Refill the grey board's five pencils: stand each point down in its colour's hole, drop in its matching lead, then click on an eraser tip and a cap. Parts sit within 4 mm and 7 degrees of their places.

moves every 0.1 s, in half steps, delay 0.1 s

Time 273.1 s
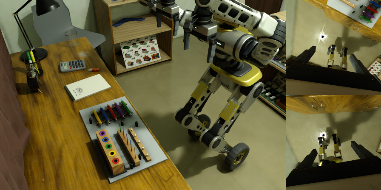C539 R526641549500600500442500582110e504619609 L548627468500600500442500582110e611606464

hold
R500496500 L500496500
R500482500e500482500 L500482500e500482500
R500466500e500464500 L500466500e501464499
R500454500e500456500 L501454501e500456500
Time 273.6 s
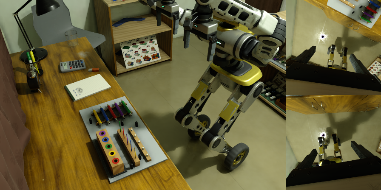C539 R526638549500600500442500582110e504618609 L547624468500600500442500582110e611604464

R500448500e503454497 L500448500e496456504
R500452500e503456497 L499450499e496456504
R500458500e500458500 L500458500e499458501
R500460500e500460500 L500462500e500460500
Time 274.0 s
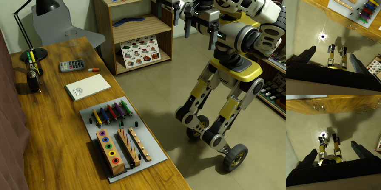C539 R526627549500600500442500582110e504608609 L548613468500600500442500582110e611594465

R500462500e500462500 L500462500e501462499
R500466500e499464501 L500466500e503462497
R500478500e497468503 L500478500e505468494
R500492500
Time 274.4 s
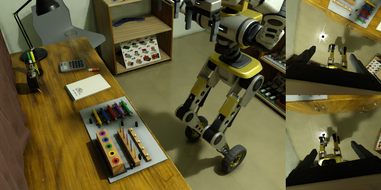C539 R526619549500600500442500582110e504599609 L548606468500600500442500582110e611586465

hold
hold
hold
hold
hold
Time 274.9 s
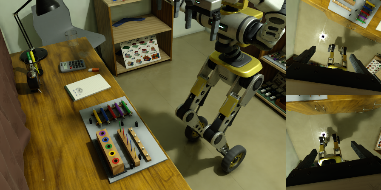C539 R526619550500600500442500582110e504597609 L548605468500600500442500582110e611584464

L496508499499498499500
L486528498497496497500e488512489
L474554498494492497500e481528480
L466578499493490499500e475540474
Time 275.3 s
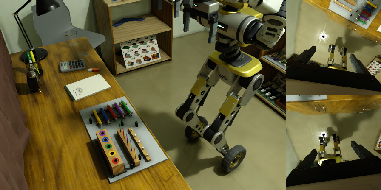C539 R526618550500600500442500582110e504597609 L545610468501600498441502580110e610585463

L462594503493488499500e470552470
L461604507490486502500e467560468
L460610515492486506500e470568467
L463610523495488512500e474574469
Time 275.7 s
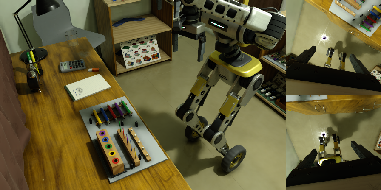C539 R526619549500600500442500582110e504597610 L538628469502600492434507575110e604596457

L467602527498488514500e479574473
L473588532499490516500e483572477
L479572532501492517500e491564481
L484554529503492514500e494554486
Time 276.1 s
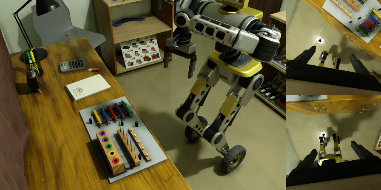C539 R526619549500600500442500582110e504597610 L530652476492599490427501568110e599612451

L490538520503494511500e497538492
L494520513502496507500e498522496
L497506506
hold
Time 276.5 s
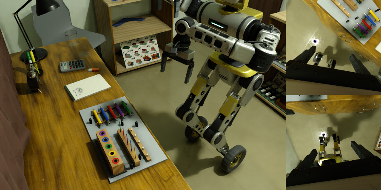C539 R526619549500600500443500582110e504597609 L528659479485598491424494565110e598621449

hold
B503500499
B513500497
B527500494
B541500490
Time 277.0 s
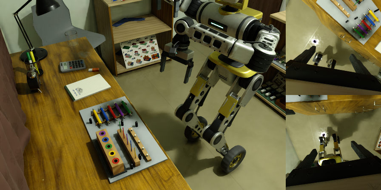C539 R525618549500600500443500582110e502597609 L527659479485598491424494565110e595621448

B551499487
B557499486
B560499486
B558499486
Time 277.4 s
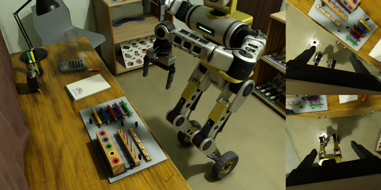C539 R506619540500600500446500584110e486597601 L506659470485598492427494568110e574621437

B553499487
B545500489
B533500492
B520500495
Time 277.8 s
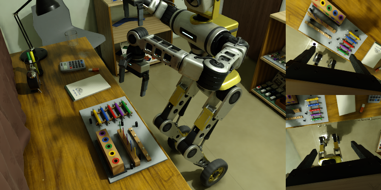C539 R485619531500600500449500586110e468597592 L482659461485599492429495571110e549621425

hold
hold
hold
hold
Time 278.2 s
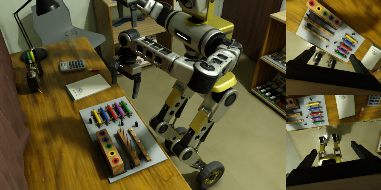C539 R481619529500600500450500587110e464597591 L477659459484598492430494571110e543621423

hold
hold
L498510503506492499460
L494522508512484497460
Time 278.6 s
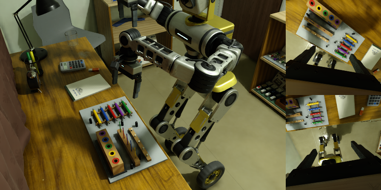C539 R481619529500600500450500587110e464597591 L477659459484598492430494571110e544621423

L489532512518478496460
L488538513522474494460
L488540513522472494466
L485540513524470495500
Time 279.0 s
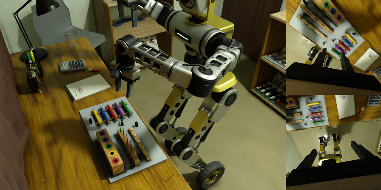C539 R481619529500600500450500587110e464597591 L476665461487599501421489560044e542625423

L485540513524470495500
L486540512522472494500
L488538513522472494500
L486538515524472495500
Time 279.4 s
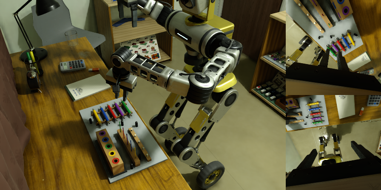C539 R481619529500600500450500587110e464597591 L472675464490598517408484536025e541632423

L485538513524472495500
L485538513524472495500
L483538512522470494500
L485538513522470494500
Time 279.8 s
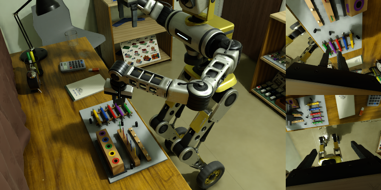C539 R481619529500600500450500587110e464597591 L469683467489594532402484513025e542639422

L485538513524472495500
L485538513522472497500
L482538514522470494500
L483536515522470494500
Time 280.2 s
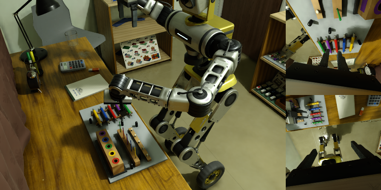C539 R481619529500600500450500587110e464597591 L465692470484588545401488488025e543647423

L483536515524472495500
L485534513522472497500
L486528515518478496500
L490520513512484497500
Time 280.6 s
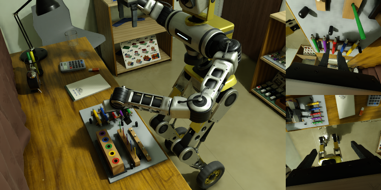C539 R481619529500600500450500587110e464597591 L462700473476580555406496465025e544654423

L495510506
L499504502503498500500
hold
L500500500
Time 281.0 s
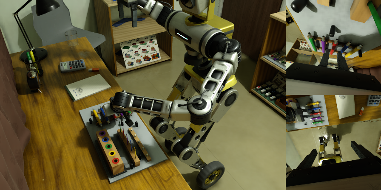C539 R481619529500600500450500587110e464597591 L460702475473577558409500458025e545657424

hold
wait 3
L502500501
hold
hold
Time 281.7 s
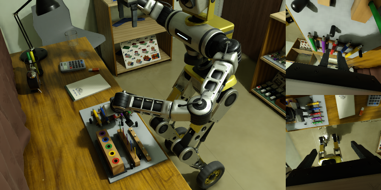C539 R481619529500600500450500587110e464597591 L460702475473577559409500458025e545657424

hold
L496512509
L491526518
L489530522
L491526518
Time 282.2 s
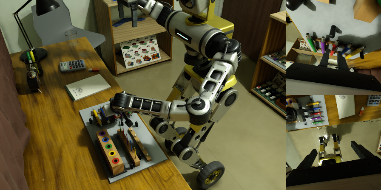C539 R481619529500600500450500587110e464597591 L460705477473577559409500458025e543658425

L494516511499500502500
hold
hold
hold
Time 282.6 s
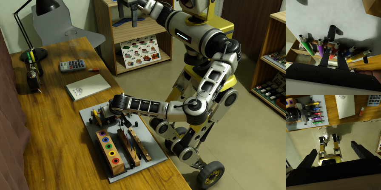C539 R481619529500600500450500587110e464597591 L458709480473577558409500458025e542660427

L500500500500500500475
hold
hold
hold
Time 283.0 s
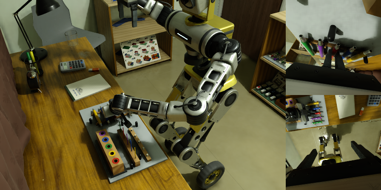C539 R481619529500600500450500587110e464597591 L458709480473577558409500458011e542660427

L500498500
L500486500
L501472498497502500500
L503464490489508502500
L503460480478514503500
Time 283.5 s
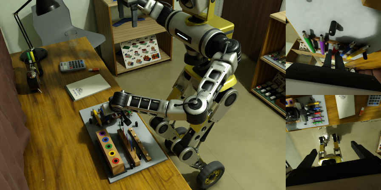C539 R481619529500600500450500587110e464597591 L458705479474578557409499460011e542659426

L506462469469516504500
L507464460468518506500
L508468453468520506500
L508472450468518506500e502458491
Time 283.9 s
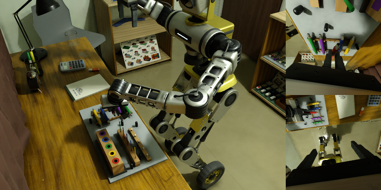C539 R481619529500600500450500587110e464597591 L460696472477588542404487473011e540650425

L508474450469518504500e504456491
L509476449469518504500
L508478446468518506500
L508478443468518506500
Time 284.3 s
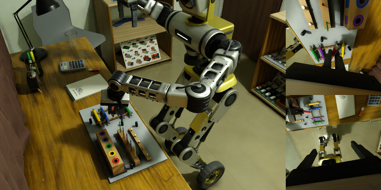C539 R481619529500600500450500587110e464598591 L461691461477595523403479491011e541641423

L510478444468518506500
L507480445468518506500
L507482445469518504500
L508482443469518504500
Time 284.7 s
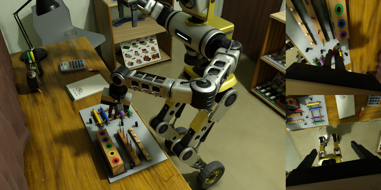C539 R481619529500600500450500587110e464597591 L463686448475597503404475510011e544635421

L508480443468518506500
L508482443468518506500
L505482444468518506500
L506484442468518506500
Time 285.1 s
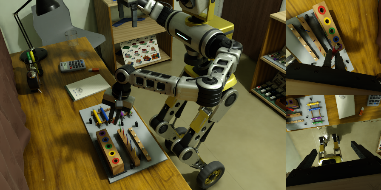C539 R481619529500600500450500587110e464597591 L465682436470594484408476530011e548631419

L507482445468518506500
L508484443469518504500
L506484442468518506500
L505486444468518506500
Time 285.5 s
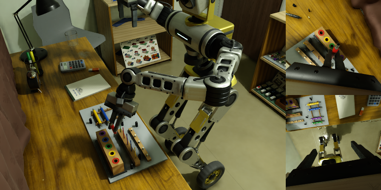C539 R481619529500600500450500587110e464597591 L466679423463586466414481548011e553629416

L507486445470518507500
L508488443470516507500
L505490444468516506500
L506492446469518504500
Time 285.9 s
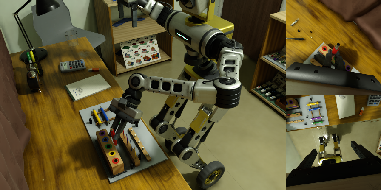C539 R481619529500600500450500587110e464597591 L468676411453575453422491562011e561629413

L504498458476516505500
L503504472482510504500
L501508486
L501508496497502500500
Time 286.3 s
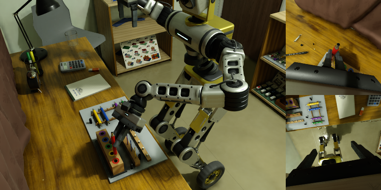C539 R481619529500600500450500587110e464597591 L468676403446565446429500571011e566630412

hold
L500502500
hold
hold
L500508500
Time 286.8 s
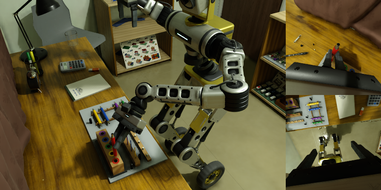C539 R481619529500600500450500587110e464597591 L468677402446564446430500571011e567631412

L498518499
L498526499
L500532500
L500536500
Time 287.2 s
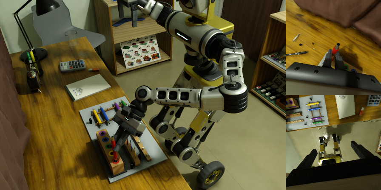C539 R481619529500600500450500587110e464597591 L468681402446564446429500571011e566632412

L500538500e493508502
L500538500
L502534501
L502526501
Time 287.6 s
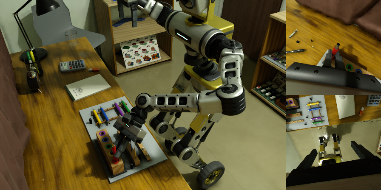C539 R481619529500600500450500587110e464597591 L468689402446564446430500571011e565635412

L502518501
hold
hold
hold
L502500501500498500514
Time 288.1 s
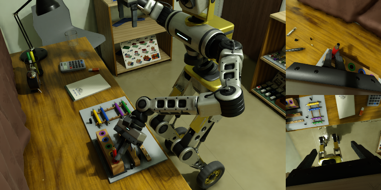C539 R481619529500600500450500587110e464597591 L468692402445564446430500571011e565637412

L502500501500498500513
hold
hold
L506490505
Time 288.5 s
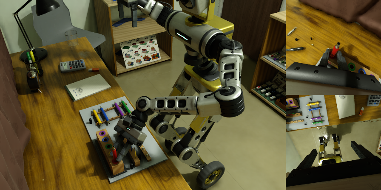C539 R481619529500600500450500587110e464597591 L468692402446564445429500570025e564637412

L519476517
L521472529507496498500
L515480534518490496500
L503490540528486496500
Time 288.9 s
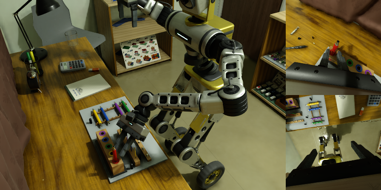C539 R481619529500600500450500587110e464597591 L472688406447565446428499570024e567635412

L494494544532482494500
L489500544532482494500
L483504545532482494500
L482506544532482494500
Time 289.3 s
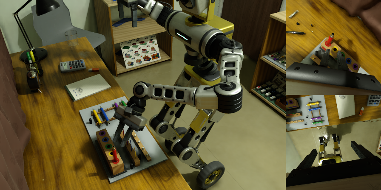C539 R481619529500600500450500587110e464597591 L471687414454577455421489560024e562633413

L482506544530482493500
L482506544532482494500
L479506544532482494500
L477508543531482496500
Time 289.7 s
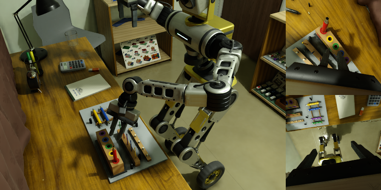C539 R481619529500600500450500587110e464597591 L467688425465589471412479542024e554634416

L477510543531482496500
L480510543532482494500
L479508541532482494500
L477510543532482494500
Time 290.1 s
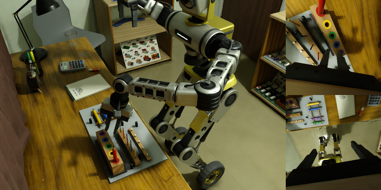C539 R481619529500600500450500587110e464597591 L462690434471595489406475524024e547636419

L477510543531482496500
L477512543531482496500
L476512542532482494500
L476512542532482494500
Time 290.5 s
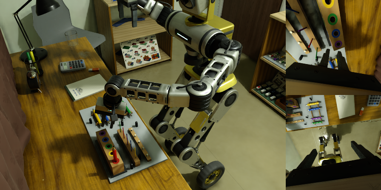C539 R481619529500600500450500587110e464597591 L457692444476597509403475504024e541640423

L478512541531482496500
L479512541531482496500
L477514540531482496500
L477516540532482494500
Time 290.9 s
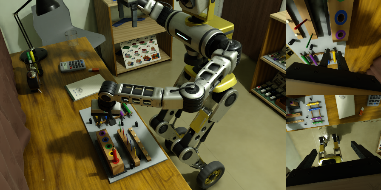C539 R481619529500600500450500587110e464597591 L452695453477593528403481485024e536644427

L477516540532482494500
L478518539531482496500
L479520537531480496500
L481520531528482496500
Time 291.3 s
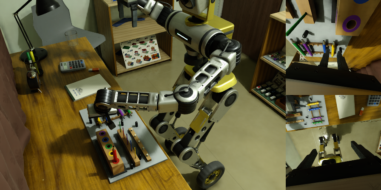C539 R481619529500600500450500587110e464597591 L447699462476585547406491468024e532650431

L487518523522488497500
L493512515514492498500
hold
hold
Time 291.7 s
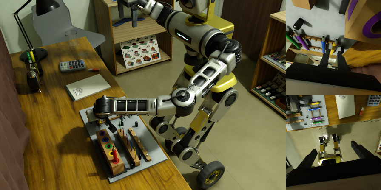C539 R481619529500600500450500587110e464597591 L444702467473577558409500458024e531656434

L498500499
hold
L500500500
L498506506
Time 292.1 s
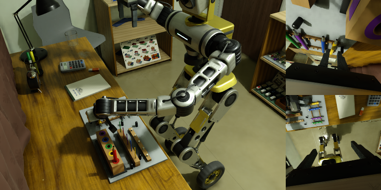C539 R481619529500600500450500587110e464597591 L444702467472577558410500457024e531656434

L495520514500502500500
L491528521
L490528523500502500500
L492522517
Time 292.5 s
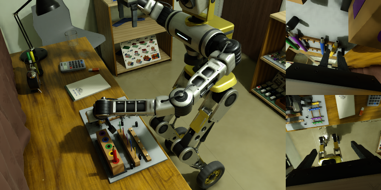C539 R481619529500600500450500587110e464597591 L443706470473576558409500458024e530657437

hold
hold
hold
L498500499500500500476
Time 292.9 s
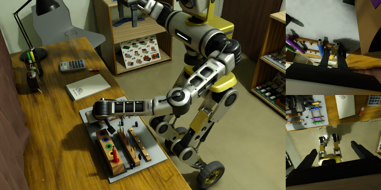C539 R481619529500600500450500587110e464597591 L442709472473577559409500459024e528659439

hold
hold
hold
L500492500
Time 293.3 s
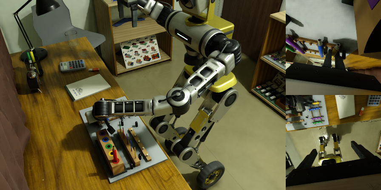C539 R481619529500600500450500587110e464597591 L442709472473577559409500459011e528659439

L500480500
L502468497493504500500
L504464491480512503500
L509464482474516505500
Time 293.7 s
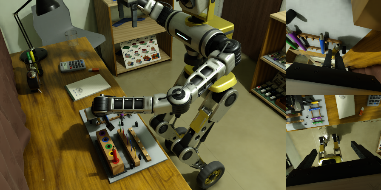C539 R481619529500600500450500587110e464597591 L442704472474579556408498461011e528656438

L511464473471518505500
L513466467469518504500
L514468465469518504500
L516470462468518506500
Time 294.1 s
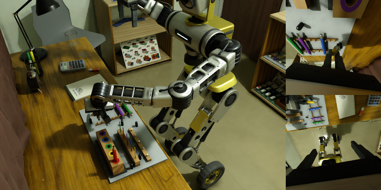C539 R481619529500600500450500587110e464597591 L444696466477589540404487476011e528648435

L516472459468518506500
L516474459468518506500
L517476458469520504500
L517476455469518504500
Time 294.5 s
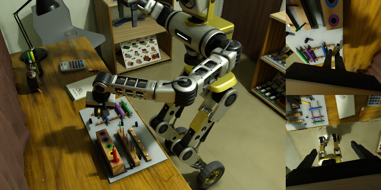C539 R481619529500600500450500587110e464597591 L448690457477595520403478494011e531641431

L516476457468518506500e517468485
L517478455468518506500e521464483
L517478455469518504500e519474485
L517480455469518504500e522478484
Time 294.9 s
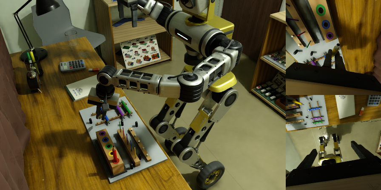C539 R481619529500600500450500587110e464597591 L452685447475597500404475513011e534634428

L517480455468518506500e526480482
L516480452468518506500
L516480452469518504500
L517482455469518504500
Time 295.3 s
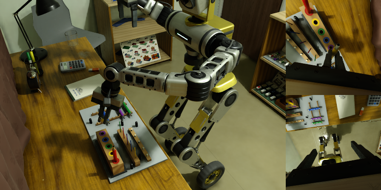C539 R481619529500600500450500587110e464597591 L455680436469593481408476532011e540630424

L517482455470518507500
L516482452470518507500
L516484452468518506500
L515486454468518506500
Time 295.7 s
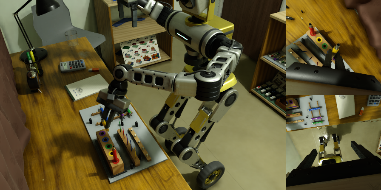C539 R481619529500600500450500587110e464597591 L458677427462586467414481548011e547627420

L517488455469518504500
L516490452469518504500
L516494452468516506500
L513502462472516507500
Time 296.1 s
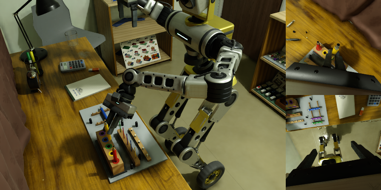C539 R481619529500600500450500587110e464597591 L462674416452573452424493564011e554626416

L508510476479512504500
L504514488486508502500
L501510496
L501506498
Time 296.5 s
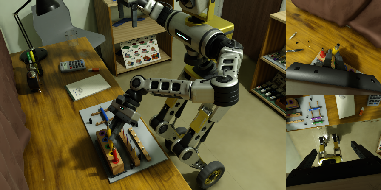C539 R481619529500600500450500587110e464597591 L464676411446565446429501571011e559628414

hold
L500502500
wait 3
L500508500
L500518497
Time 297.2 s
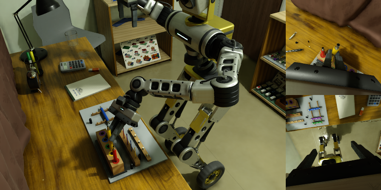C539 R481619529500600500450500587110e464597591 L464677411446565446429500571011e560628414

L500528497
L500532500
L500536500499500502500
L500538500
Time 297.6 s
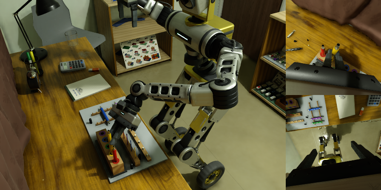C539 R481619529500600500450500587110e464597591 L464682411446565446429500571011e559631414

L500536500
L500534500
L500526500
L500516500
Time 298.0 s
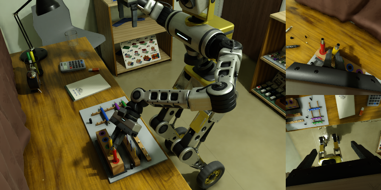C539 R481619529500600500450500587110e464597591 L464690411446564446429500571011e558634414

L500506500
hold
hold
L500500500500500500515
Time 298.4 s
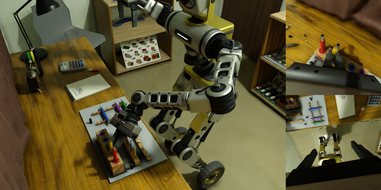C539 R481619529500600500450500587110e464597591 L464692411446564446429500571011e557635414

L500500500500500500513
hold
hold
L507492508
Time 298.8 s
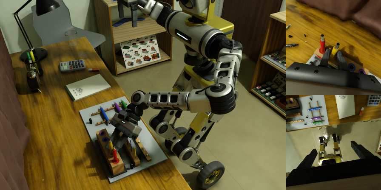C539 R481619529500600500450500587110e464597591 L464692411446564446429500571024e557635414

L520478520e510482497
L524470528508496499500
L523474530520488497500
L519482535526484495500
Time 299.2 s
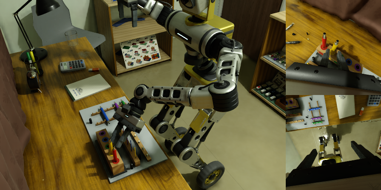C539 R481619529500600500450500587110e464597591 L468688415447567447428497569024e559632414

L517484541530482493500
L515484547532482494500
L511488548532482494500
L511492548532482494500
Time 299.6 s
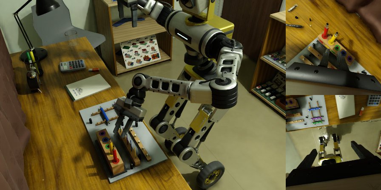C539 R481619529500600500450500587110e464597591 L472684424457580458419486557024e559630414

L511494548532482494500
L511498551532482494500
L510502553532482494500
L508504552532482494500
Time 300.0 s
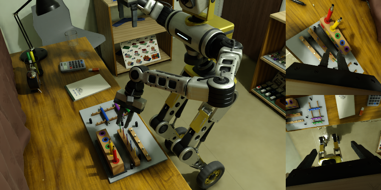C539 R481619529500600500450500587110e464597591 L474683436466590473411478540024e556629415

L507506550532482494500
L507508550530482493500
L507510553532482494500
L506512552531482496500
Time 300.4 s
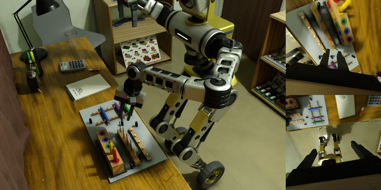C539 R481619529500600500450500587110e464597591 L476685447473596491406475522024e554631416

L505516549531482496500
L504516551532482494500
L504518551532482494500
L504520548532482494500
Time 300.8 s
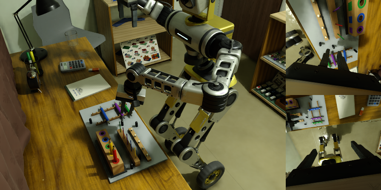C539 R481619529500600500450500587110e464597591 L477688458476597511403476502024e553635416

L502522547532482494500
L500522546532482494500
L500524546531482496500e506524499
L502526544531482496500
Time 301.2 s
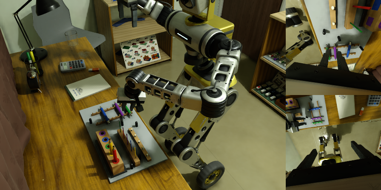C539 R481619529500600500450500587110e464597591 L477693469477592531403482483024e553641416

L500526543532482494500
L497526540532482494500
L497528540531482496500
L497526533528484496500
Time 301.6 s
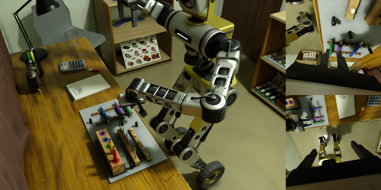C539 R481619529500600500450500587110e464597591 L477699478476584549406492466024e554648417

L496520525522486497500
L496514515514490498500
L498506506
hold
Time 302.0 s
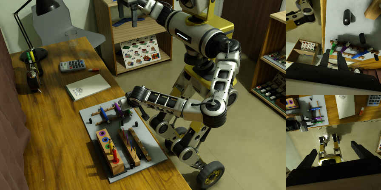C539 R481619529500600500450500587110e464597591 L476703483473577558410500457024e555654417

hold
L496512509500502500500
L493524520
L491530521500502500500
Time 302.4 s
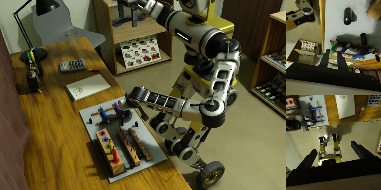C539 R481619529500600500450500587110e464597591 L476704484473577558409500458024e554655418

L491526518
L496516512
hold
hold
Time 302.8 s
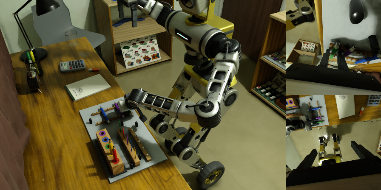C539 R481619529500600500450500587110e464597591 L474709488473577558409500459024e551657420

L500500500500500500476
hold
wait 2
L500498500
L500486500
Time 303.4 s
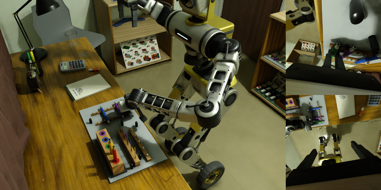C539 R481619529500600500450500587110e464597591 L474709488473577558409500459011e551657420

L500472497500502500500
L500464490489508502500
L499464482476514505500
L496464472471516505500
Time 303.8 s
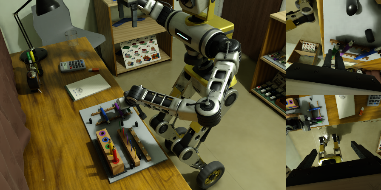C539 R481619529500600500450500587110e464597591 L474705487474577558408499460011e551654420

L495466464469518504500
L493468460468518506500
L493470457468518506500
L492470454468518506500
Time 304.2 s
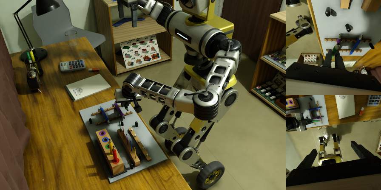C539 R481619529500600500450500587110e464597591 L473696479477589540404486475011e548645419

L492470454468518506500
L492472454468518506500e490458503
L491474453468518506500
L489474452468518506500
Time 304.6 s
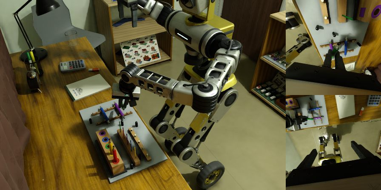C539 R481619529500600500450500587110e464597591 L472690469477595521403478493011e546637420

L491474453469518504500
L490474450468518506500
L489476449468518506500
L490476450468518506500
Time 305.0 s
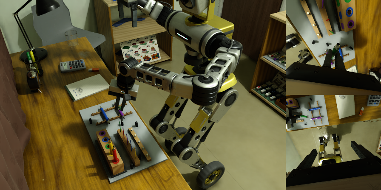C539 R481619529500600500450500587110e464597591 L469684458474597501404474513011e545631420

L490476450468518506500
L489476449468518506500
L487478448468518506500
L487478448468518506500
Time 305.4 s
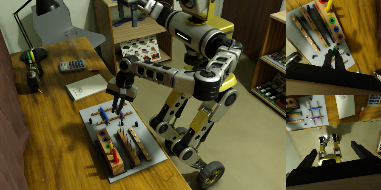C539 R481619529500600500450500587110e464597591 L467679448470594484408476530011e546626420

L489480449468518506500
L489480449470518507500
L489484449470518507500
L488486446468518506500
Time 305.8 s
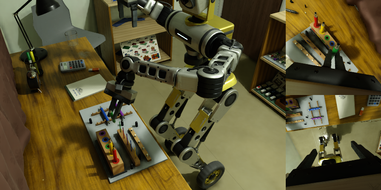C539 R481619529500600500450500587110e464597591 L464674435461585465415482550011e549624419

L487490448468518506500
L488502450468518506500
L488512456471516505500
L492518471476514505500
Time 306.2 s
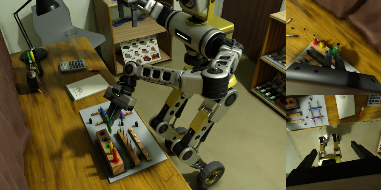C539 R481619529500600500450500587110e464597591 L462672424452573452424492564011e552623418

L495520486482510504500
L499516494489506502500
L500510497
hold
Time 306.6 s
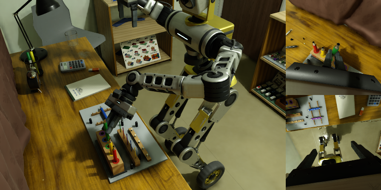C539 R481619529500600500450500587110e464597591 L460676420446565446429500571011e553626417

hold
hold
L499508502
L497518500
L498526499502498501500
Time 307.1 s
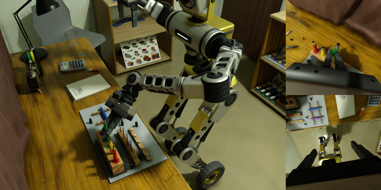C539 R481619529500600500450500587110e464597591 L460677420446564446430500571011e553626417

L501532498
L500536500
L500538500
L500538500
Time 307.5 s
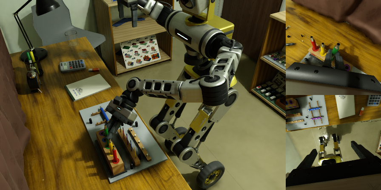C539 R481619529500600500450500587110e464597591 L460684419446564446429499570011e552630417

L499534502
L500526503
L499516502
hold
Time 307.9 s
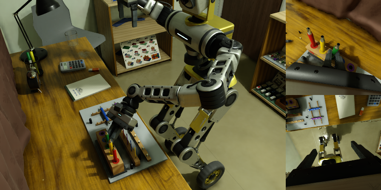C539 R481619529500600500450500587110e464597591 L460691419446564446429500570011e550633417

hold
L502500501
hold
L500500500500500500514
L499500502500500500513
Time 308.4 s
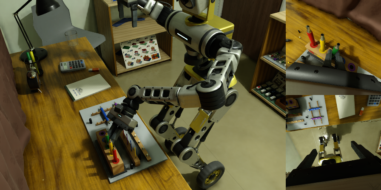C539 R481619529500600500450500587110e464597591 L460692419446564446429499570011e550634417

L500500500
hold
L503498500
L513486512e507482498
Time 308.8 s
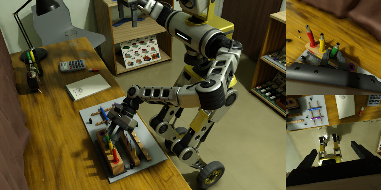C539 R481619529500600500450500587110e464597591 L460692420446564446429499570024e550634417

L522472524503500500500e511478496
L519474527512494497500
L511482526524486495500
L501488531529482495500
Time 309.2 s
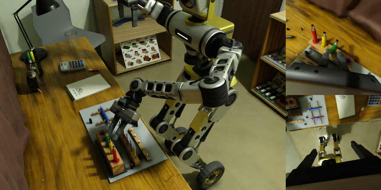C539 R481619529500600500450500587110e464597591 L464688424448568448427496568024e552631417

L497488533531482496500
L495492534532482494500
L495494534532482494500
L492498537532482494500
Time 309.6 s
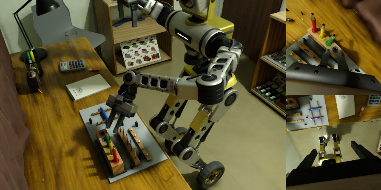C539 R481619529500600500450500587110e464597591 L463686431457580458419486556024e549629418

L494500538532482494500
L492504537530482493500
L491506538530482493500
L491508538532482494500
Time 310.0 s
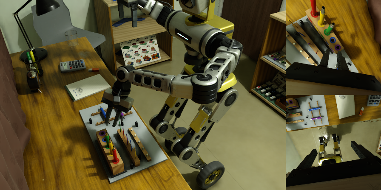C539 R481619529500600500450500587110e464597591 L462686440467591475410477538024e545630420

L491508536531482496500
L491512536531482496500
L489512537532482494500
L491514536532482494500
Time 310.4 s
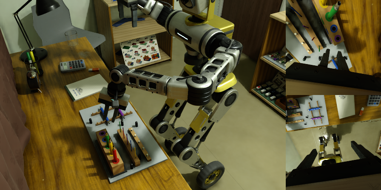C539 R481619529500600500450500587110e464597591 L460688448473596494405474519024e541633423

L491516536531482496500
L489516534531482496500
L490518533532482494500
L490518533532482494500
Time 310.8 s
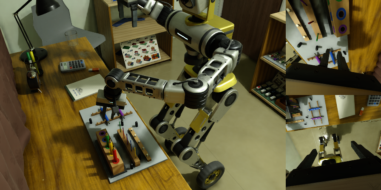C539 R481619529500600500450500587110e464597591 L457691456476596513403476499024e539638424

L490518533532482494500
L490520530531482496500
L491522528531482496500
L491520528532482494500
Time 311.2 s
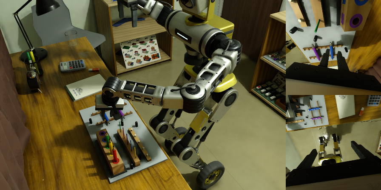C539 R481619529500600500450500587110e464597591 L455696463477592533403483480024e537644426

L488520529534482495500
L489522527531482496500
L491520526531482496500
L493516520525484497500
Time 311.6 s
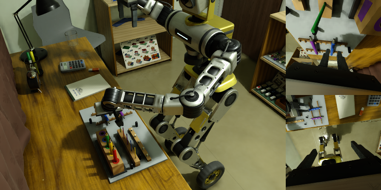C539 R481619529500600500450500587110e464597591 L453700469475582551407494464024e538651427

L495514514518490496500
L497508508510494497500
L498502503503498500500
hold
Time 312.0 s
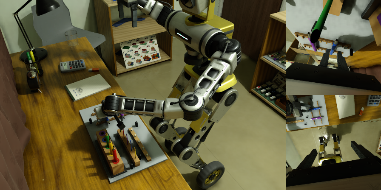C539 R481619529500600500450500587110e464597591 L452703472473576558410501457024e538656428

hold
L496512509
L493524520500502500500
L493530522
L493526520
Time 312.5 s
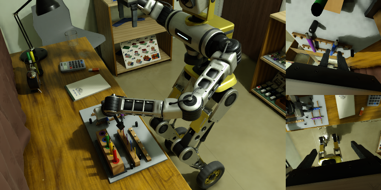C539 R481619529500600500450500587110e464597591 L451705474473576559409500458024e537657430

L494516511
L498506503
hold
hold
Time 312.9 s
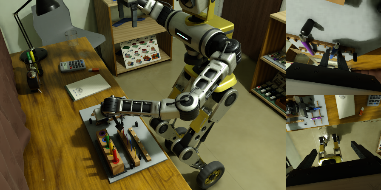C539 R481619529500600500450500587110e464597591 L450709476473576559409500458024e535659432

L500500500500502500476
hold
hold
hold
L500492500
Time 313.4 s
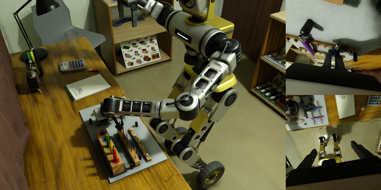C539 R481619529500600500450500587110e464597591 L450709476474576559409500459011e535659432

L500478500
L501470496493502502500
L503472490482510504500
L505472484474516505500
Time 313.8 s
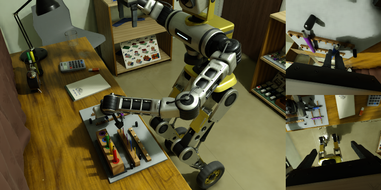C539 R481619529500600500450500587110e464597591 L450705476474577558409499460011e535657431

L506472479468518506500
L505474474468518506500
L506476472469518504500
L506476469469518504500
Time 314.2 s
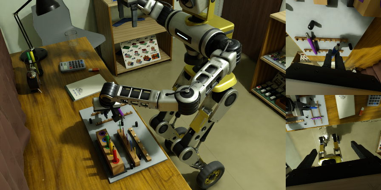C539 R481619529500600500450500587110e464597591 L451699471476587542405487473011e534649430

L504476468468518506500
L506478469468518506500
L506478469468518506500
L505476466468518506500
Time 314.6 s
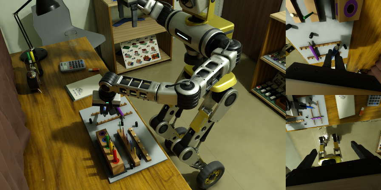C539 R481619529500600500450500587110e464597591 L452694465477594523403479491011e533642429

L504476465468518506500e502464494
L504478465469518504500
L505478466469518504500
L507478465468518506500
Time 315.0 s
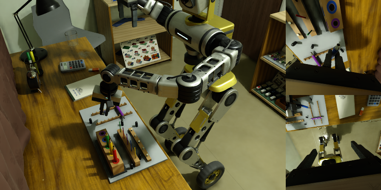C539 R481619529500600500450500587110e464597591 L453689457475597503404475510011e534634428

L505478464468518506500
L504478465468518506500
L504478465468518506500
L505478464468518506500
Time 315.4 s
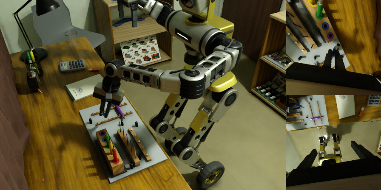C539 R481619529500600500450500587110e464597591 L454684449470594484408475530011e536629427

L505478464469518504500
L502478464469518504500
L502478464468518506500
L505482464468518506500
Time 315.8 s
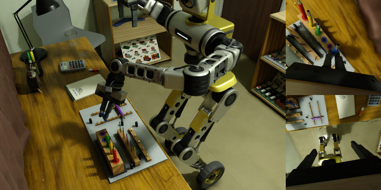C539 R481619529500600500450500587110e464597591 L455679441462586467414481548011e539625425

L505482464470516507500
L503486462470518507500
L503490462469518504500
L504498468472516504500
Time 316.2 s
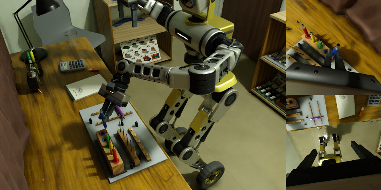C539 R481619529500600500450500587110e464597591 L456675433453575453423490563011e543623422

L502506481479512504500
L499512492485508503500
L500510497
L500506500
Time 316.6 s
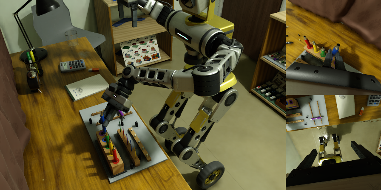C539 R481619529500600500450500587110e464597591 L457676428446565447429499570011e546623421

hold
hold
hold
L498508499
L498518499
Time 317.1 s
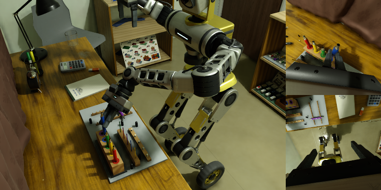C539 R481619529500600500450500587110e464597591 L456677428446564446429500571011e546624421

L498528499
L500532500
L500536500
L500538500
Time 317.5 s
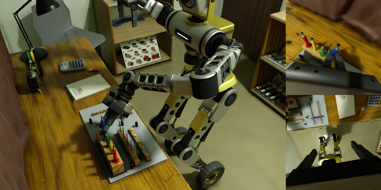C539 R481619529500600500450500587110e464597591 L456682428446564446429500571011e545626421

L500538500
L502534501
L502526501
L502518501
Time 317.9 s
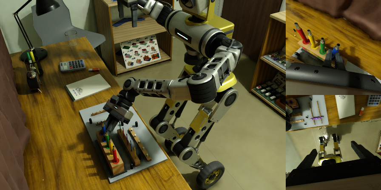C539 R481619529500600500450500587110e464597591 L456690428446564446429500571011e543631421

hold
hold
L502500501
hold
L502500501501500498514
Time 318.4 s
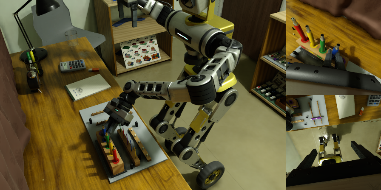C539 R481619529500600500450500587110e464597591 L456692428445564446429500571011e543632421

L502500501501500498513
hold
hold
L502496501
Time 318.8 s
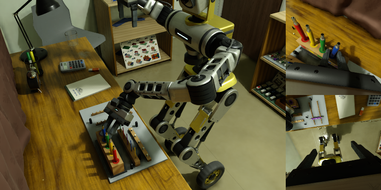C539 R481619529500600500450500587110e464597591 L456693428446564446429500571024e543632421

L512484511
L523472523503498500500
L523472525511492498500
L519480525522486497500
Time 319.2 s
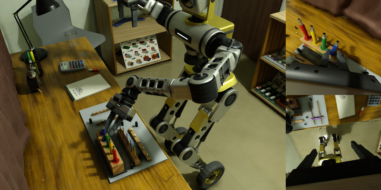C539 R481619529500600500450500587110e464597591 L460689431447566447428499570024e544630421

L515486527529484495500
L514486528532482494500
L513486530532482494500e502486501
L513488532532482494500
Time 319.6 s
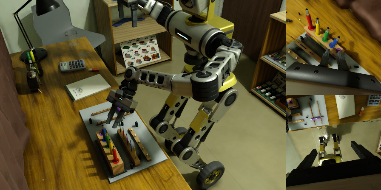C539 R481619529500600500450500587110e464597591 L463685437456578456420487558024e545628420

L513490535532482494500
L512496537532482494500
L511500538532482494500
L510502540532482494500
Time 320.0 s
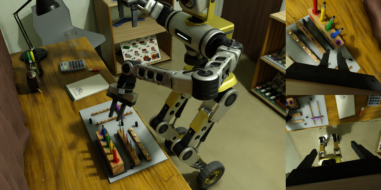C539 R481619529500600500450500587110e464597591 L466683445464589471412478542024e545627421

L508504539532482494500
L508508539532482494500
L508512539532482494500
L507514538530482493500
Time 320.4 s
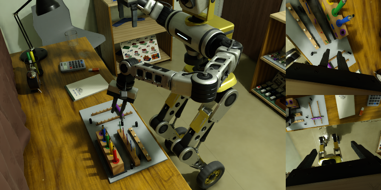C539 R481619529500600500450500587110e464597591 L468685454471595490406474524024e544629421

L506518535530482493500
L503520535531482496500
L505520534531482496500
L505520534532482494500
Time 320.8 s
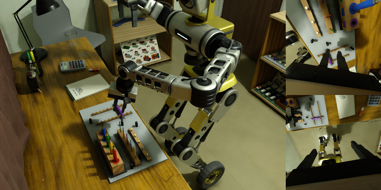C539 R481619529500600500450500587110e464597591 L469688462475597508403475504024e544634421

L501522531532482494500
L501524528532482494500
L501524528532482494500
L500524530531482496500
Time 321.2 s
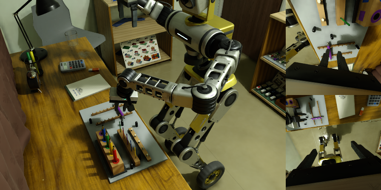C539 R481619529500600500450500587110e464597591 L469693469478593529403481485024e546640420

L498524529531480496500
L499524527532482494500
L498524526532482494500
L496524525531482496500
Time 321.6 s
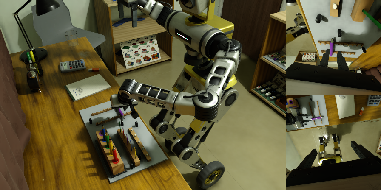C539 R481619529500600500450500587110e464597591 L469698474476586545405490470024e548648420

L495518519525486497500
L496514512518490496500
L497508508510494500500
hold
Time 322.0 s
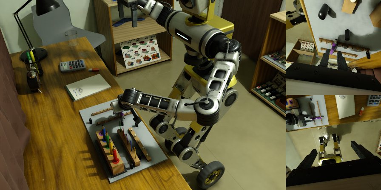C539 R481619529500600500450500587110e464597591 L468702479473577558409500458024e550654420

L502500501500500500500
hold
L499502502
L496512509
L493524520
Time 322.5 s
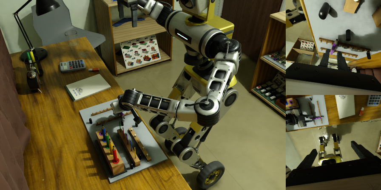C539 R481619529500600500450500587110e464597591 L468703479473576558409500458024e550655420

L491528521500502500500
L491526518
L496516512
hold
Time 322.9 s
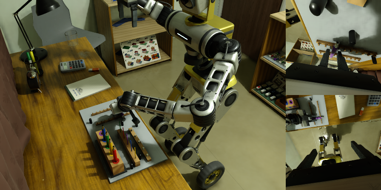C539 R481619529500600500450500587110e464597591 L467708483473576559409500459024e547658423

hold
hold
L498500499500500500476
hold
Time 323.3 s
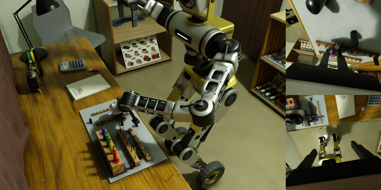C539 R481619529500600500450500587110e464597591 L467709484473576559409500459024e547658423

hold
hold
L500498500
L500486500
L501474498497500500500
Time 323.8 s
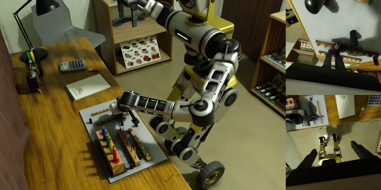C539 R481619529500600500450500587110e464597591 L466709484473576559409500459012e547658423

L499472492486506502500
L497474485476514505500
L496476479472518504500
L495478474469518504500
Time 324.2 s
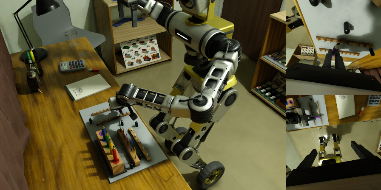C539 R481619529500600500450500587110e464597591 L466702481475582551406493465012e545653422

L493478470468518506500
L493480470468518506500
L493480470468518506500e484458505
L493480470468518506500
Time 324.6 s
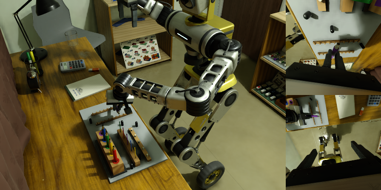C539 R481619529500600500450500587110e464597591 L464698475477592533403483481012e541645423

L491480468469520504500
L491480468469518504500
L491480468468518506500
L491478468468518506500
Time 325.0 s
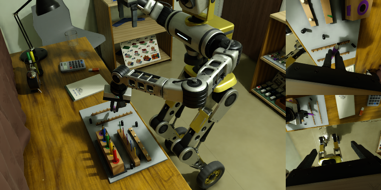C539 R481619529500600500450500587110e464597591 L463693468477596513403477500012e538637425

L490478467468518506500
L491480466468518506500
L490480467468518506500
L490478467469518504500
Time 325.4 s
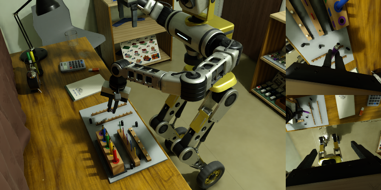C539 R481619529500600500450500587110e464597591 L461689460473596493405475520012e537631426

L490478467469518504500
L490480467468518506500
L488478466468518506500
L488478466468518506500
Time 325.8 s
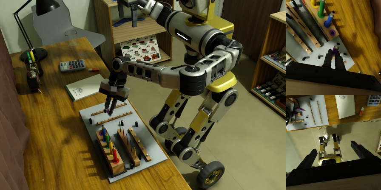C539 R481619529500600500450500587110e464597591 L458684453467591475411478539012e536627427

L488478466470518507500
L490480467470518507500
L488480466468518506500
L487480468468518506500
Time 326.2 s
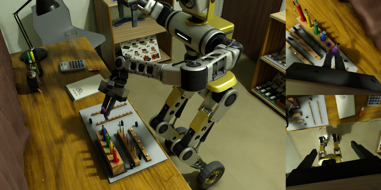C539 R481619529500600500450500587110e464597591 L456679446458581459418485555011e537623427

L487482468469518504500
L488484466471516505500
L491492473476514505500
L493500482482510504500
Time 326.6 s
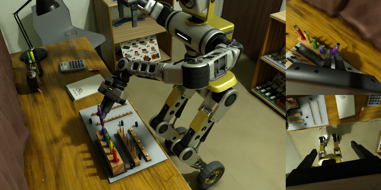C539 R481619529500600500450500587110e464597591 L453676438449569448427496568011e538620427

L496506492489506502500
L498506499
L502504501
L502502501
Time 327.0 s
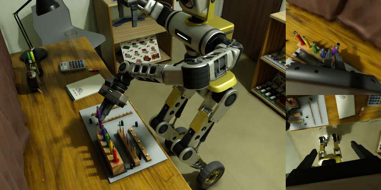C539 R481619529500600500450500587110e464597591 L452676437446564446429500571011e538621426

hold
hold
L498510499
L498520499
L498528499
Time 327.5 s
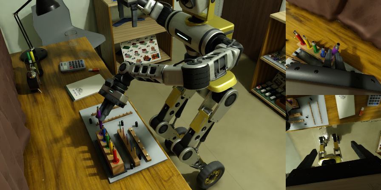C539 R481619529500600500450500587110e464597591 L452677437446565446429500571011e538621426

L498532499
L500536500
L500538500
L500538500
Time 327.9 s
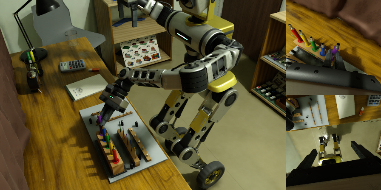C539 R481619529500600500450500587110e464597591 L452684437446565446429500571011e537625427

L500534500
L500526500
L500516500
hold
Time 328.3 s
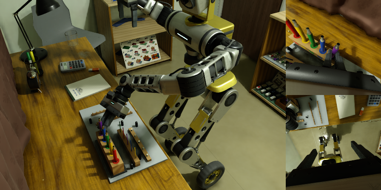C539 R481619529500600500450500587110e464597591 L452692437446565446429500571011e536629427

hold
hold
hold
L500502500500500500515
L500502500500500500513
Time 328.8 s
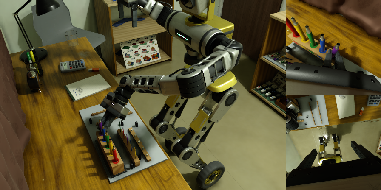C539 R481619529500600500450500587110e464597591 L452692437446564446429500571014e536629427

hold
hold
L507490508
L518476519
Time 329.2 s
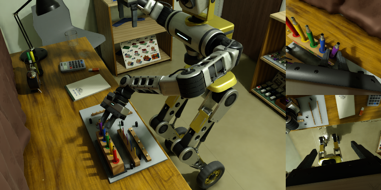C539 R481619529500600500450500587110e464597591 L452693437446564446429500571024e535630427

L529470522506500495500
L532474517517500485500
L532478514521500479500
L536480515524500475500
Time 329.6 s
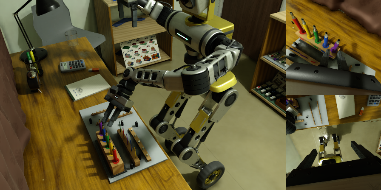C539 R481619529500600500450500587110e464597591 L458687441451572451429500571024e538625425

L542486514525498474500
L545490514528498473500
L539504515527500475500
L527522511523500477500
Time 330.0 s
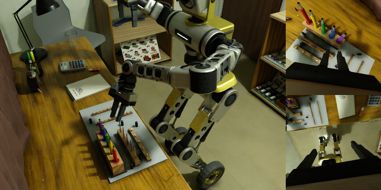C539 R481619529500600500450500587110e464597591 L468684444467588467429500570024e544622423

L515534507516500482500
L506536502509500492500e494512501
L500528500
L500518500
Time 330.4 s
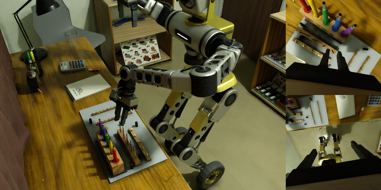C539 R481619529500600500450500587110e464597591 L470691445476594476429500570024e544624422

L500508500
hold
hold
L500500500500500500476
hold
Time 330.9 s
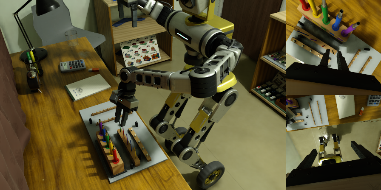C539 R481619529500600500450500587110e464597591 L470692445476594476429500570024e544625422

hold
hold
L500490500
L500472500
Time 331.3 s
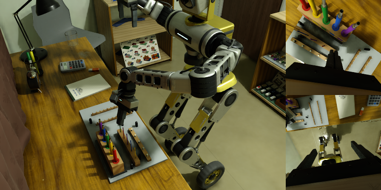C539 R481619529500600500450500587110e464597591 L470692445476594476429500570002e544625422

L500456500
L500448500
L496440489
L489432469
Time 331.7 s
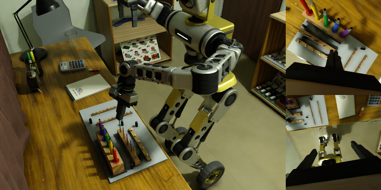C539 R481619529500600500450500587110e464597591 L470685445476594476429500571002e545621422

L482426451
L476420439
L475420431
L473424427
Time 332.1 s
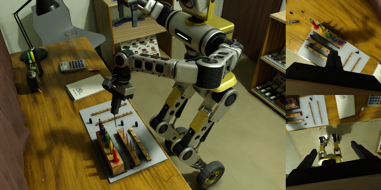C539 R481619529500600500450500587110e464597591 L467668436476594476429500570002e547616422

L475440433
L480464447
L487486468
L494500488
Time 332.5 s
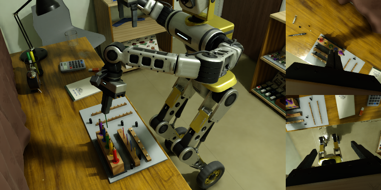C539 R481619529500600500450500587110e464597591 L462655422476594477429500571002e545613424

hold
hold
L501502498
hold
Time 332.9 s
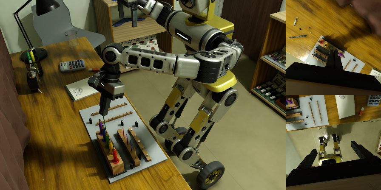C539 R481619529500600500450500587110e464597591 L461655420476594476429500571002e545613424

hold
hold
L500508503
L500516503
L500520500
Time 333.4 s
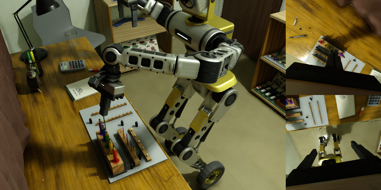C539 R481619529500600500450500587110e464597591 L461655420476594476429500570002e545613424

L500520500499502502500
L500526500
L500536500500500500500
L500548500
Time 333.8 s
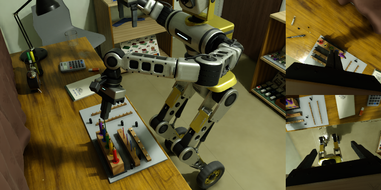C539 R481619529500600500450500587110e464597591 L461660420475594476430500571002e546616423

L500554500e501514496
L500550500
L500540500
L500526500
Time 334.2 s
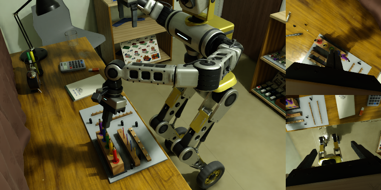C539 R481619529500600500450500587110e464597591 L461671420476594476429500571002e546619422

L500514500
L500506500
hold
hold
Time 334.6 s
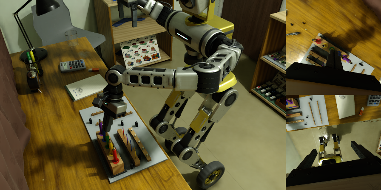C539 R481619529500600500450500587110e464597591 L461675420476594476429500571002e546621422

L500498500500500500514
L500498500500500500511
hold
L500500500
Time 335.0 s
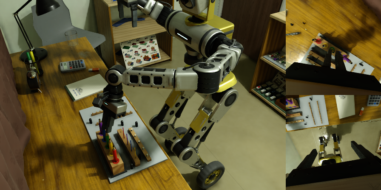C539 R481619529500600500450500587110e464597591 L461675420476594476429500571013e546621422

L502500501
L509498512
L521498526
L539516547
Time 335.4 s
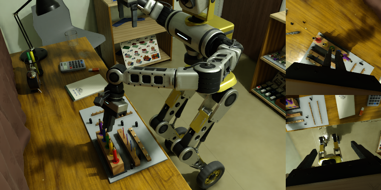C539 R481619529500600500450500587110e464597591 L462675422475594476429500571013e546621421

L553540563
L551560562
L541568551
L523556530
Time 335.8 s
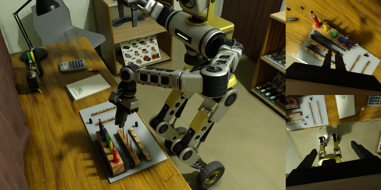C539 R481619529500600500450500587110e464597591 L472682433475594475429500571013e551622418

L508540509
L502524501
L500512500
hold
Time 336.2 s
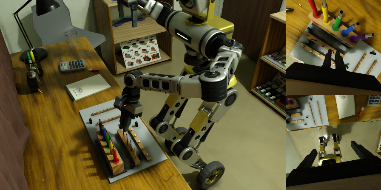C539 R481619529500600500450500587110e464597591 L475692437476594476429500571013e551626418

hold
hold
L500498500500500500487
hold
hold
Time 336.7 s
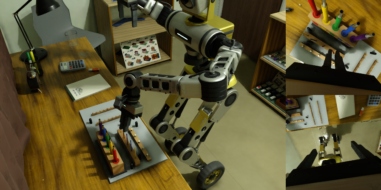C539 R481619529500600500450500587110e464597591 L475692437476594476429500571002e551626418

hold
L500490500
L500472500
L499458502
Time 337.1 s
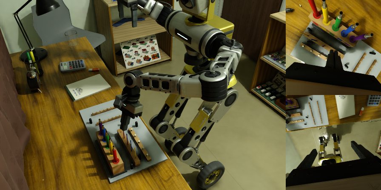C539 R481619529500600500450500587110e464597591 L475690437476594476429500571002e551626418

L500450500
L498444489
L495440471
L491438453
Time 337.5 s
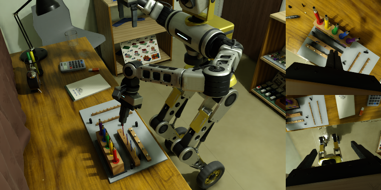C539 R481619529500600500450500587110e464597591 L474679435475594476430500571002e552621418

L490436437
L489436429e512476501
L487436425
L487440425
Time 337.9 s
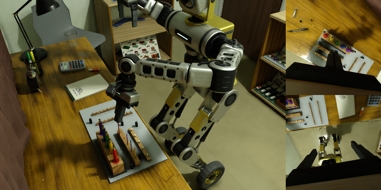C539 R481619529500600500450500587110e464597591 L472665421476594476429500571002e555617418

L488446423
L489458432
L492478448
L496496469
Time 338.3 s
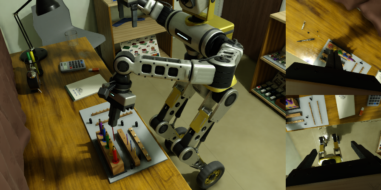C539 R481619529500600500450500587110e464597591 L469654406476594476429500571002e554614419

L497504488
hold
L500502500
L500502500
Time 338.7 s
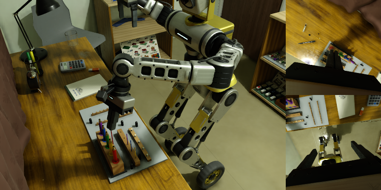C539 R481619529500600500450500587110e464597591 L469655403476594476429500571002e553614419

hold
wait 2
L500508503498500499500
L500516503
L499520502
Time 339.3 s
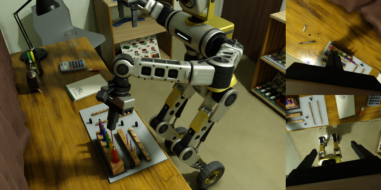C539 R481619529500600500450500587110e464597591 L469655403476594475429500571002e554615419

L500520500
L500526500
L501536498
L501548498
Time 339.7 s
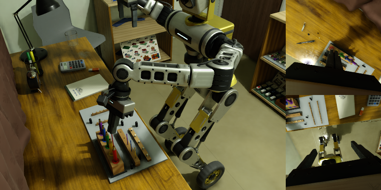C539 R481619529500600500450500587110e464597591 L469660403476594475429501571002e554617418

L500554500
L500550500
L500542500
L500526500
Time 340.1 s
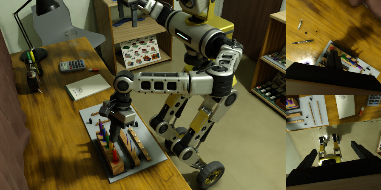C539 R481619529500600500450500587110e464597591 L469671403476594475429501571002e554621417

L500514500
hold
L500502500
hold
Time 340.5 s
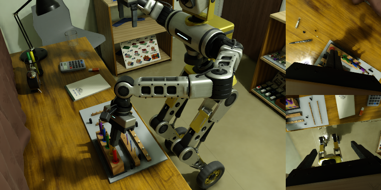C539 R481619529500600500450500587110e464597591 L469675403476594475429501571002e554623417

hold
L500500500500498500514
L500500500500498500511
hold
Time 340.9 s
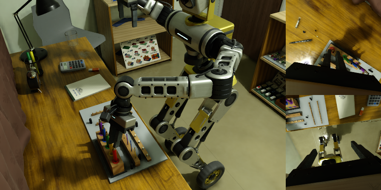C539 R481619529500600500450500587110e464597591 L469675403476594475429501570016e554623417

hold
L501496506
L506488515
L515492537
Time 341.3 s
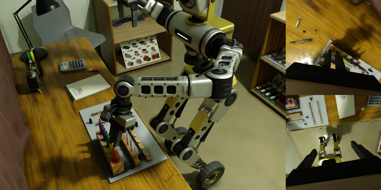C539 R481619529500600500450500587110e464597591 L469675404476594475429501570013e554623417

L523506563
L529524577e519494495
L531538581
L528548572
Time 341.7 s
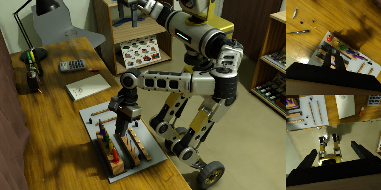C539 R481619529500600500450500587110e464597591 L474677418476594475429501570013e558621416

L522558554503500500500
L512558534
L505548514
L500532503
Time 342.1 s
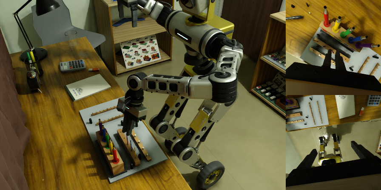C539 R481619529500600500450500587110e464597591 L478689428476594475429500570013e558625415

L500516500
hold
hold
hold
L500500500500500500487
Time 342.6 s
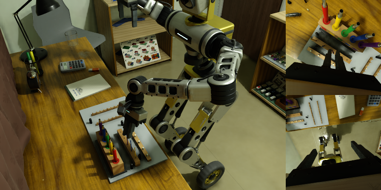C539 R481619529500600500450500587110e464597591 L479692428476594476429500570013e557627415

hold
hold
hold
L500490500
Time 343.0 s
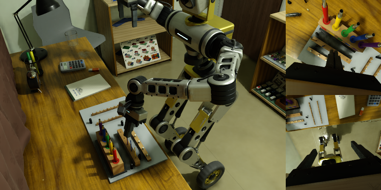C539 R481619529500600500450500587110e464597591 L479692428476594476429500570002e557627415

L500472500
L500456500
L500448500
L489440504
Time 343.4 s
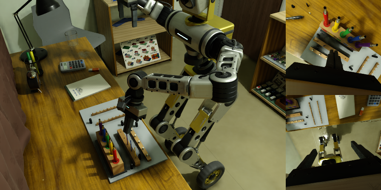C539 R481619529500600500450500587110e464597591 L479685428476594476429500570002e558625415

L470432510
L449426517
L436420522e444458538
L431422525
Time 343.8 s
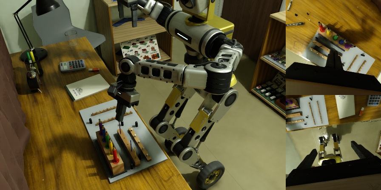C539 R481619529500600500450500587110e464597591 L471670431476594476429500570002e553619418

L427424527
L432440524
L448464518499502502500
L469484511
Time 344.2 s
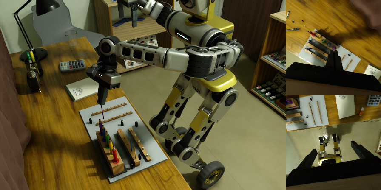C539 R481619529500600500450500587110e464597591 L456655436477594476429500570002e539612429

L486498502
L497504498
L501504498
hold
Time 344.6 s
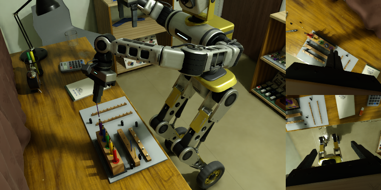C539 R481619529500600500450500587110e464597591 L453655437476594476429500571002e535611432

hold
hold
L500508500501500498500
L499516502
L497518500
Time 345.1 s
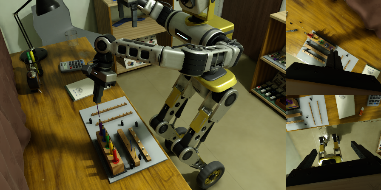C539 R481619529500600500450500587110e464597591 L453655437476594476429500571002e535612432

L499518502
L500526500
L500538500
L500550500
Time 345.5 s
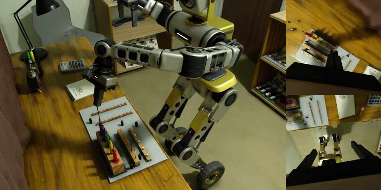C539 R481619529500600500450500587110e464597591 L453660437476594476429500571002e535614432

L500554500
L500550500
L500542500
L502526501
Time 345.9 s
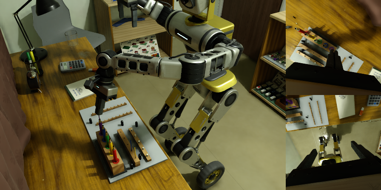C539 R481619529500600500450500587110e464597591 L453671437476594476429500571002e535619430

L500514500
hold
hold
hold
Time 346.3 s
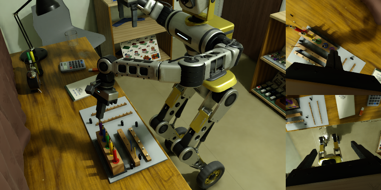C539 R481619529500600500450500587110e464597591 L453675437476594476429500571002e535620429

L502500501500500500514
L500500500500500500511
hold
L500500500
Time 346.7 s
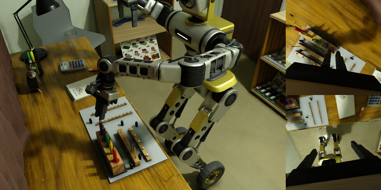C539 R481619529500600500450500587110e464597591 L453675437476594476429500571016e535620429

L506496499
L512488494
L529488482
L551498469
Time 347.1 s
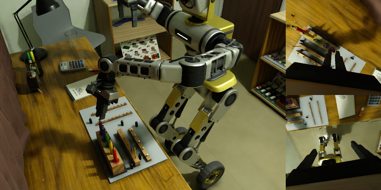C539 R481619529500600500450500587110e464597591 L454675437476594476429500571013e536620429

L567512458
L574522456
L573528457
L572536459
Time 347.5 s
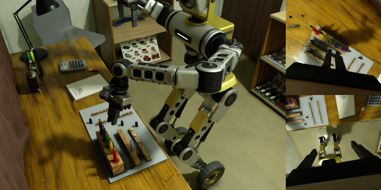C539 R481619529500600500450500587110e464597591 L467676429476594476429500571013e549620420

L562544464e559514475
L549552472
L532550481
L514544491
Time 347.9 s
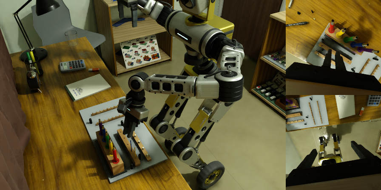C539 R481619529500600500450500587110e464597591 L481685421476594476429500571013e563624414

L501528498
L499516502
hold
hold
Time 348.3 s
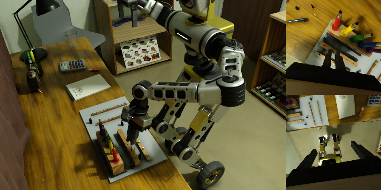C539 R481619529500600500450500587110e464597591 L483692420476594476429500571013e564627413

hold
L500500500500500500487
hold
hold
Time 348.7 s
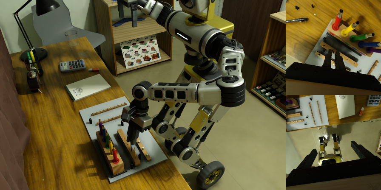C539 R481619529500600500450500587110e464597591 L483692420476594476429500571002e564627413

hold
L500490500
L500472500
L500456500
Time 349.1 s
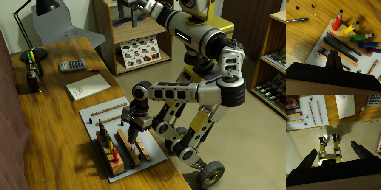C539 R481619529500600500450500587110e464597591 L483692420476594476429500571002e564627413

L500448500
L488440503
L470432510
L451426518
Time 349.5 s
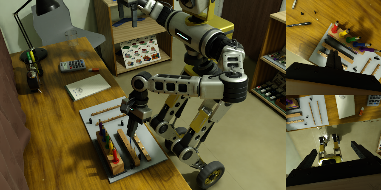C539 R481619529500600500450500587110e464597591 L482680420476594476429500571002e564623413

L437420523
L429420524e431458541
L425424526500500500500
L432440524
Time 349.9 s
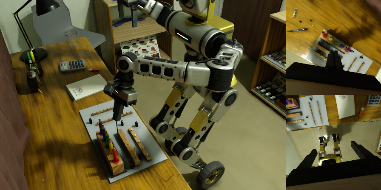C539 R481619529500600500450500587110e464597591 L469663424477594476429500571002e552615420

L448464518
L467484510
L486498505
L497504500
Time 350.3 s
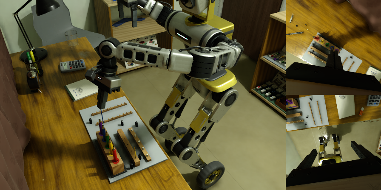C539 R481619529500600500450500587110e464597591 L457654429477594476429500571002e540611428

L501504498
hold
hold
hold
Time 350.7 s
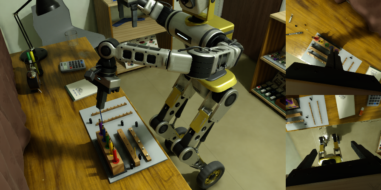C539 R481619529500600500450500587110e464597591 L457655429477594476429500571002e540612428

L499508502
L499516502
L499518502
L500518500
L500526500
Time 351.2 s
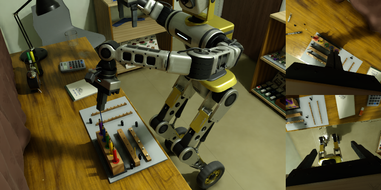C539 R481619529500600500450500587110e464597591 L457657429477594476429500571002e540613428

L500538500
L500550500
L501556498
L501552498
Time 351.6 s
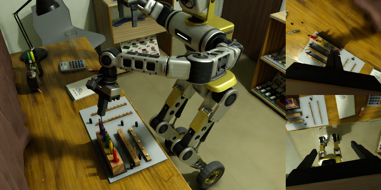C539 R481619529500600500450500587110e464597591 L457664429477594476429500571002e540616427

L500542500
L500526500
L502514501
hold
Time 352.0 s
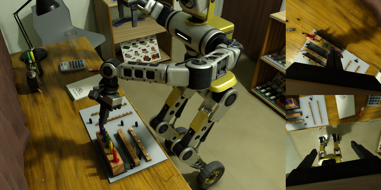C539 R481619529500600500450500587110e464597591 L457674429477594476429500571002e540620425

L500502500
hold
hold
L500498500500500500514
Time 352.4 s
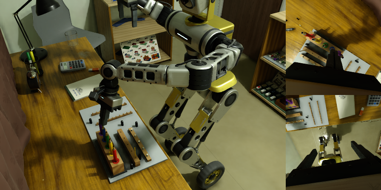C539 R481619529500600500450500587110e464597591 L457675429477594476429500571002e540621425

L500498500500500500511
hold
hold
hold
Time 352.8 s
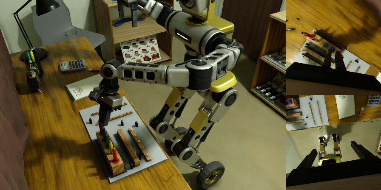C539 R481619529500600500450500587110e464597591 L457675429477594476429500571013e540620425

L508492496
L518486489
L541492476
L561506463
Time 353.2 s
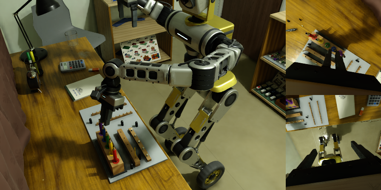C539 R481619529500600500450500587110e464597591 L460673427476594476429500571013e542620424

L571518456
L574526456
L573534457e576512470
L569540459500500500500e571512476
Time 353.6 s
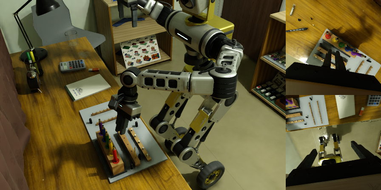C539 R481619529500600500450500587110e464597591 L476678418476594476429500571013e557621416

L555546467
L538552476
L520548487
L508538496
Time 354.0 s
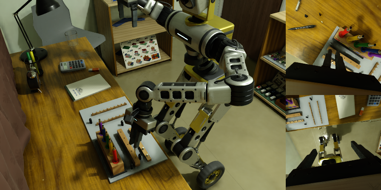C539 R481619529500600500450500587110e464597591 L486688411476594476429500571013e569625412

L502522501
L500510500
hold
hold
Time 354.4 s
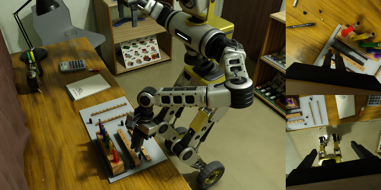C539 R481619529500600500450500587110e464597591 L487692411476594476429500571013e570628411

hold
L500500500500500500487
hold
hold
hold
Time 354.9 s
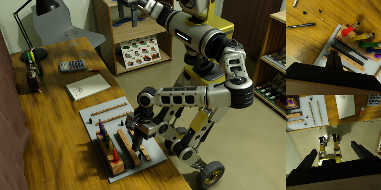C539 R481619529500600500450500587110e464597591 L487692411476594476429500571002e570628411

L500490500
L500472500
L500456500
L500448500
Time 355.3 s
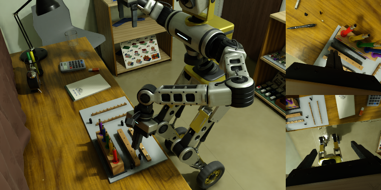C539 R481619529500600500450500587110e464597591 L487690411476594476429500571002e570627411

L492438501
L477426500
L462420501
L447418500
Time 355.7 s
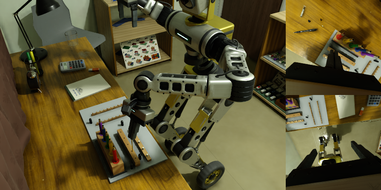C539 R481619529500600500450500587110e464597591 L483674411476594476429500571002e569622412

L439422501
L436428502e435460533
L442444501e443470532
L454466500
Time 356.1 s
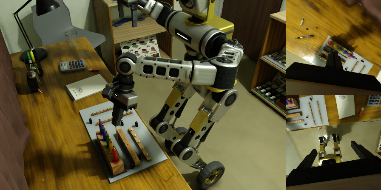C539 R481619529500600500450500587110e464597591 L470657411477594476429500571002e556614418

L473490499
L488500499
L497504500
hold
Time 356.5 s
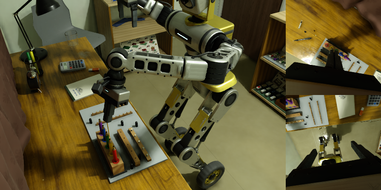C539 R481619529500600500450500587110e464597591 L465654411476594476429500571002e549613422

hold
hold
L500508500
L500516500
L501520498
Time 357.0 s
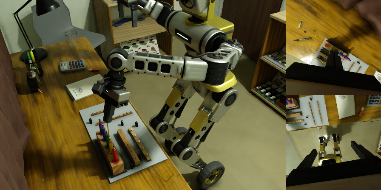C539 R481619529500600500450500587110e464597591 L465655412476594476429500571002e550613422

L500518500499498502500
L500526500
L500538500500500500500
L500550500
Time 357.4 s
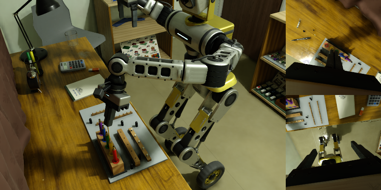C539 R481619529500600500450500587110e464597591 L465660412476594475429500570002e550615421

L500554500
L500550500
L500542500
L500528500
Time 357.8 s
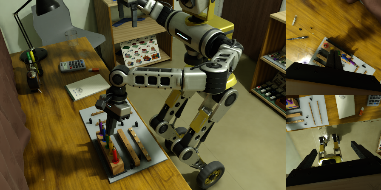C539 R481619529500600500450500587110e464597591 L465671411476594476429500570002e550620419

L500514500
hold
hold
hold
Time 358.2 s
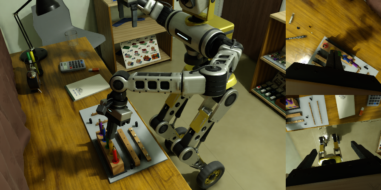C539 R481619529500600500450500587110e464597591 L465675411476594476429500570002e550622419

L500500500500500500515
hold
hold
hold
L507496500501500498500
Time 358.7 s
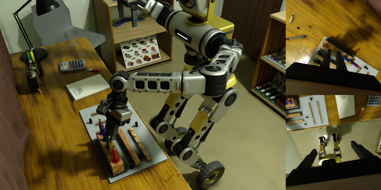C539 R481619529500600500450500587110e464597591 L465675411476594476429500570017e550622419

L519490502502500497500
L541500506508500493500
L568526509513500490500
L584548511515500487500
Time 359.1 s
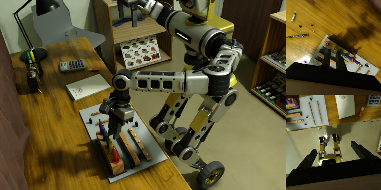C539 R481619529500600500450500587110e464597591 L470675412479595478429500570017e553621417

L587562511515500484500
L582570512515500484500e548520484
L574578511518500483500
L558582509517500485500
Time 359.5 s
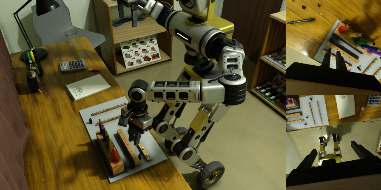C539 R481619529500600500450500587110e464597591 L488687414489599489429500570017e565626412

L540586507514500485500
L524570505511500488500
L509544504
L502522501
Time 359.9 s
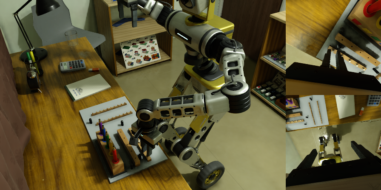C539 R481619529500600500450500587110e464597591 L498705416500600500429500570017e568633411

L500510500
L498504499
hold
L500500500
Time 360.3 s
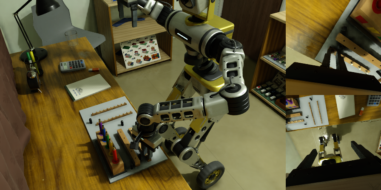C539 R481619529500600500450500587110e464597591 L498708416500600500429500570017e567634411

hold
hold
L500500500500500500483
hold
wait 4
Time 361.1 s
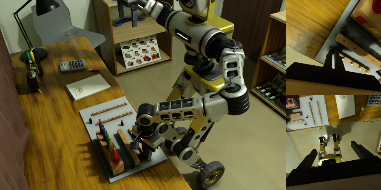C539 R481619529500600500450500587110e464597591 L498708416500600500429500570006e567634411

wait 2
L500492500
L500476500
L491456496
L474438488
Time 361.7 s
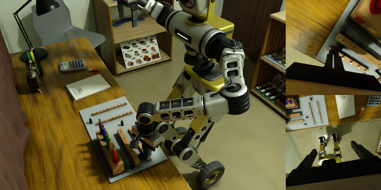C539 R481619529500600500450500587110e464597591 L498706416500600500429500570006e568633411

L457424480
L448420476e451468515
L441420472e443464522
L436420472
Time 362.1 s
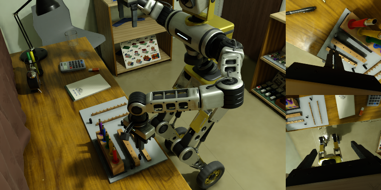C539 R481619529500600500450500587110e464597591 L490690412500600500429500570006e561628413

L435424470
L433428469497500500500
L441444472
L457468480
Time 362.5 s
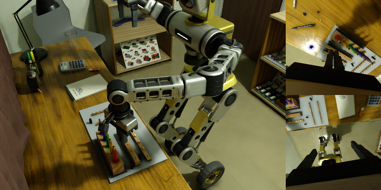C539 R481619529500600500450500587110e464597591 L475673406500600500429500571006e546622421

L474490488
L488502493
L497506498
hold
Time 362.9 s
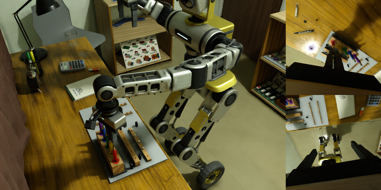C539 R481619529500600500450500587110e464597591 L469669403500600500429500570006e536621428

hold
hold
L501514498
L501528498
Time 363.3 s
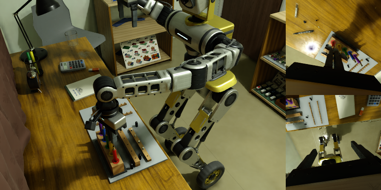C539 R481619529500600500450500587110e464597591 L469670403500600499429500570006e536621428

L501528498
L500520500
L500516500
L500514500
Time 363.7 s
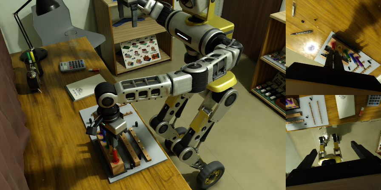C539 R481619529500600500450500587110e464597591 L469675403500600499429500570006e537624427

L500516500
L500516500
L501508498
L503500500
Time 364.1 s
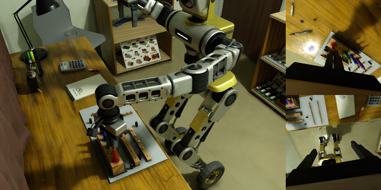C539 R481619529500600500450500587110e464597591 L469677403499600499429500570006e537625426

hold
L499500502
hold
hold
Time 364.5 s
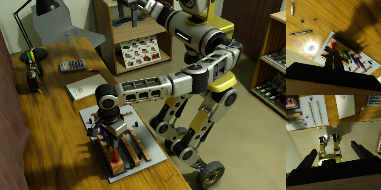C539 R481619529500600500450500587110e464597591 L469676403500600499429500570006e538625426

hold
L500500500500500500514
L500500500500500500511
hold
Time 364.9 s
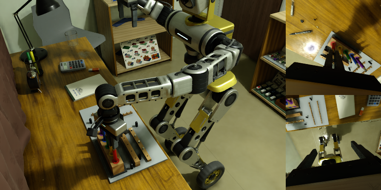C539 R481619529500600500450500587110e464597591 L469676403500600499429500570019e537625426

hold
L500494500
L500482500
L508480506
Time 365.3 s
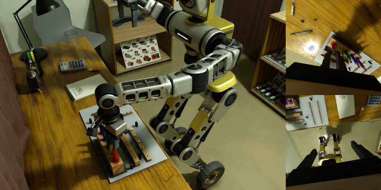C539 R481619529500600500450500587110e464597591 L469676403500600499429500570017e537624426

L523490520
L542512534
L556534548
L563552556
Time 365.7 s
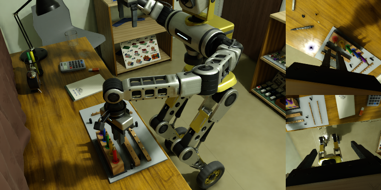C539 R481619529500600500450500587110e464597591 L475676409500600499429501570017e545622422

L562562554
L557570551e550520478
L553578546503500500500e541520483
L542582537
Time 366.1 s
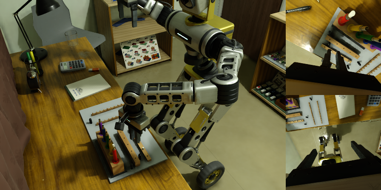C539 R481619529500600500450500587110e464597591 L488690420500600499429501570017e559626414

L529582525
L516568515
L506542505
L500522500
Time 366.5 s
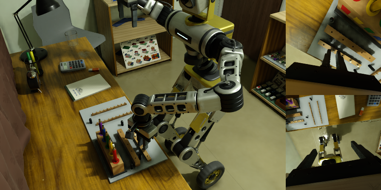C539 R481619529500600500450500587110e464597591 L494705425500600500429500570017e563632413

L498510499
L500504500
L500502500
hold
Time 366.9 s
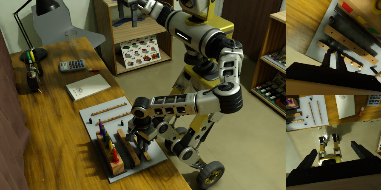C539 R481619529500600500450500587110e464597591 L494708425500600500429500570017e563633413

hold
hold
L500500500500500500483
hold
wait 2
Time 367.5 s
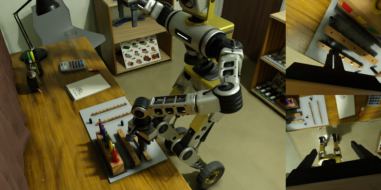C539 R481619529500600500450500587110e464597591 L494708425500600500429500570006e563633413

L500492500
L500476500
L491456496
L474436488
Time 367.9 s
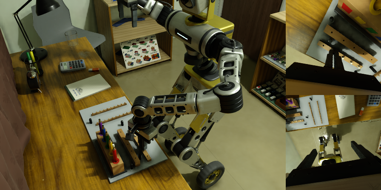C539 R481619529500600500450500587110e464597591 L494705425500600500429500570006e563633412

L457424480
L445420476
L439420474
L436422472
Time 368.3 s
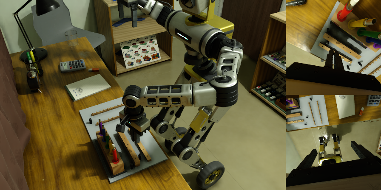C539 R481619529500600500450500587110e464597591 L485690421500600500429500570006e557627415

L435424470
L433428469498500499500
L441444472
L456468479
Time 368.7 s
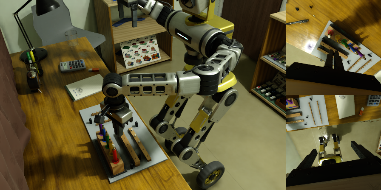C539 R481619529500600500450500587110e464597591 L473675415500600500429500571006e542622423

L474488485
L490502493
hold
hold
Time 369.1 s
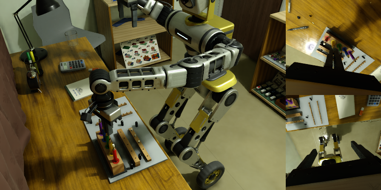C539 R481619529500600500450500587110e464597591 L465669412501600500429500571006e534621430

hold
hold
L500516500
L500530500
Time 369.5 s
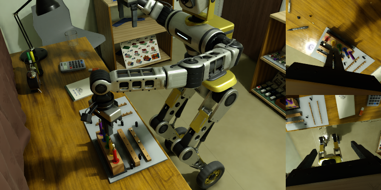C539 R481619529500600500450500587110e464597591 L465669411500600500429500570006e534621430

L498530499
L500520500
L500516500500500503500
L500516500
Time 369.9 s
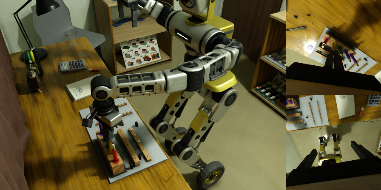C539 R481619529500600500450500587110e464597591 L465675411500600500429500570006e534624429

L500516500
L500516500
L501508498
L501502498
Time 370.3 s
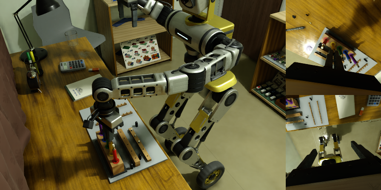C539 R481619529500600500450500587110e464597591 L465676411499600500429499570006e535625428

L500500500
hold
hold
hold
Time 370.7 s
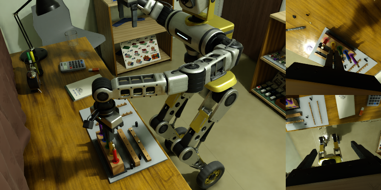C539 R481619529500600500450500587110e464597591 L465676411499600500429500570006e535625428

L500500500500500500515
L500500500500500500511
hold
L500490500
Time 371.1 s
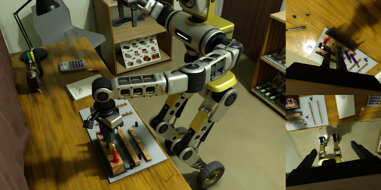C539 R481619529500600500450500587110e464597591 L465676411499600500429500570017e535625428

L502480501
L513482512e518484489
L531496526e539484472
L550522540e559494459
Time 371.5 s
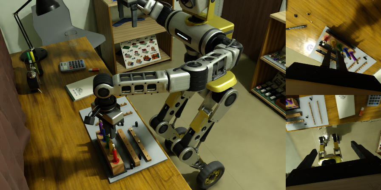C539 R481619529500600500450500587110e464597591 L467673413499600500429500570017e537623427

L561542552501500498500
L563558556
L560566553
L555574550
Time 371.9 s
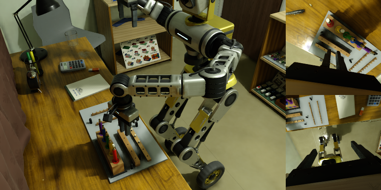C539 R481619529500600500450500587110e464597591 L478681423500600500429500570017e550623419

L549578542
L536582532
L524578521
L512558511
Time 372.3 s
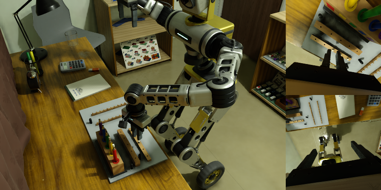C539 R481619529500600500450500587110e464597591 L488698432500600500429500570017e557630415

L503534502e497510500
L500516500e493500502
L500508500
hold
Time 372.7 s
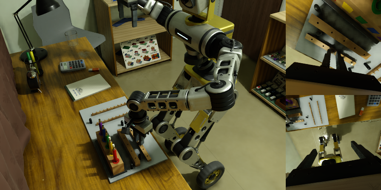C539 R481619529500600500450500587110e464597591 L490708433500600500429500570017e557633415

hold
L500500500500500500483
hold
hold
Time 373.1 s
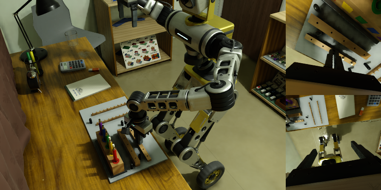C539 R481619529500600500450500587110e464597591 L490708433500600500429500570006e557633415

hold
L500498500
L500486500
L498470499
L485448493
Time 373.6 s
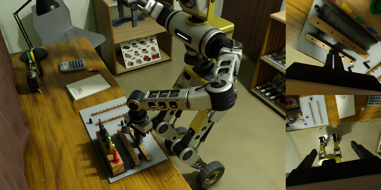C539 R481619529500600500450500587110e464597591 L490707433500600500429500570006e557632414

L468432486
L451422478
L444420475
L438420473
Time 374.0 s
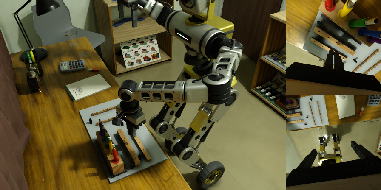C539 R481619529500600500450500587110e464597591 L482690430500600500429500570006e554627416

L437422470
L435426470
L435432470
L448452476
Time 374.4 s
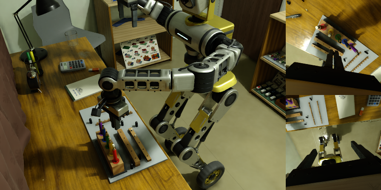C539 R481619529500600500450500587110e464597591 L468673423500600501429500571006e542622424

L463478482
L480496490
L494504495
L500504497
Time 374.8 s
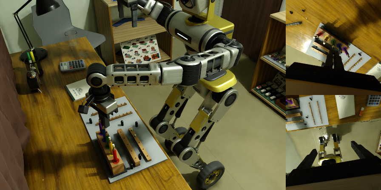C539 R481619529500600500450500587110e464597591 L461669420500600500429500571006e532621432

hold
hold
L499516502
L499530502498502499500
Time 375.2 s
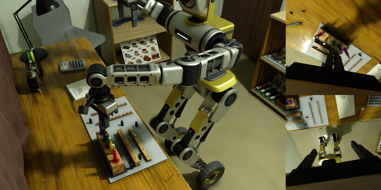C539 R481619529500600500450500587110e464597591 L461669420500600500429500571006e532621432

L500530500
L500520500499500502500
L500516500
L500514500
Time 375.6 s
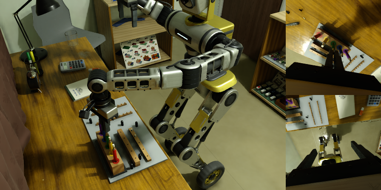C539 R481619529500600500450500587110e464597591 L461675420500600499429500571006e532623431

L500516500
L501516498
L501508498
L500502500
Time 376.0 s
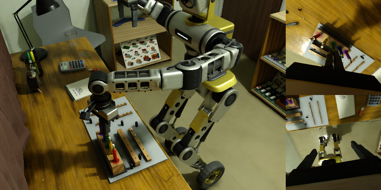C539 R481619529500600500450500587110e464597591 L461676420499600499429500571006e533624430

hold
hold
L500500500
hold
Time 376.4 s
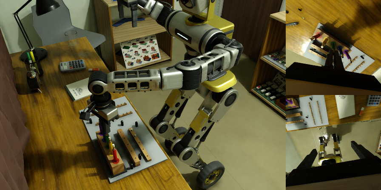C539 R481619529500600500450500587110e464597591 L461676420500600499429500571006e533624431

L500502500500500500514
L500502500500500500511
hold
hold
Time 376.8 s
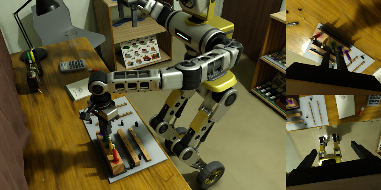C539 R481619529500600500450500587110e464597591 L461677420500600499429500571017e533624431

L500496500
L500486500
L502480504
L515486514
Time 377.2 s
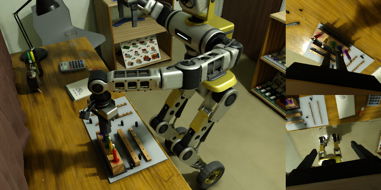C539 R481619529500600500450500587110e464597591 L461675420500600499429500571017e533623431

L532500527
L550522540e553494460
L560544553e556500460
L563558556e552510464
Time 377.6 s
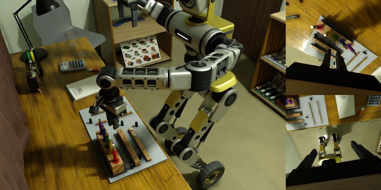C539 R481619529500600500450500587110e464597591 L467676426499600499429500571017e540622425

L561566552
L555574547
L547580541503500500500
L534582531
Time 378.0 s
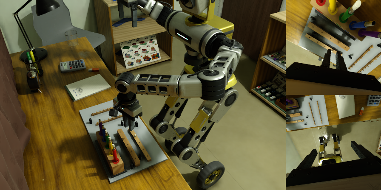C539 R481619529500600500450500587110e464597591 L481690437499600499429501571017e550625418

L521578519
L511556508
L503530502
L500514500
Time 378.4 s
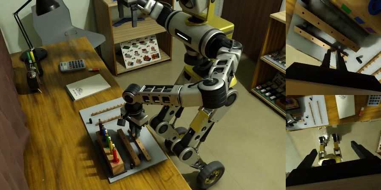C539 R481619529500600500450500587110e464597591 L486706442500600500429500571017e551632417

L500508500
L500504500
hold
hold
L500500500500500500483
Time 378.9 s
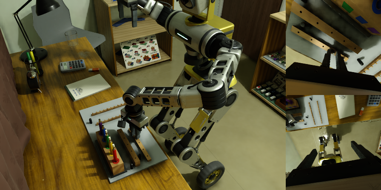C539 R481619529500600500450500587110e464597591 L486708442500600500429500571017e551633417

hold
hold
hold
L500492500
L500478500
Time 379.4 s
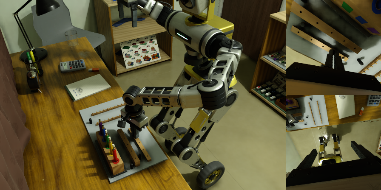C539 R481619529500600500450500587110e464597591 L486708442499600500429500571006e551633417

L491456496
L474436488e486468509
L456424482
L445420476
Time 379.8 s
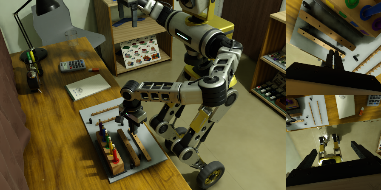C539 R481619529500600500450500587110e464597591 L483699441499600500429500571006e550629418

L441420472498500499500
L436420472
L433424472
L433428469
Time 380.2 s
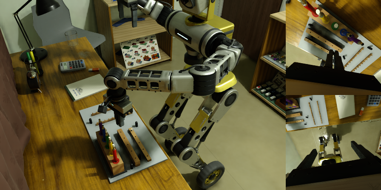C539 R481619529500600500450500587110e464597591 L472683436500600500429500571006e542623424

L441444472
L455468480
L472490487
L490502493
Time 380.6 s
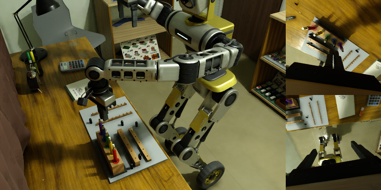C539 R481619529500600500450500587110e464597591 L458669430500600500429500571006e530620435

L498506496
hold
hold
hold
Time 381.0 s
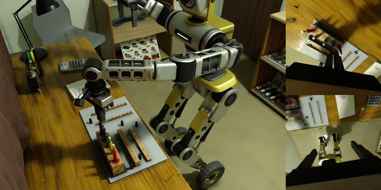C539 R481619529500600500450500587110e464597591 L457669429500600499429501571006e528620436

L502516501
L502528501
L501528498
L500520500
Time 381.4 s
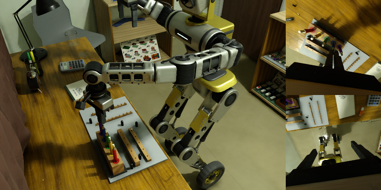C539 R481619529500600500450500587110e464597591 L457673429500600499429501571006e528622435

L500516500
L500514500
L500516500
L500516500
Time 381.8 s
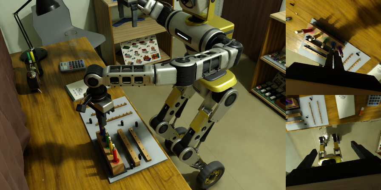C539 R481619529500600500450500587110e464597591 L457676429500600499429500571006e529623435

L500508500
L500502500
L500500500
hold
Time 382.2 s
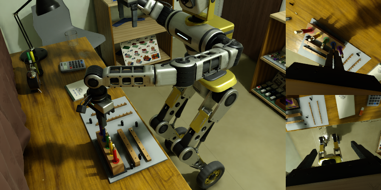C539 R481619529500600500450500587110e464597591 L457676429500600499429501571006e529624434

hold
L498500499500500500514
L498500499500500500511
L500500500
hold
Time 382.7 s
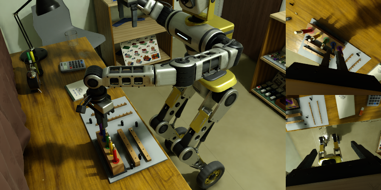C539 R481619529500600500450500587110e464597591 L457676429500600499429501571020e529624435

L500494500
L500482500
L508480506
L524490521
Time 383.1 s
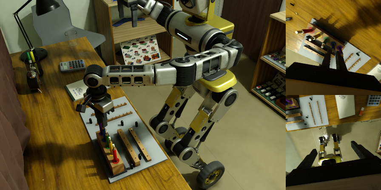C539 R481619529500600500450500587110e464597591 L457675429500600499429501571017e529623435

L541512536
L556534548e551498456
L563552556e549504459
L562560554e540512467
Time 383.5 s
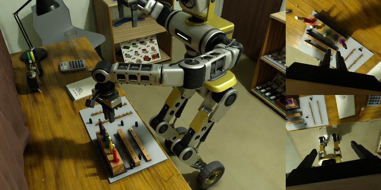C539 R481619529500600500450500587110e464597591 L465677436500600499429501571017e537621428

L557570551e532520474
L553578546503500500500
L543580536
L529582525
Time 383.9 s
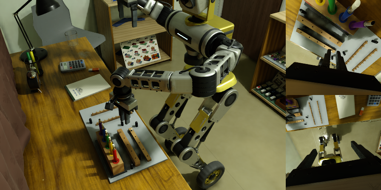C539 R481619529500600500450500587110e464597591 L478692447500600499429500571017e544625421

L515568514
L505544506
L500522503
L500510500
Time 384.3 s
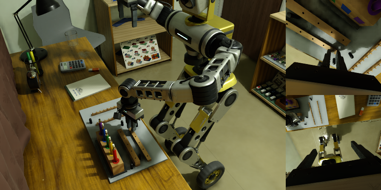C539 R481619529500600500450500587110e464597591 L482706451500600500429500571017e545632420

hold
L500502500
hold
hold
hold
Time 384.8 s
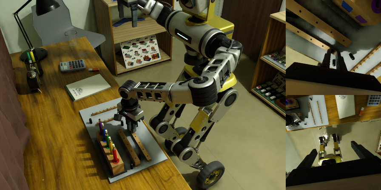C539 R481619529500600500450500587110e464597591 L482708451500600500429500571017e544633421

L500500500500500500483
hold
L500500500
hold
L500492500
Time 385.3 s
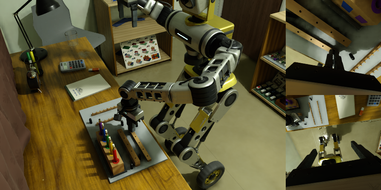C539 R481619529500600500450500587110e464597591 L482708451500600500429500571006e544633421

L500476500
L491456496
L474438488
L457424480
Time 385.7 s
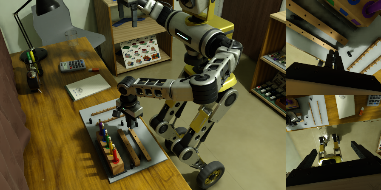C539 R481619529500600500450500587110e464597591 L480701450500600500429500571006e545631420

L447420474
L441420472e464466531
L436420472e459468537
L435424470e454474543
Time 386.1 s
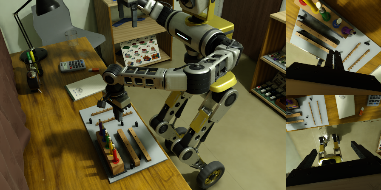C539 R481619529500600500450500587110e464597591 L468683444500600500429500571006e539624425

L433428469
L441444472
L456468479
L474490485
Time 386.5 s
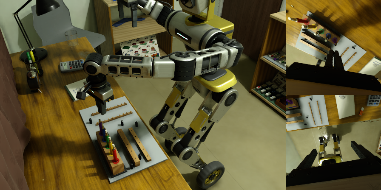C539 R481619529500600500450500587110e464597591 L455669439500600501430500571006e528620436

L490502493
L498506499
hold
hold
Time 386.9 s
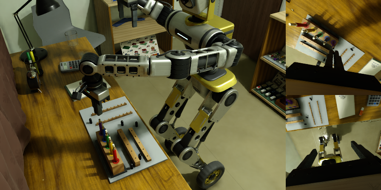C539 R481619529500600500450500587110e464597591 L453669437500600500429500571006e525620440

hold
L500516500
L500530500500500497500
L500528500
L499518502
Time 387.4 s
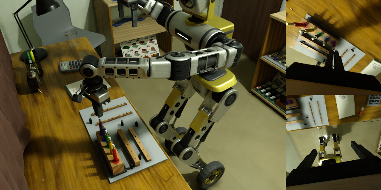C539 R481619529500600500450500587110e464597591 L453673437501600500429501571006e524622440

L500516500
L500516500
L500516500
L501516498500500500500
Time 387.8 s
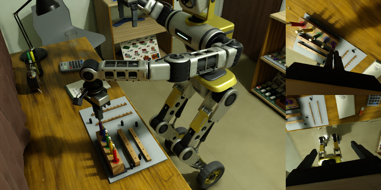C539 R481619529500600500450500587110e464597591 L453676438501600500429501571006e524623440

L500508497
L498502499
L500500500
hold
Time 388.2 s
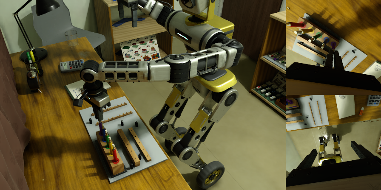C539 R481619529500600500450500587110e464597591 L453676437501600500429501571006e524624440

hold
hold
L500500500500500500514
hold
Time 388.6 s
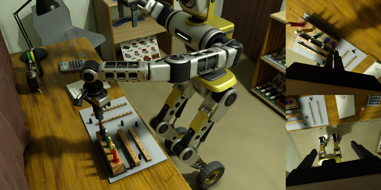C539 R481619529500600500450500587110e464597591 L453676437501600500429501571006e525623439

hold
hold
L500494500
L500482500
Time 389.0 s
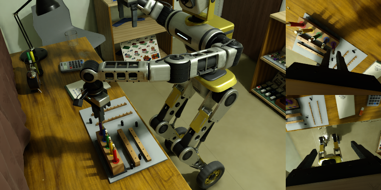C539 R481619529500600500450500587110e464597591 L453676437501600500429501571020e525623439

L494474508498500503500
L485474523492500507500
L474490543488500513500
L467516560484500518500
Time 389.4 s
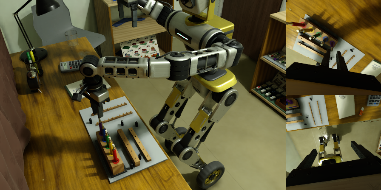C539 R481619529500600500450500587110e464597591 L451672440498600497429501571020e524621441

L464538568481500518500
L461552568481500518500
L464560563481500518500
L466564557483500519500
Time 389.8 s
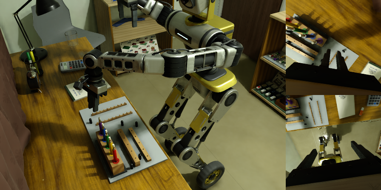C539 R481619529500600500450500587110e464597591 L443679454485597484429501571020e522621444

L470570550483502519500
L474574543483502519500
L480570533484500518500
L488556516488500513500
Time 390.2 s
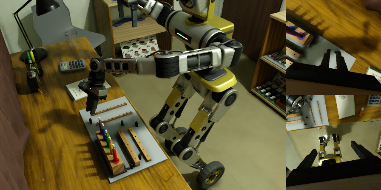C539 R481619529500600500450500587110e464597591 L437694465471591471429500571020e517627451

L495536506491500508500
L499516502
hold
hold
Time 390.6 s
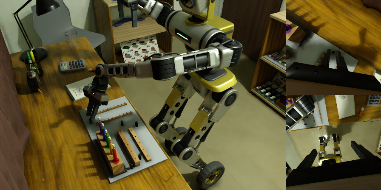C539 R481619529500600500450500587110e464597591 L435702467465587464429500571020e515631455

L500520500
L497540500
L499532502
hold
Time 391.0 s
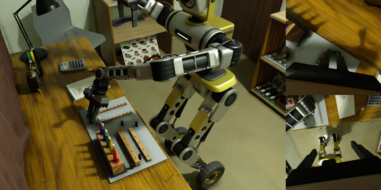C539 R481619529500600500450500587110e464597591 L435707467465587464429501571020e514634455

hold
hold
L498500499502500501480
hold
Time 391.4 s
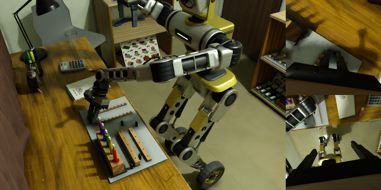C539 R481619529500600500450500587110e464597591 L435708467465587464429500571020e514635456

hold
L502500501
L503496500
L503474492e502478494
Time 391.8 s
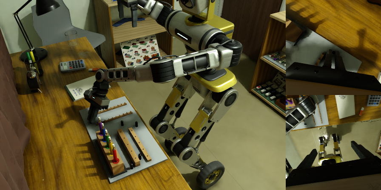C539 R481619529500600500450500587110e464597591 L435708467465587465429500571010e514635455

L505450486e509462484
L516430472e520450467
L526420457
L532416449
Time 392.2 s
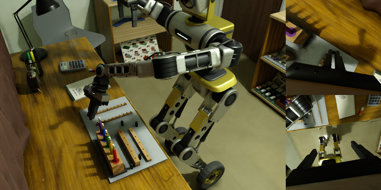C539 R481619529500600500450500587110e464597591 L437698464464587465429500571011e517627451

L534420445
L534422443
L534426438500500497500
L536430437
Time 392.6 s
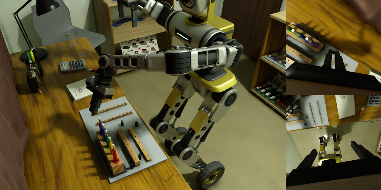C539 R481619529500600500450500587110e464597591 L444680452464587465429499571011e526616440

L536436439
L529458452
L521482466
L509498482
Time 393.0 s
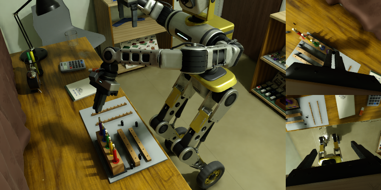C539 R481619529500600500450500587110e464597591 L451668440465587465430500571011e537610432

L502504494
hold
hold
hold
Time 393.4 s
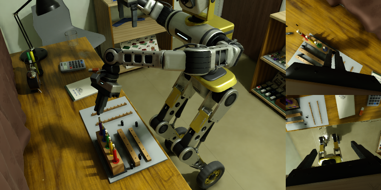C539 R481619529500600500450500587110e464597591 L453667437465587465430500571011e539610430

L502512501
L502524501503500500500
L500526500
L500522500
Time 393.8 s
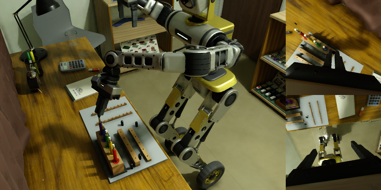C539 R481619529500600500450500587110e464597591 L453670437465587466429500571011e538611430

L499522502
L500526500
L500526500
L502522501
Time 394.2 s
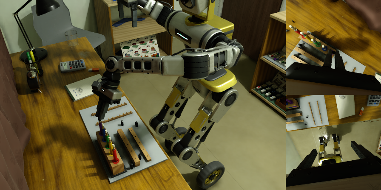C539 R481619529500600500450500587110e464597591 L453676437465587466429500571011e538613429

L502518501
L503518500
L501510498
L501502498
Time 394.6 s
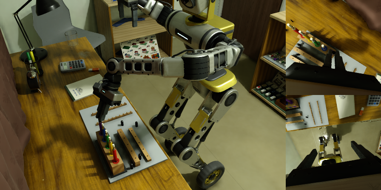C539 R481618529500600500450500587110e464597591 L453677437464587465430499571011e538614429

L500500500
hold
hold
hold
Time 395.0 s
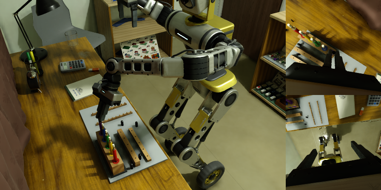C539 R481619529500600500450500587110e464597591 L453677437465587466429499571011e537614429

L500500500500502500514
L500500500500502500509
hold
hold
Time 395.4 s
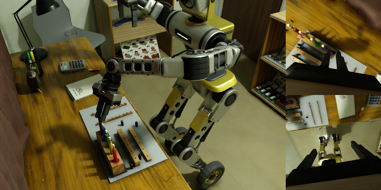C539 R481619529500600500450500587110e464597591 L453677437465587466430500572020e538614429

L500496500
L500482500
L500470503501498498500
L511482516504498495500
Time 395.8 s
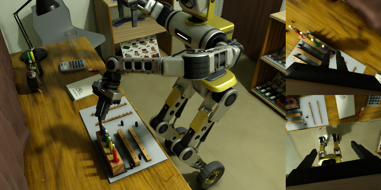C539 R481619529500600500450500587110e464597591 L453675437465587466430500572020e538614429

L523506530506500492500e503490502
L535532547511500488500
L542554560517500485500
L547568564519500482500
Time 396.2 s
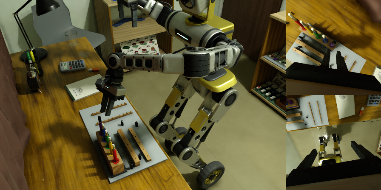C539 R481619529500600500450500587110e464597591 L459678445472592472430500571020e538612430

L547572561519500482500
L542576557517500481500
L538576552516500482500
L526566535510500490500
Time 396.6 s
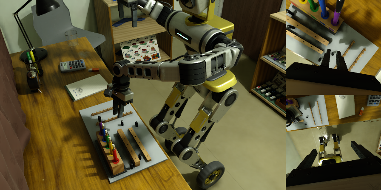C539 R481619529500600500450500587110e464597591 L467692457483597483430500571020e536619429

L513550520
L506526509
L502508501
hold
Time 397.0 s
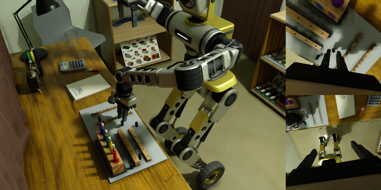C539 R481619529500600500450500587110e464597591 L471702462488598488430500571020e534625430

hold
L497520500
L497538500
L499530502
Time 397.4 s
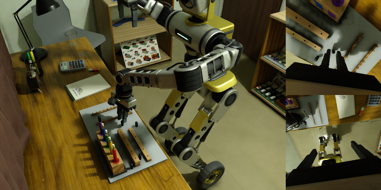C539 R481619529500600500450500587110e464597591 L471704462488598488429500571020e533626430

L500510500
hold
hold
L500500500500500500481
hold
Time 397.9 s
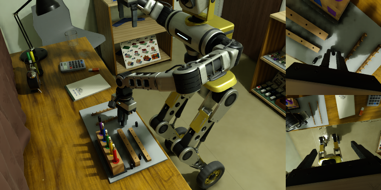C539 R481619529500600500450500587110e464597591 L471708462488598488429500571020e532628430

hold
hold
L498496499
L496474495e506478499
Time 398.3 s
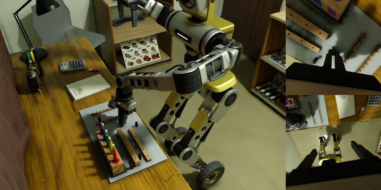C539 R481619529500600500450500587110e464597591 L471708462488598488430500571010e532628430

L495448486
L487426470
L481416453
L475416443
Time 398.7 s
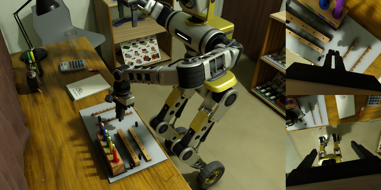C539 R481619529500600500450500587110e464597591 L469695457487598488430500571010e535622429

L474420438
L474424435
L472426431
L469430429
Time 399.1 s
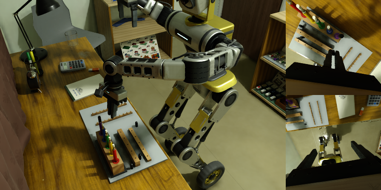C539 R481619529500600500450500587110e464597591 L463678444488599488430500571010e538617428

L469440431
L477462445
L485484461
L491498478
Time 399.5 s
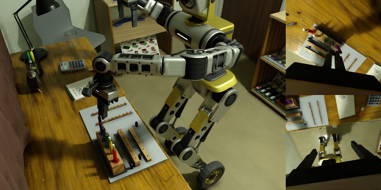C539 R481619529500600500450500587110e464597591 L457667430488599488429500571010e536615430

L496504495
hold
L500502500
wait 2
L500512500500500497500
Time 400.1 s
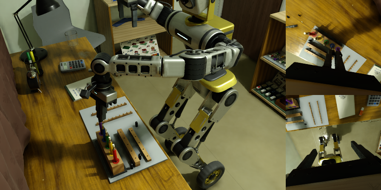C539 R481619529500600500450500587110e464597591 L457667429488598488430500571010e535615431

L501524498500500493500
L501526498
L502520501
L502522501
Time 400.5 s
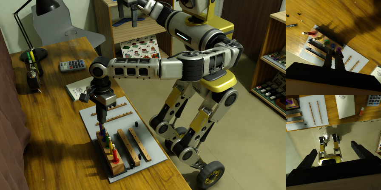C539 R481619529500600500450500587110e464597591 L457671428491599488430502571010e534617431

L500526500
L498526499
L500522500
L500518500
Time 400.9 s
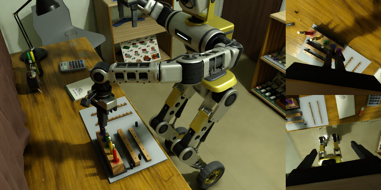C539 R481619529500600500450500587110e464597591 L457676429491599488430502571010e534619431

L501520498
L501512498
L503504500
L503502500
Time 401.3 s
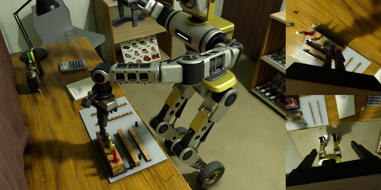C539 R481619529500600500450500587110e464597591 L457677429490599487430502571010e534620430

hold
L500502500
hold
hold
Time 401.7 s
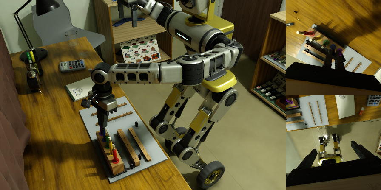C539 R481619529500600500450500587110e464597591 L457677428490599488430502571010e534620430

hold
L500502500500500500514
L500502500500500500509
hold
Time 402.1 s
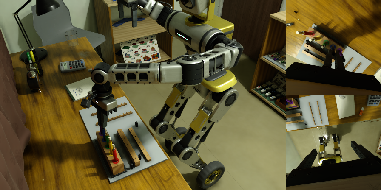C539 R481619529500600500450500587110e464597591 L457677429490599488430502571012e534620430

hold
L500490500
L500474500
L507470508e507478500
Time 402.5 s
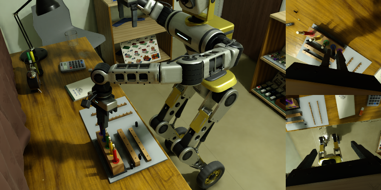C539 R481619529500600500450500587110e464597591 L457676428490599488430502571019e534619430

L521484521e517480491
L537504538e530484480
L552524554
L560538563502500501500
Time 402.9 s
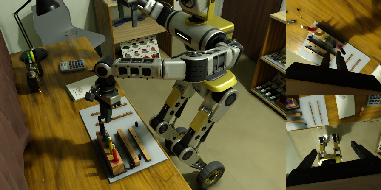C539 R481619529500600500450500587110e464597591 L461673433490599488430502571019e538615429

L562548564500500503500
L558554562
L557558561
L556562558
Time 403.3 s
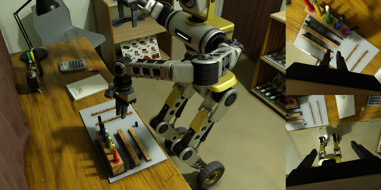C539 R481619529500600500450500587110e464597591 L474683447488599487430501571019e545616423

L553566553502500501500
L541566541e497518498
L527558528
L513540515
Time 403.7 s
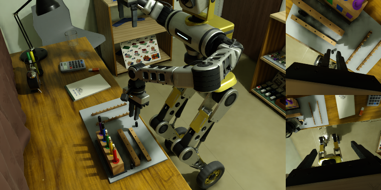C539 R481619529500600500450500587110e464597591 L485697458488598488429500571019e545620422

L505520506500500500500
hold
hold
L498520499
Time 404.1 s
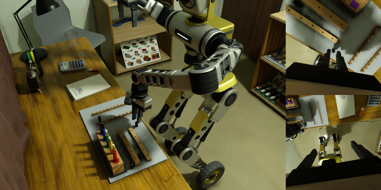C539 R481619529500600500450500587110e464597591 L487703460488598488429500571019e544622422

L498538499
L500530500
hold
hold
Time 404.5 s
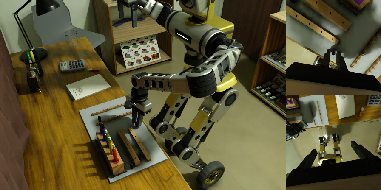C539 R481619529500600500450500587110e464597591 L487708460488599488429500571019e543625422

hold
L500500500500500500481
hold
hold
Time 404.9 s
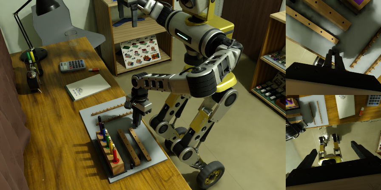C539 R481619529500600500450500587110e464597591 L487708460488598488429500571010e543625422

hold
L498496499
L493478492
L487458480
L477440465
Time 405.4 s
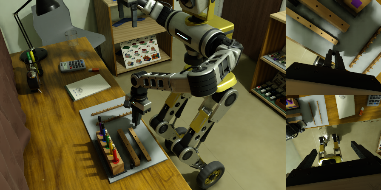C539 R481619529500600500450500587110e464597591 L486705459488598488429500571011e543624422

L468432450
L462430441
L460432440
L459434439
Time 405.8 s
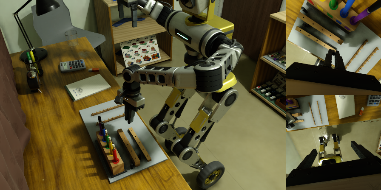C539 R481619529500600500450500587110e464597591 L479690448488599488429500571011e547619421

L458436436e496478509
L458436436497500500500
L458440436
L457442434
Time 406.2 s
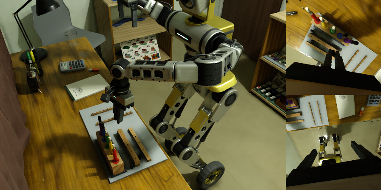C539 R481619529500600500450500587110e464597591 L470676434488598487430500571011e546615423

L457450437
L468468450
L478488466
L489498482
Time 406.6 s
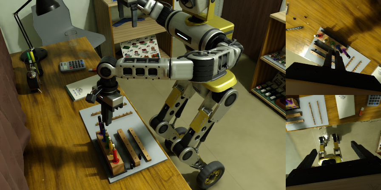C539 R481619529500600500450500587110e464597591 L462667422488598487430500571011e541614427

L495504494
hold
hold
hold
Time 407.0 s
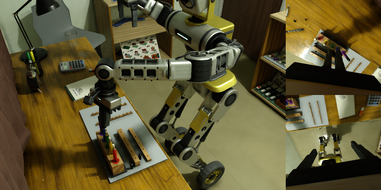C539 R481619529500600500450500587110e464597591 L461667420488598487429501571011e539615427

L503512500503500500500
L503524500504500498500
L503526500504500498500
L500522500
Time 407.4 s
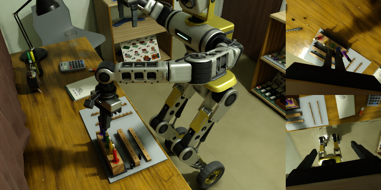C539 R481619529500600500450500587110e464597591 L461670420489599489429500571011e539616427

L500522500
L500526500
L500526500
L500522500
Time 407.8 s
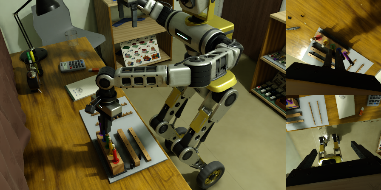C539 R481619529500600500450500587110e464597591 L461676420489599489429500571011e539619426

L501518498
L501520498
L501510498
L503502500
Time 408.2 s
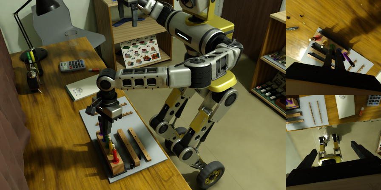C539 R481619529500600500450500587110e464597591 L461677420488599489429499571011e539620426

L501500498
hold
hold
L502500501500500500514
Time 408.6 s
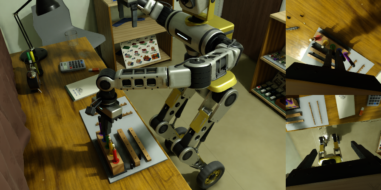C539 R481619529500600500450500587110e464597591 L461677420488599489429499571011e539620426

L502500501500500500509
hold
hold
L498498499
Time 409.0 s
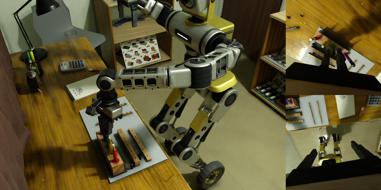C539 R481619529500600500450500587110e464597591 L461677420488599489429500571020e540619426

L498482499
L504468501
L527464498500506500500
L552474492500514500500
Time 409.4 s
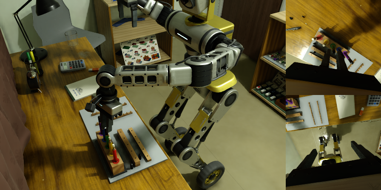C539 R481619529500600500450500587110e464597591 L462672420488599489430500571020e540618426

L576506490500518500500e577490458
L588540487500520500500
L585566487500522500500
L574582491500522500500
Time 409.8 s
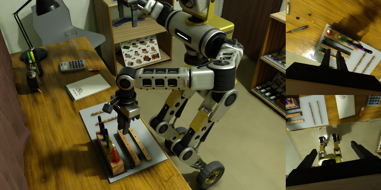C539 R481619529500600500450500587110e464597591 L479676417486599490441500581020e556616418

L558592494500520500500
L542596494500520500500
L525586497500518500500
L511564498500512500500
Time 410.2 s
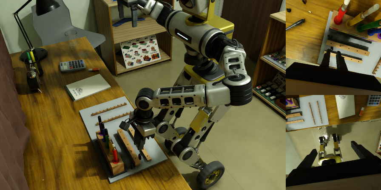C539 R481619529500600500450500587110e464597591 L490693416485599492453500588020e568625412

L503534500500506500500
hold
L500500500
hold
L500504500
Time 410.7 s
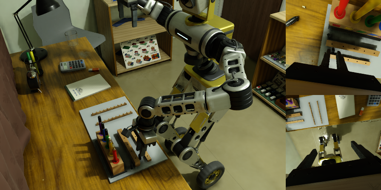C539 R481619529500600500450500587110e464597591 L491702416484599493458500591020e569629411

L500522500e494502501
L500538500e489508502
L498528499
hold
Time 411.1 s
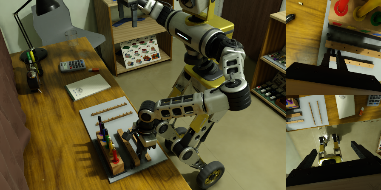C539 R481619529500600500450500587110e464597591 L491708416485599493458500591020e568630412

hold
hold
L500500500499500502480
hold
hold
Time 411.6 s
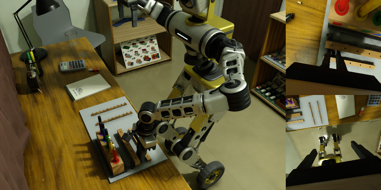C539 R481619529500600500450500587110e464597591 L491708416484598493458500591009e568630412

hold
L500496500
L500474500500496500500
L498448499500492500500
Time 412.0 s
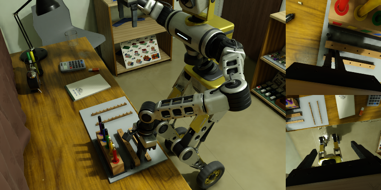C539 R481619529500600500450500587110e464597591 L491707416484598493458500591011e568630411

L495424496501488498500
L489408494500484497500
L480402490498482499500
L474404485500482500500e480458513
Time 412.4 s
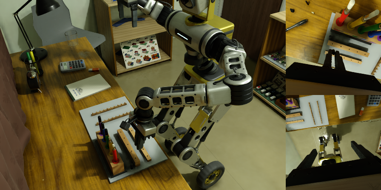C539 R481619529500600500450500587110e464597591 L489689415485598491448500586011e569625412

L463412479500482500500
L452418474500482500500
L440430467500482500500
L434446465498482499500
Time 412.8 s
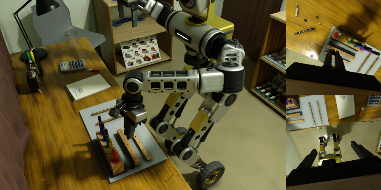C539 R481619529500600500450500587110e464597591 L480670410487599489437500578011e562617415

L443478469498486499500
L460504477499490502500
L480514487499494502500
L494510495
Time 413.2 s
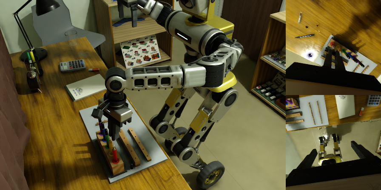C539 R481619529500600500450500587110e464597591 L469666404488599488430500571011e548616422

L498504499
hold
hold
hold
L502512501
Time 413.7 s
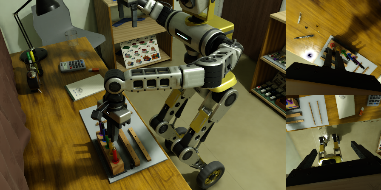C539 R481619529500600500450500587110e464597591 L469667403488598487429501571011e547616422

L503524500503500500500
L501526498
L500522500
L500522500
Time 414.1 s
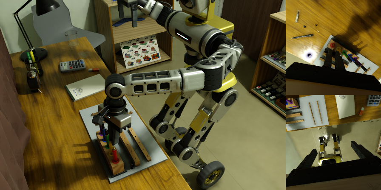C539 R481619529500600500450500587110e464597591 L469672403488599489429500571011e547618421

L500526500
L500526500
L500522500
L500518500
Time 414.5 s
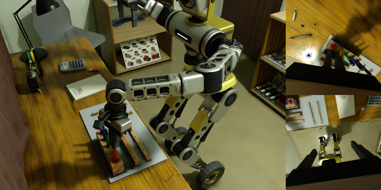C539 R481619529500600500450500587110e464597591 L469677404488599488429500571011e547620421

L501520498
L501510498
L502502501502500497500
L502500501
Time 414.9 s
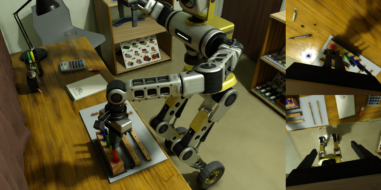C539 R481619529500600500450500587110e464597591 L469677403488599488429500571011e547621421

hold
hold
hold
hold
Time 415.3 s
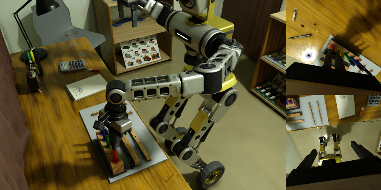C539 R481619529500600500450500587110e464597591 L469677403488599489429500571011e547621421

L500500500500500500515
L500500500500500500509
hold
L500500500
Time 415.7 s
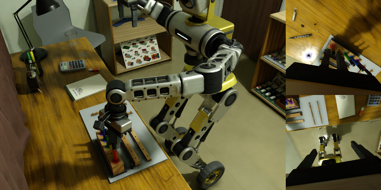C539 R481619529500600500450500587110e464597591 L469677403488599489429500571020e547621421

L500490500
L500474500
L509466502500502500500
L526470502500504500500
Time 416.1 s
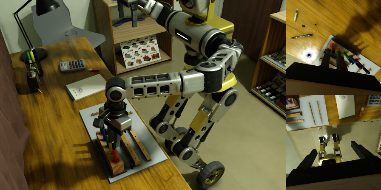C539 R481619529500600500450500587110e464597591 L470673404488599489430500571020e547620421

L540496503500506500500e545488481
L548536504500510500500
L542568502500510500500
L529584502500510500500
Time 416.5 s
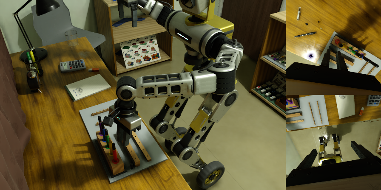C539 R481619529500600500450500587110e464597591 L478676404488599489434500575020e556618417

L517590501500512500500
L509592502499512502500
L504580501499510502500
L503560500500508500500
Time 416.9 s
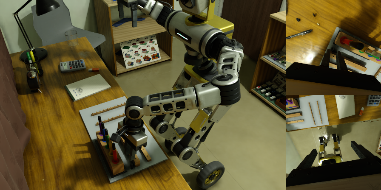C539 R481619529500600500450500587110e464597591 L482696404486598490440500580020e560626414

L501538498500504500500
L500516500
hold
hold
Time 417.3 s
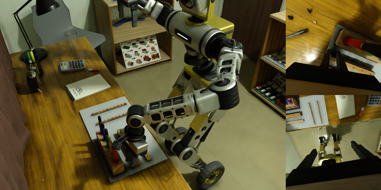C539 R481619529500600500450500587110e464597591 L482703404486598490443500582020e560630414

hold
L500522500
L500540500e493510502
L500530500
L498508499
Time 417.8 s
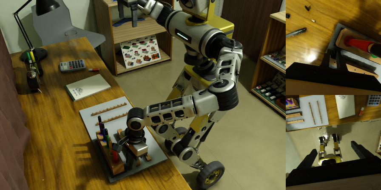C539 R481619529500600500450500587110e464597591 L482707404486599490443500582020e559632414

hold
hold
L500500500500500500480
hold
hold
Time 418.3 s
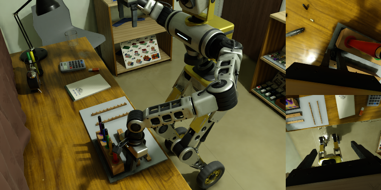C539 R481619529500600500450500587110e464597591 L482708404486598490443500582020e558632414

hold
L500494500
L500472500
L500446500500496500500
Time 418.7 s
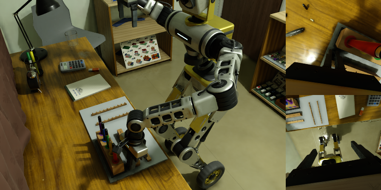C539 R481619529500600500450500587110e464597591 L482708404486598490443500582010e558632414

L497420500500494500500
L496404502500492500500
L492396504500490500500
L485396506500490500500
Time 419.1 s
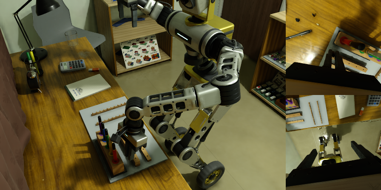C539 R481619529500600500450500587110e464597591 L481694404486598489440500580010e560625414

L476400509501490498500e473454519
L466406512501492498500
L448426518500492500500
L436454524500492500500
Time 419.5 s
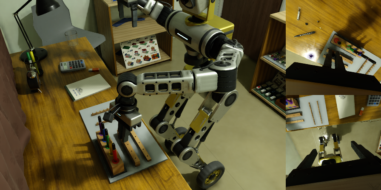C539 R481619529500600500450500587110e464597591 L477672406487599489434500575010e555616418

L443492522498494499500
L462520514497494500500
L481524505
L494512501
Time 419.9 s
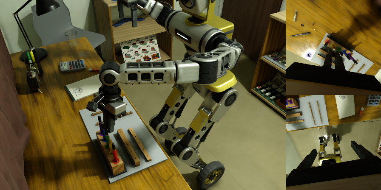C539 R481619529500600500450500587110e464597591 L465666411488599488430501571010e543615425

L500504500
hold
hold
L501514498503500500500
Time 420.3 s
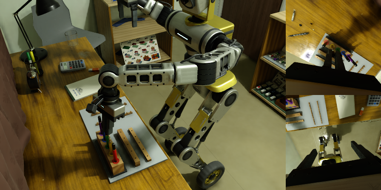C539 R481619529500600500450500587110e464597591 L464667411488598487429500571010e543616425

L501526498506500499500
L501526498
L500520500
L500522500
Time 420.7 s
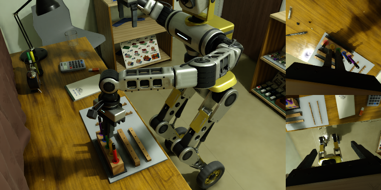C539 R481619529500600500450500587110e464597591 L464672411488599490429499571010e543618424

L500526500
L500526500
L502522501
L500518500
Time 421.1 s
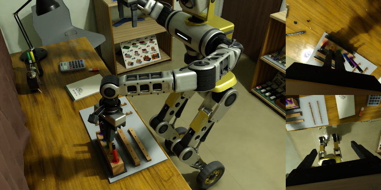C539 R481619529500600500450500587110e464597591 L464677411488599490429499571010e543620423

L501518498
L501510498
L501502498
L501500498
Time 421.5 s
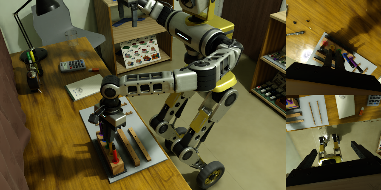C539 R481619529500600500450500587110e464597591 L464677411487599489429498571010e543620423

hold
hold
L500500500501500498523
hold
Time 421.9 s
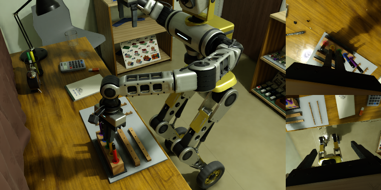C539 R481619529500600500450500587110e464597591 L464677411488599490429499571010e543620423

hold
hold
L500490500
L500474500
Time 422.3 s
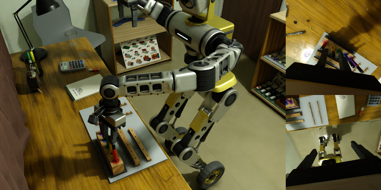C539 R481619529500600500450500587110e464597591 L464677411489599490429499571033e542621424

L508460503
L520456510
L537454518
L550452523
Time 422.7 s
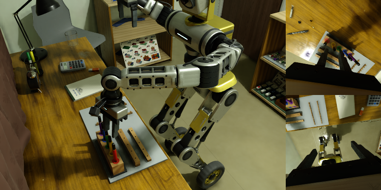C539 R481619529500600500450500587110e464597591 L467668412488599490429499571033e545617423

L559450528e559466482
L561452529
L555460524
L541474519
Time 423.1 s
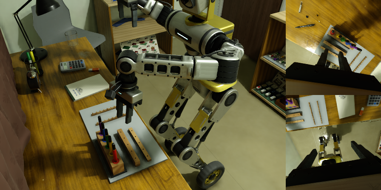C539 R481619529500600500450500587110e464597591 L480658418488599490429499571033e557610419

L526486512
L511494506
hold
hold
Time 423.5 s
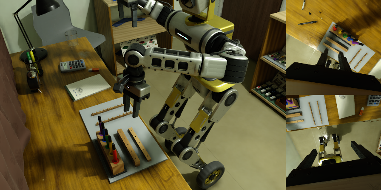C539 R481619529500600500450500587110e464597591 L485655420488599490429499571033e562609418

hold
hold
L500502500
hold
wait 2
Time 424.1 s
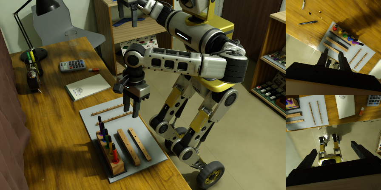C539 R481619529500600500450500587110e464597591 L485655420488599490429499571033e562609418

hold
hold
hold
hold
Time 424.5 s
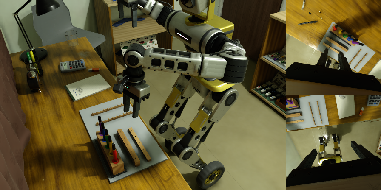C539 R481619529500600500450500587110e464597591 L485655420488599490429499571033e562609418

hold
hold
hold
hold
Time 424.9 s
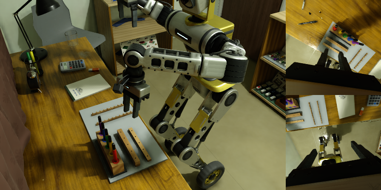C539 R481619529500600500450500587110e464597591 L485655420488599490429499571033e562609418

done
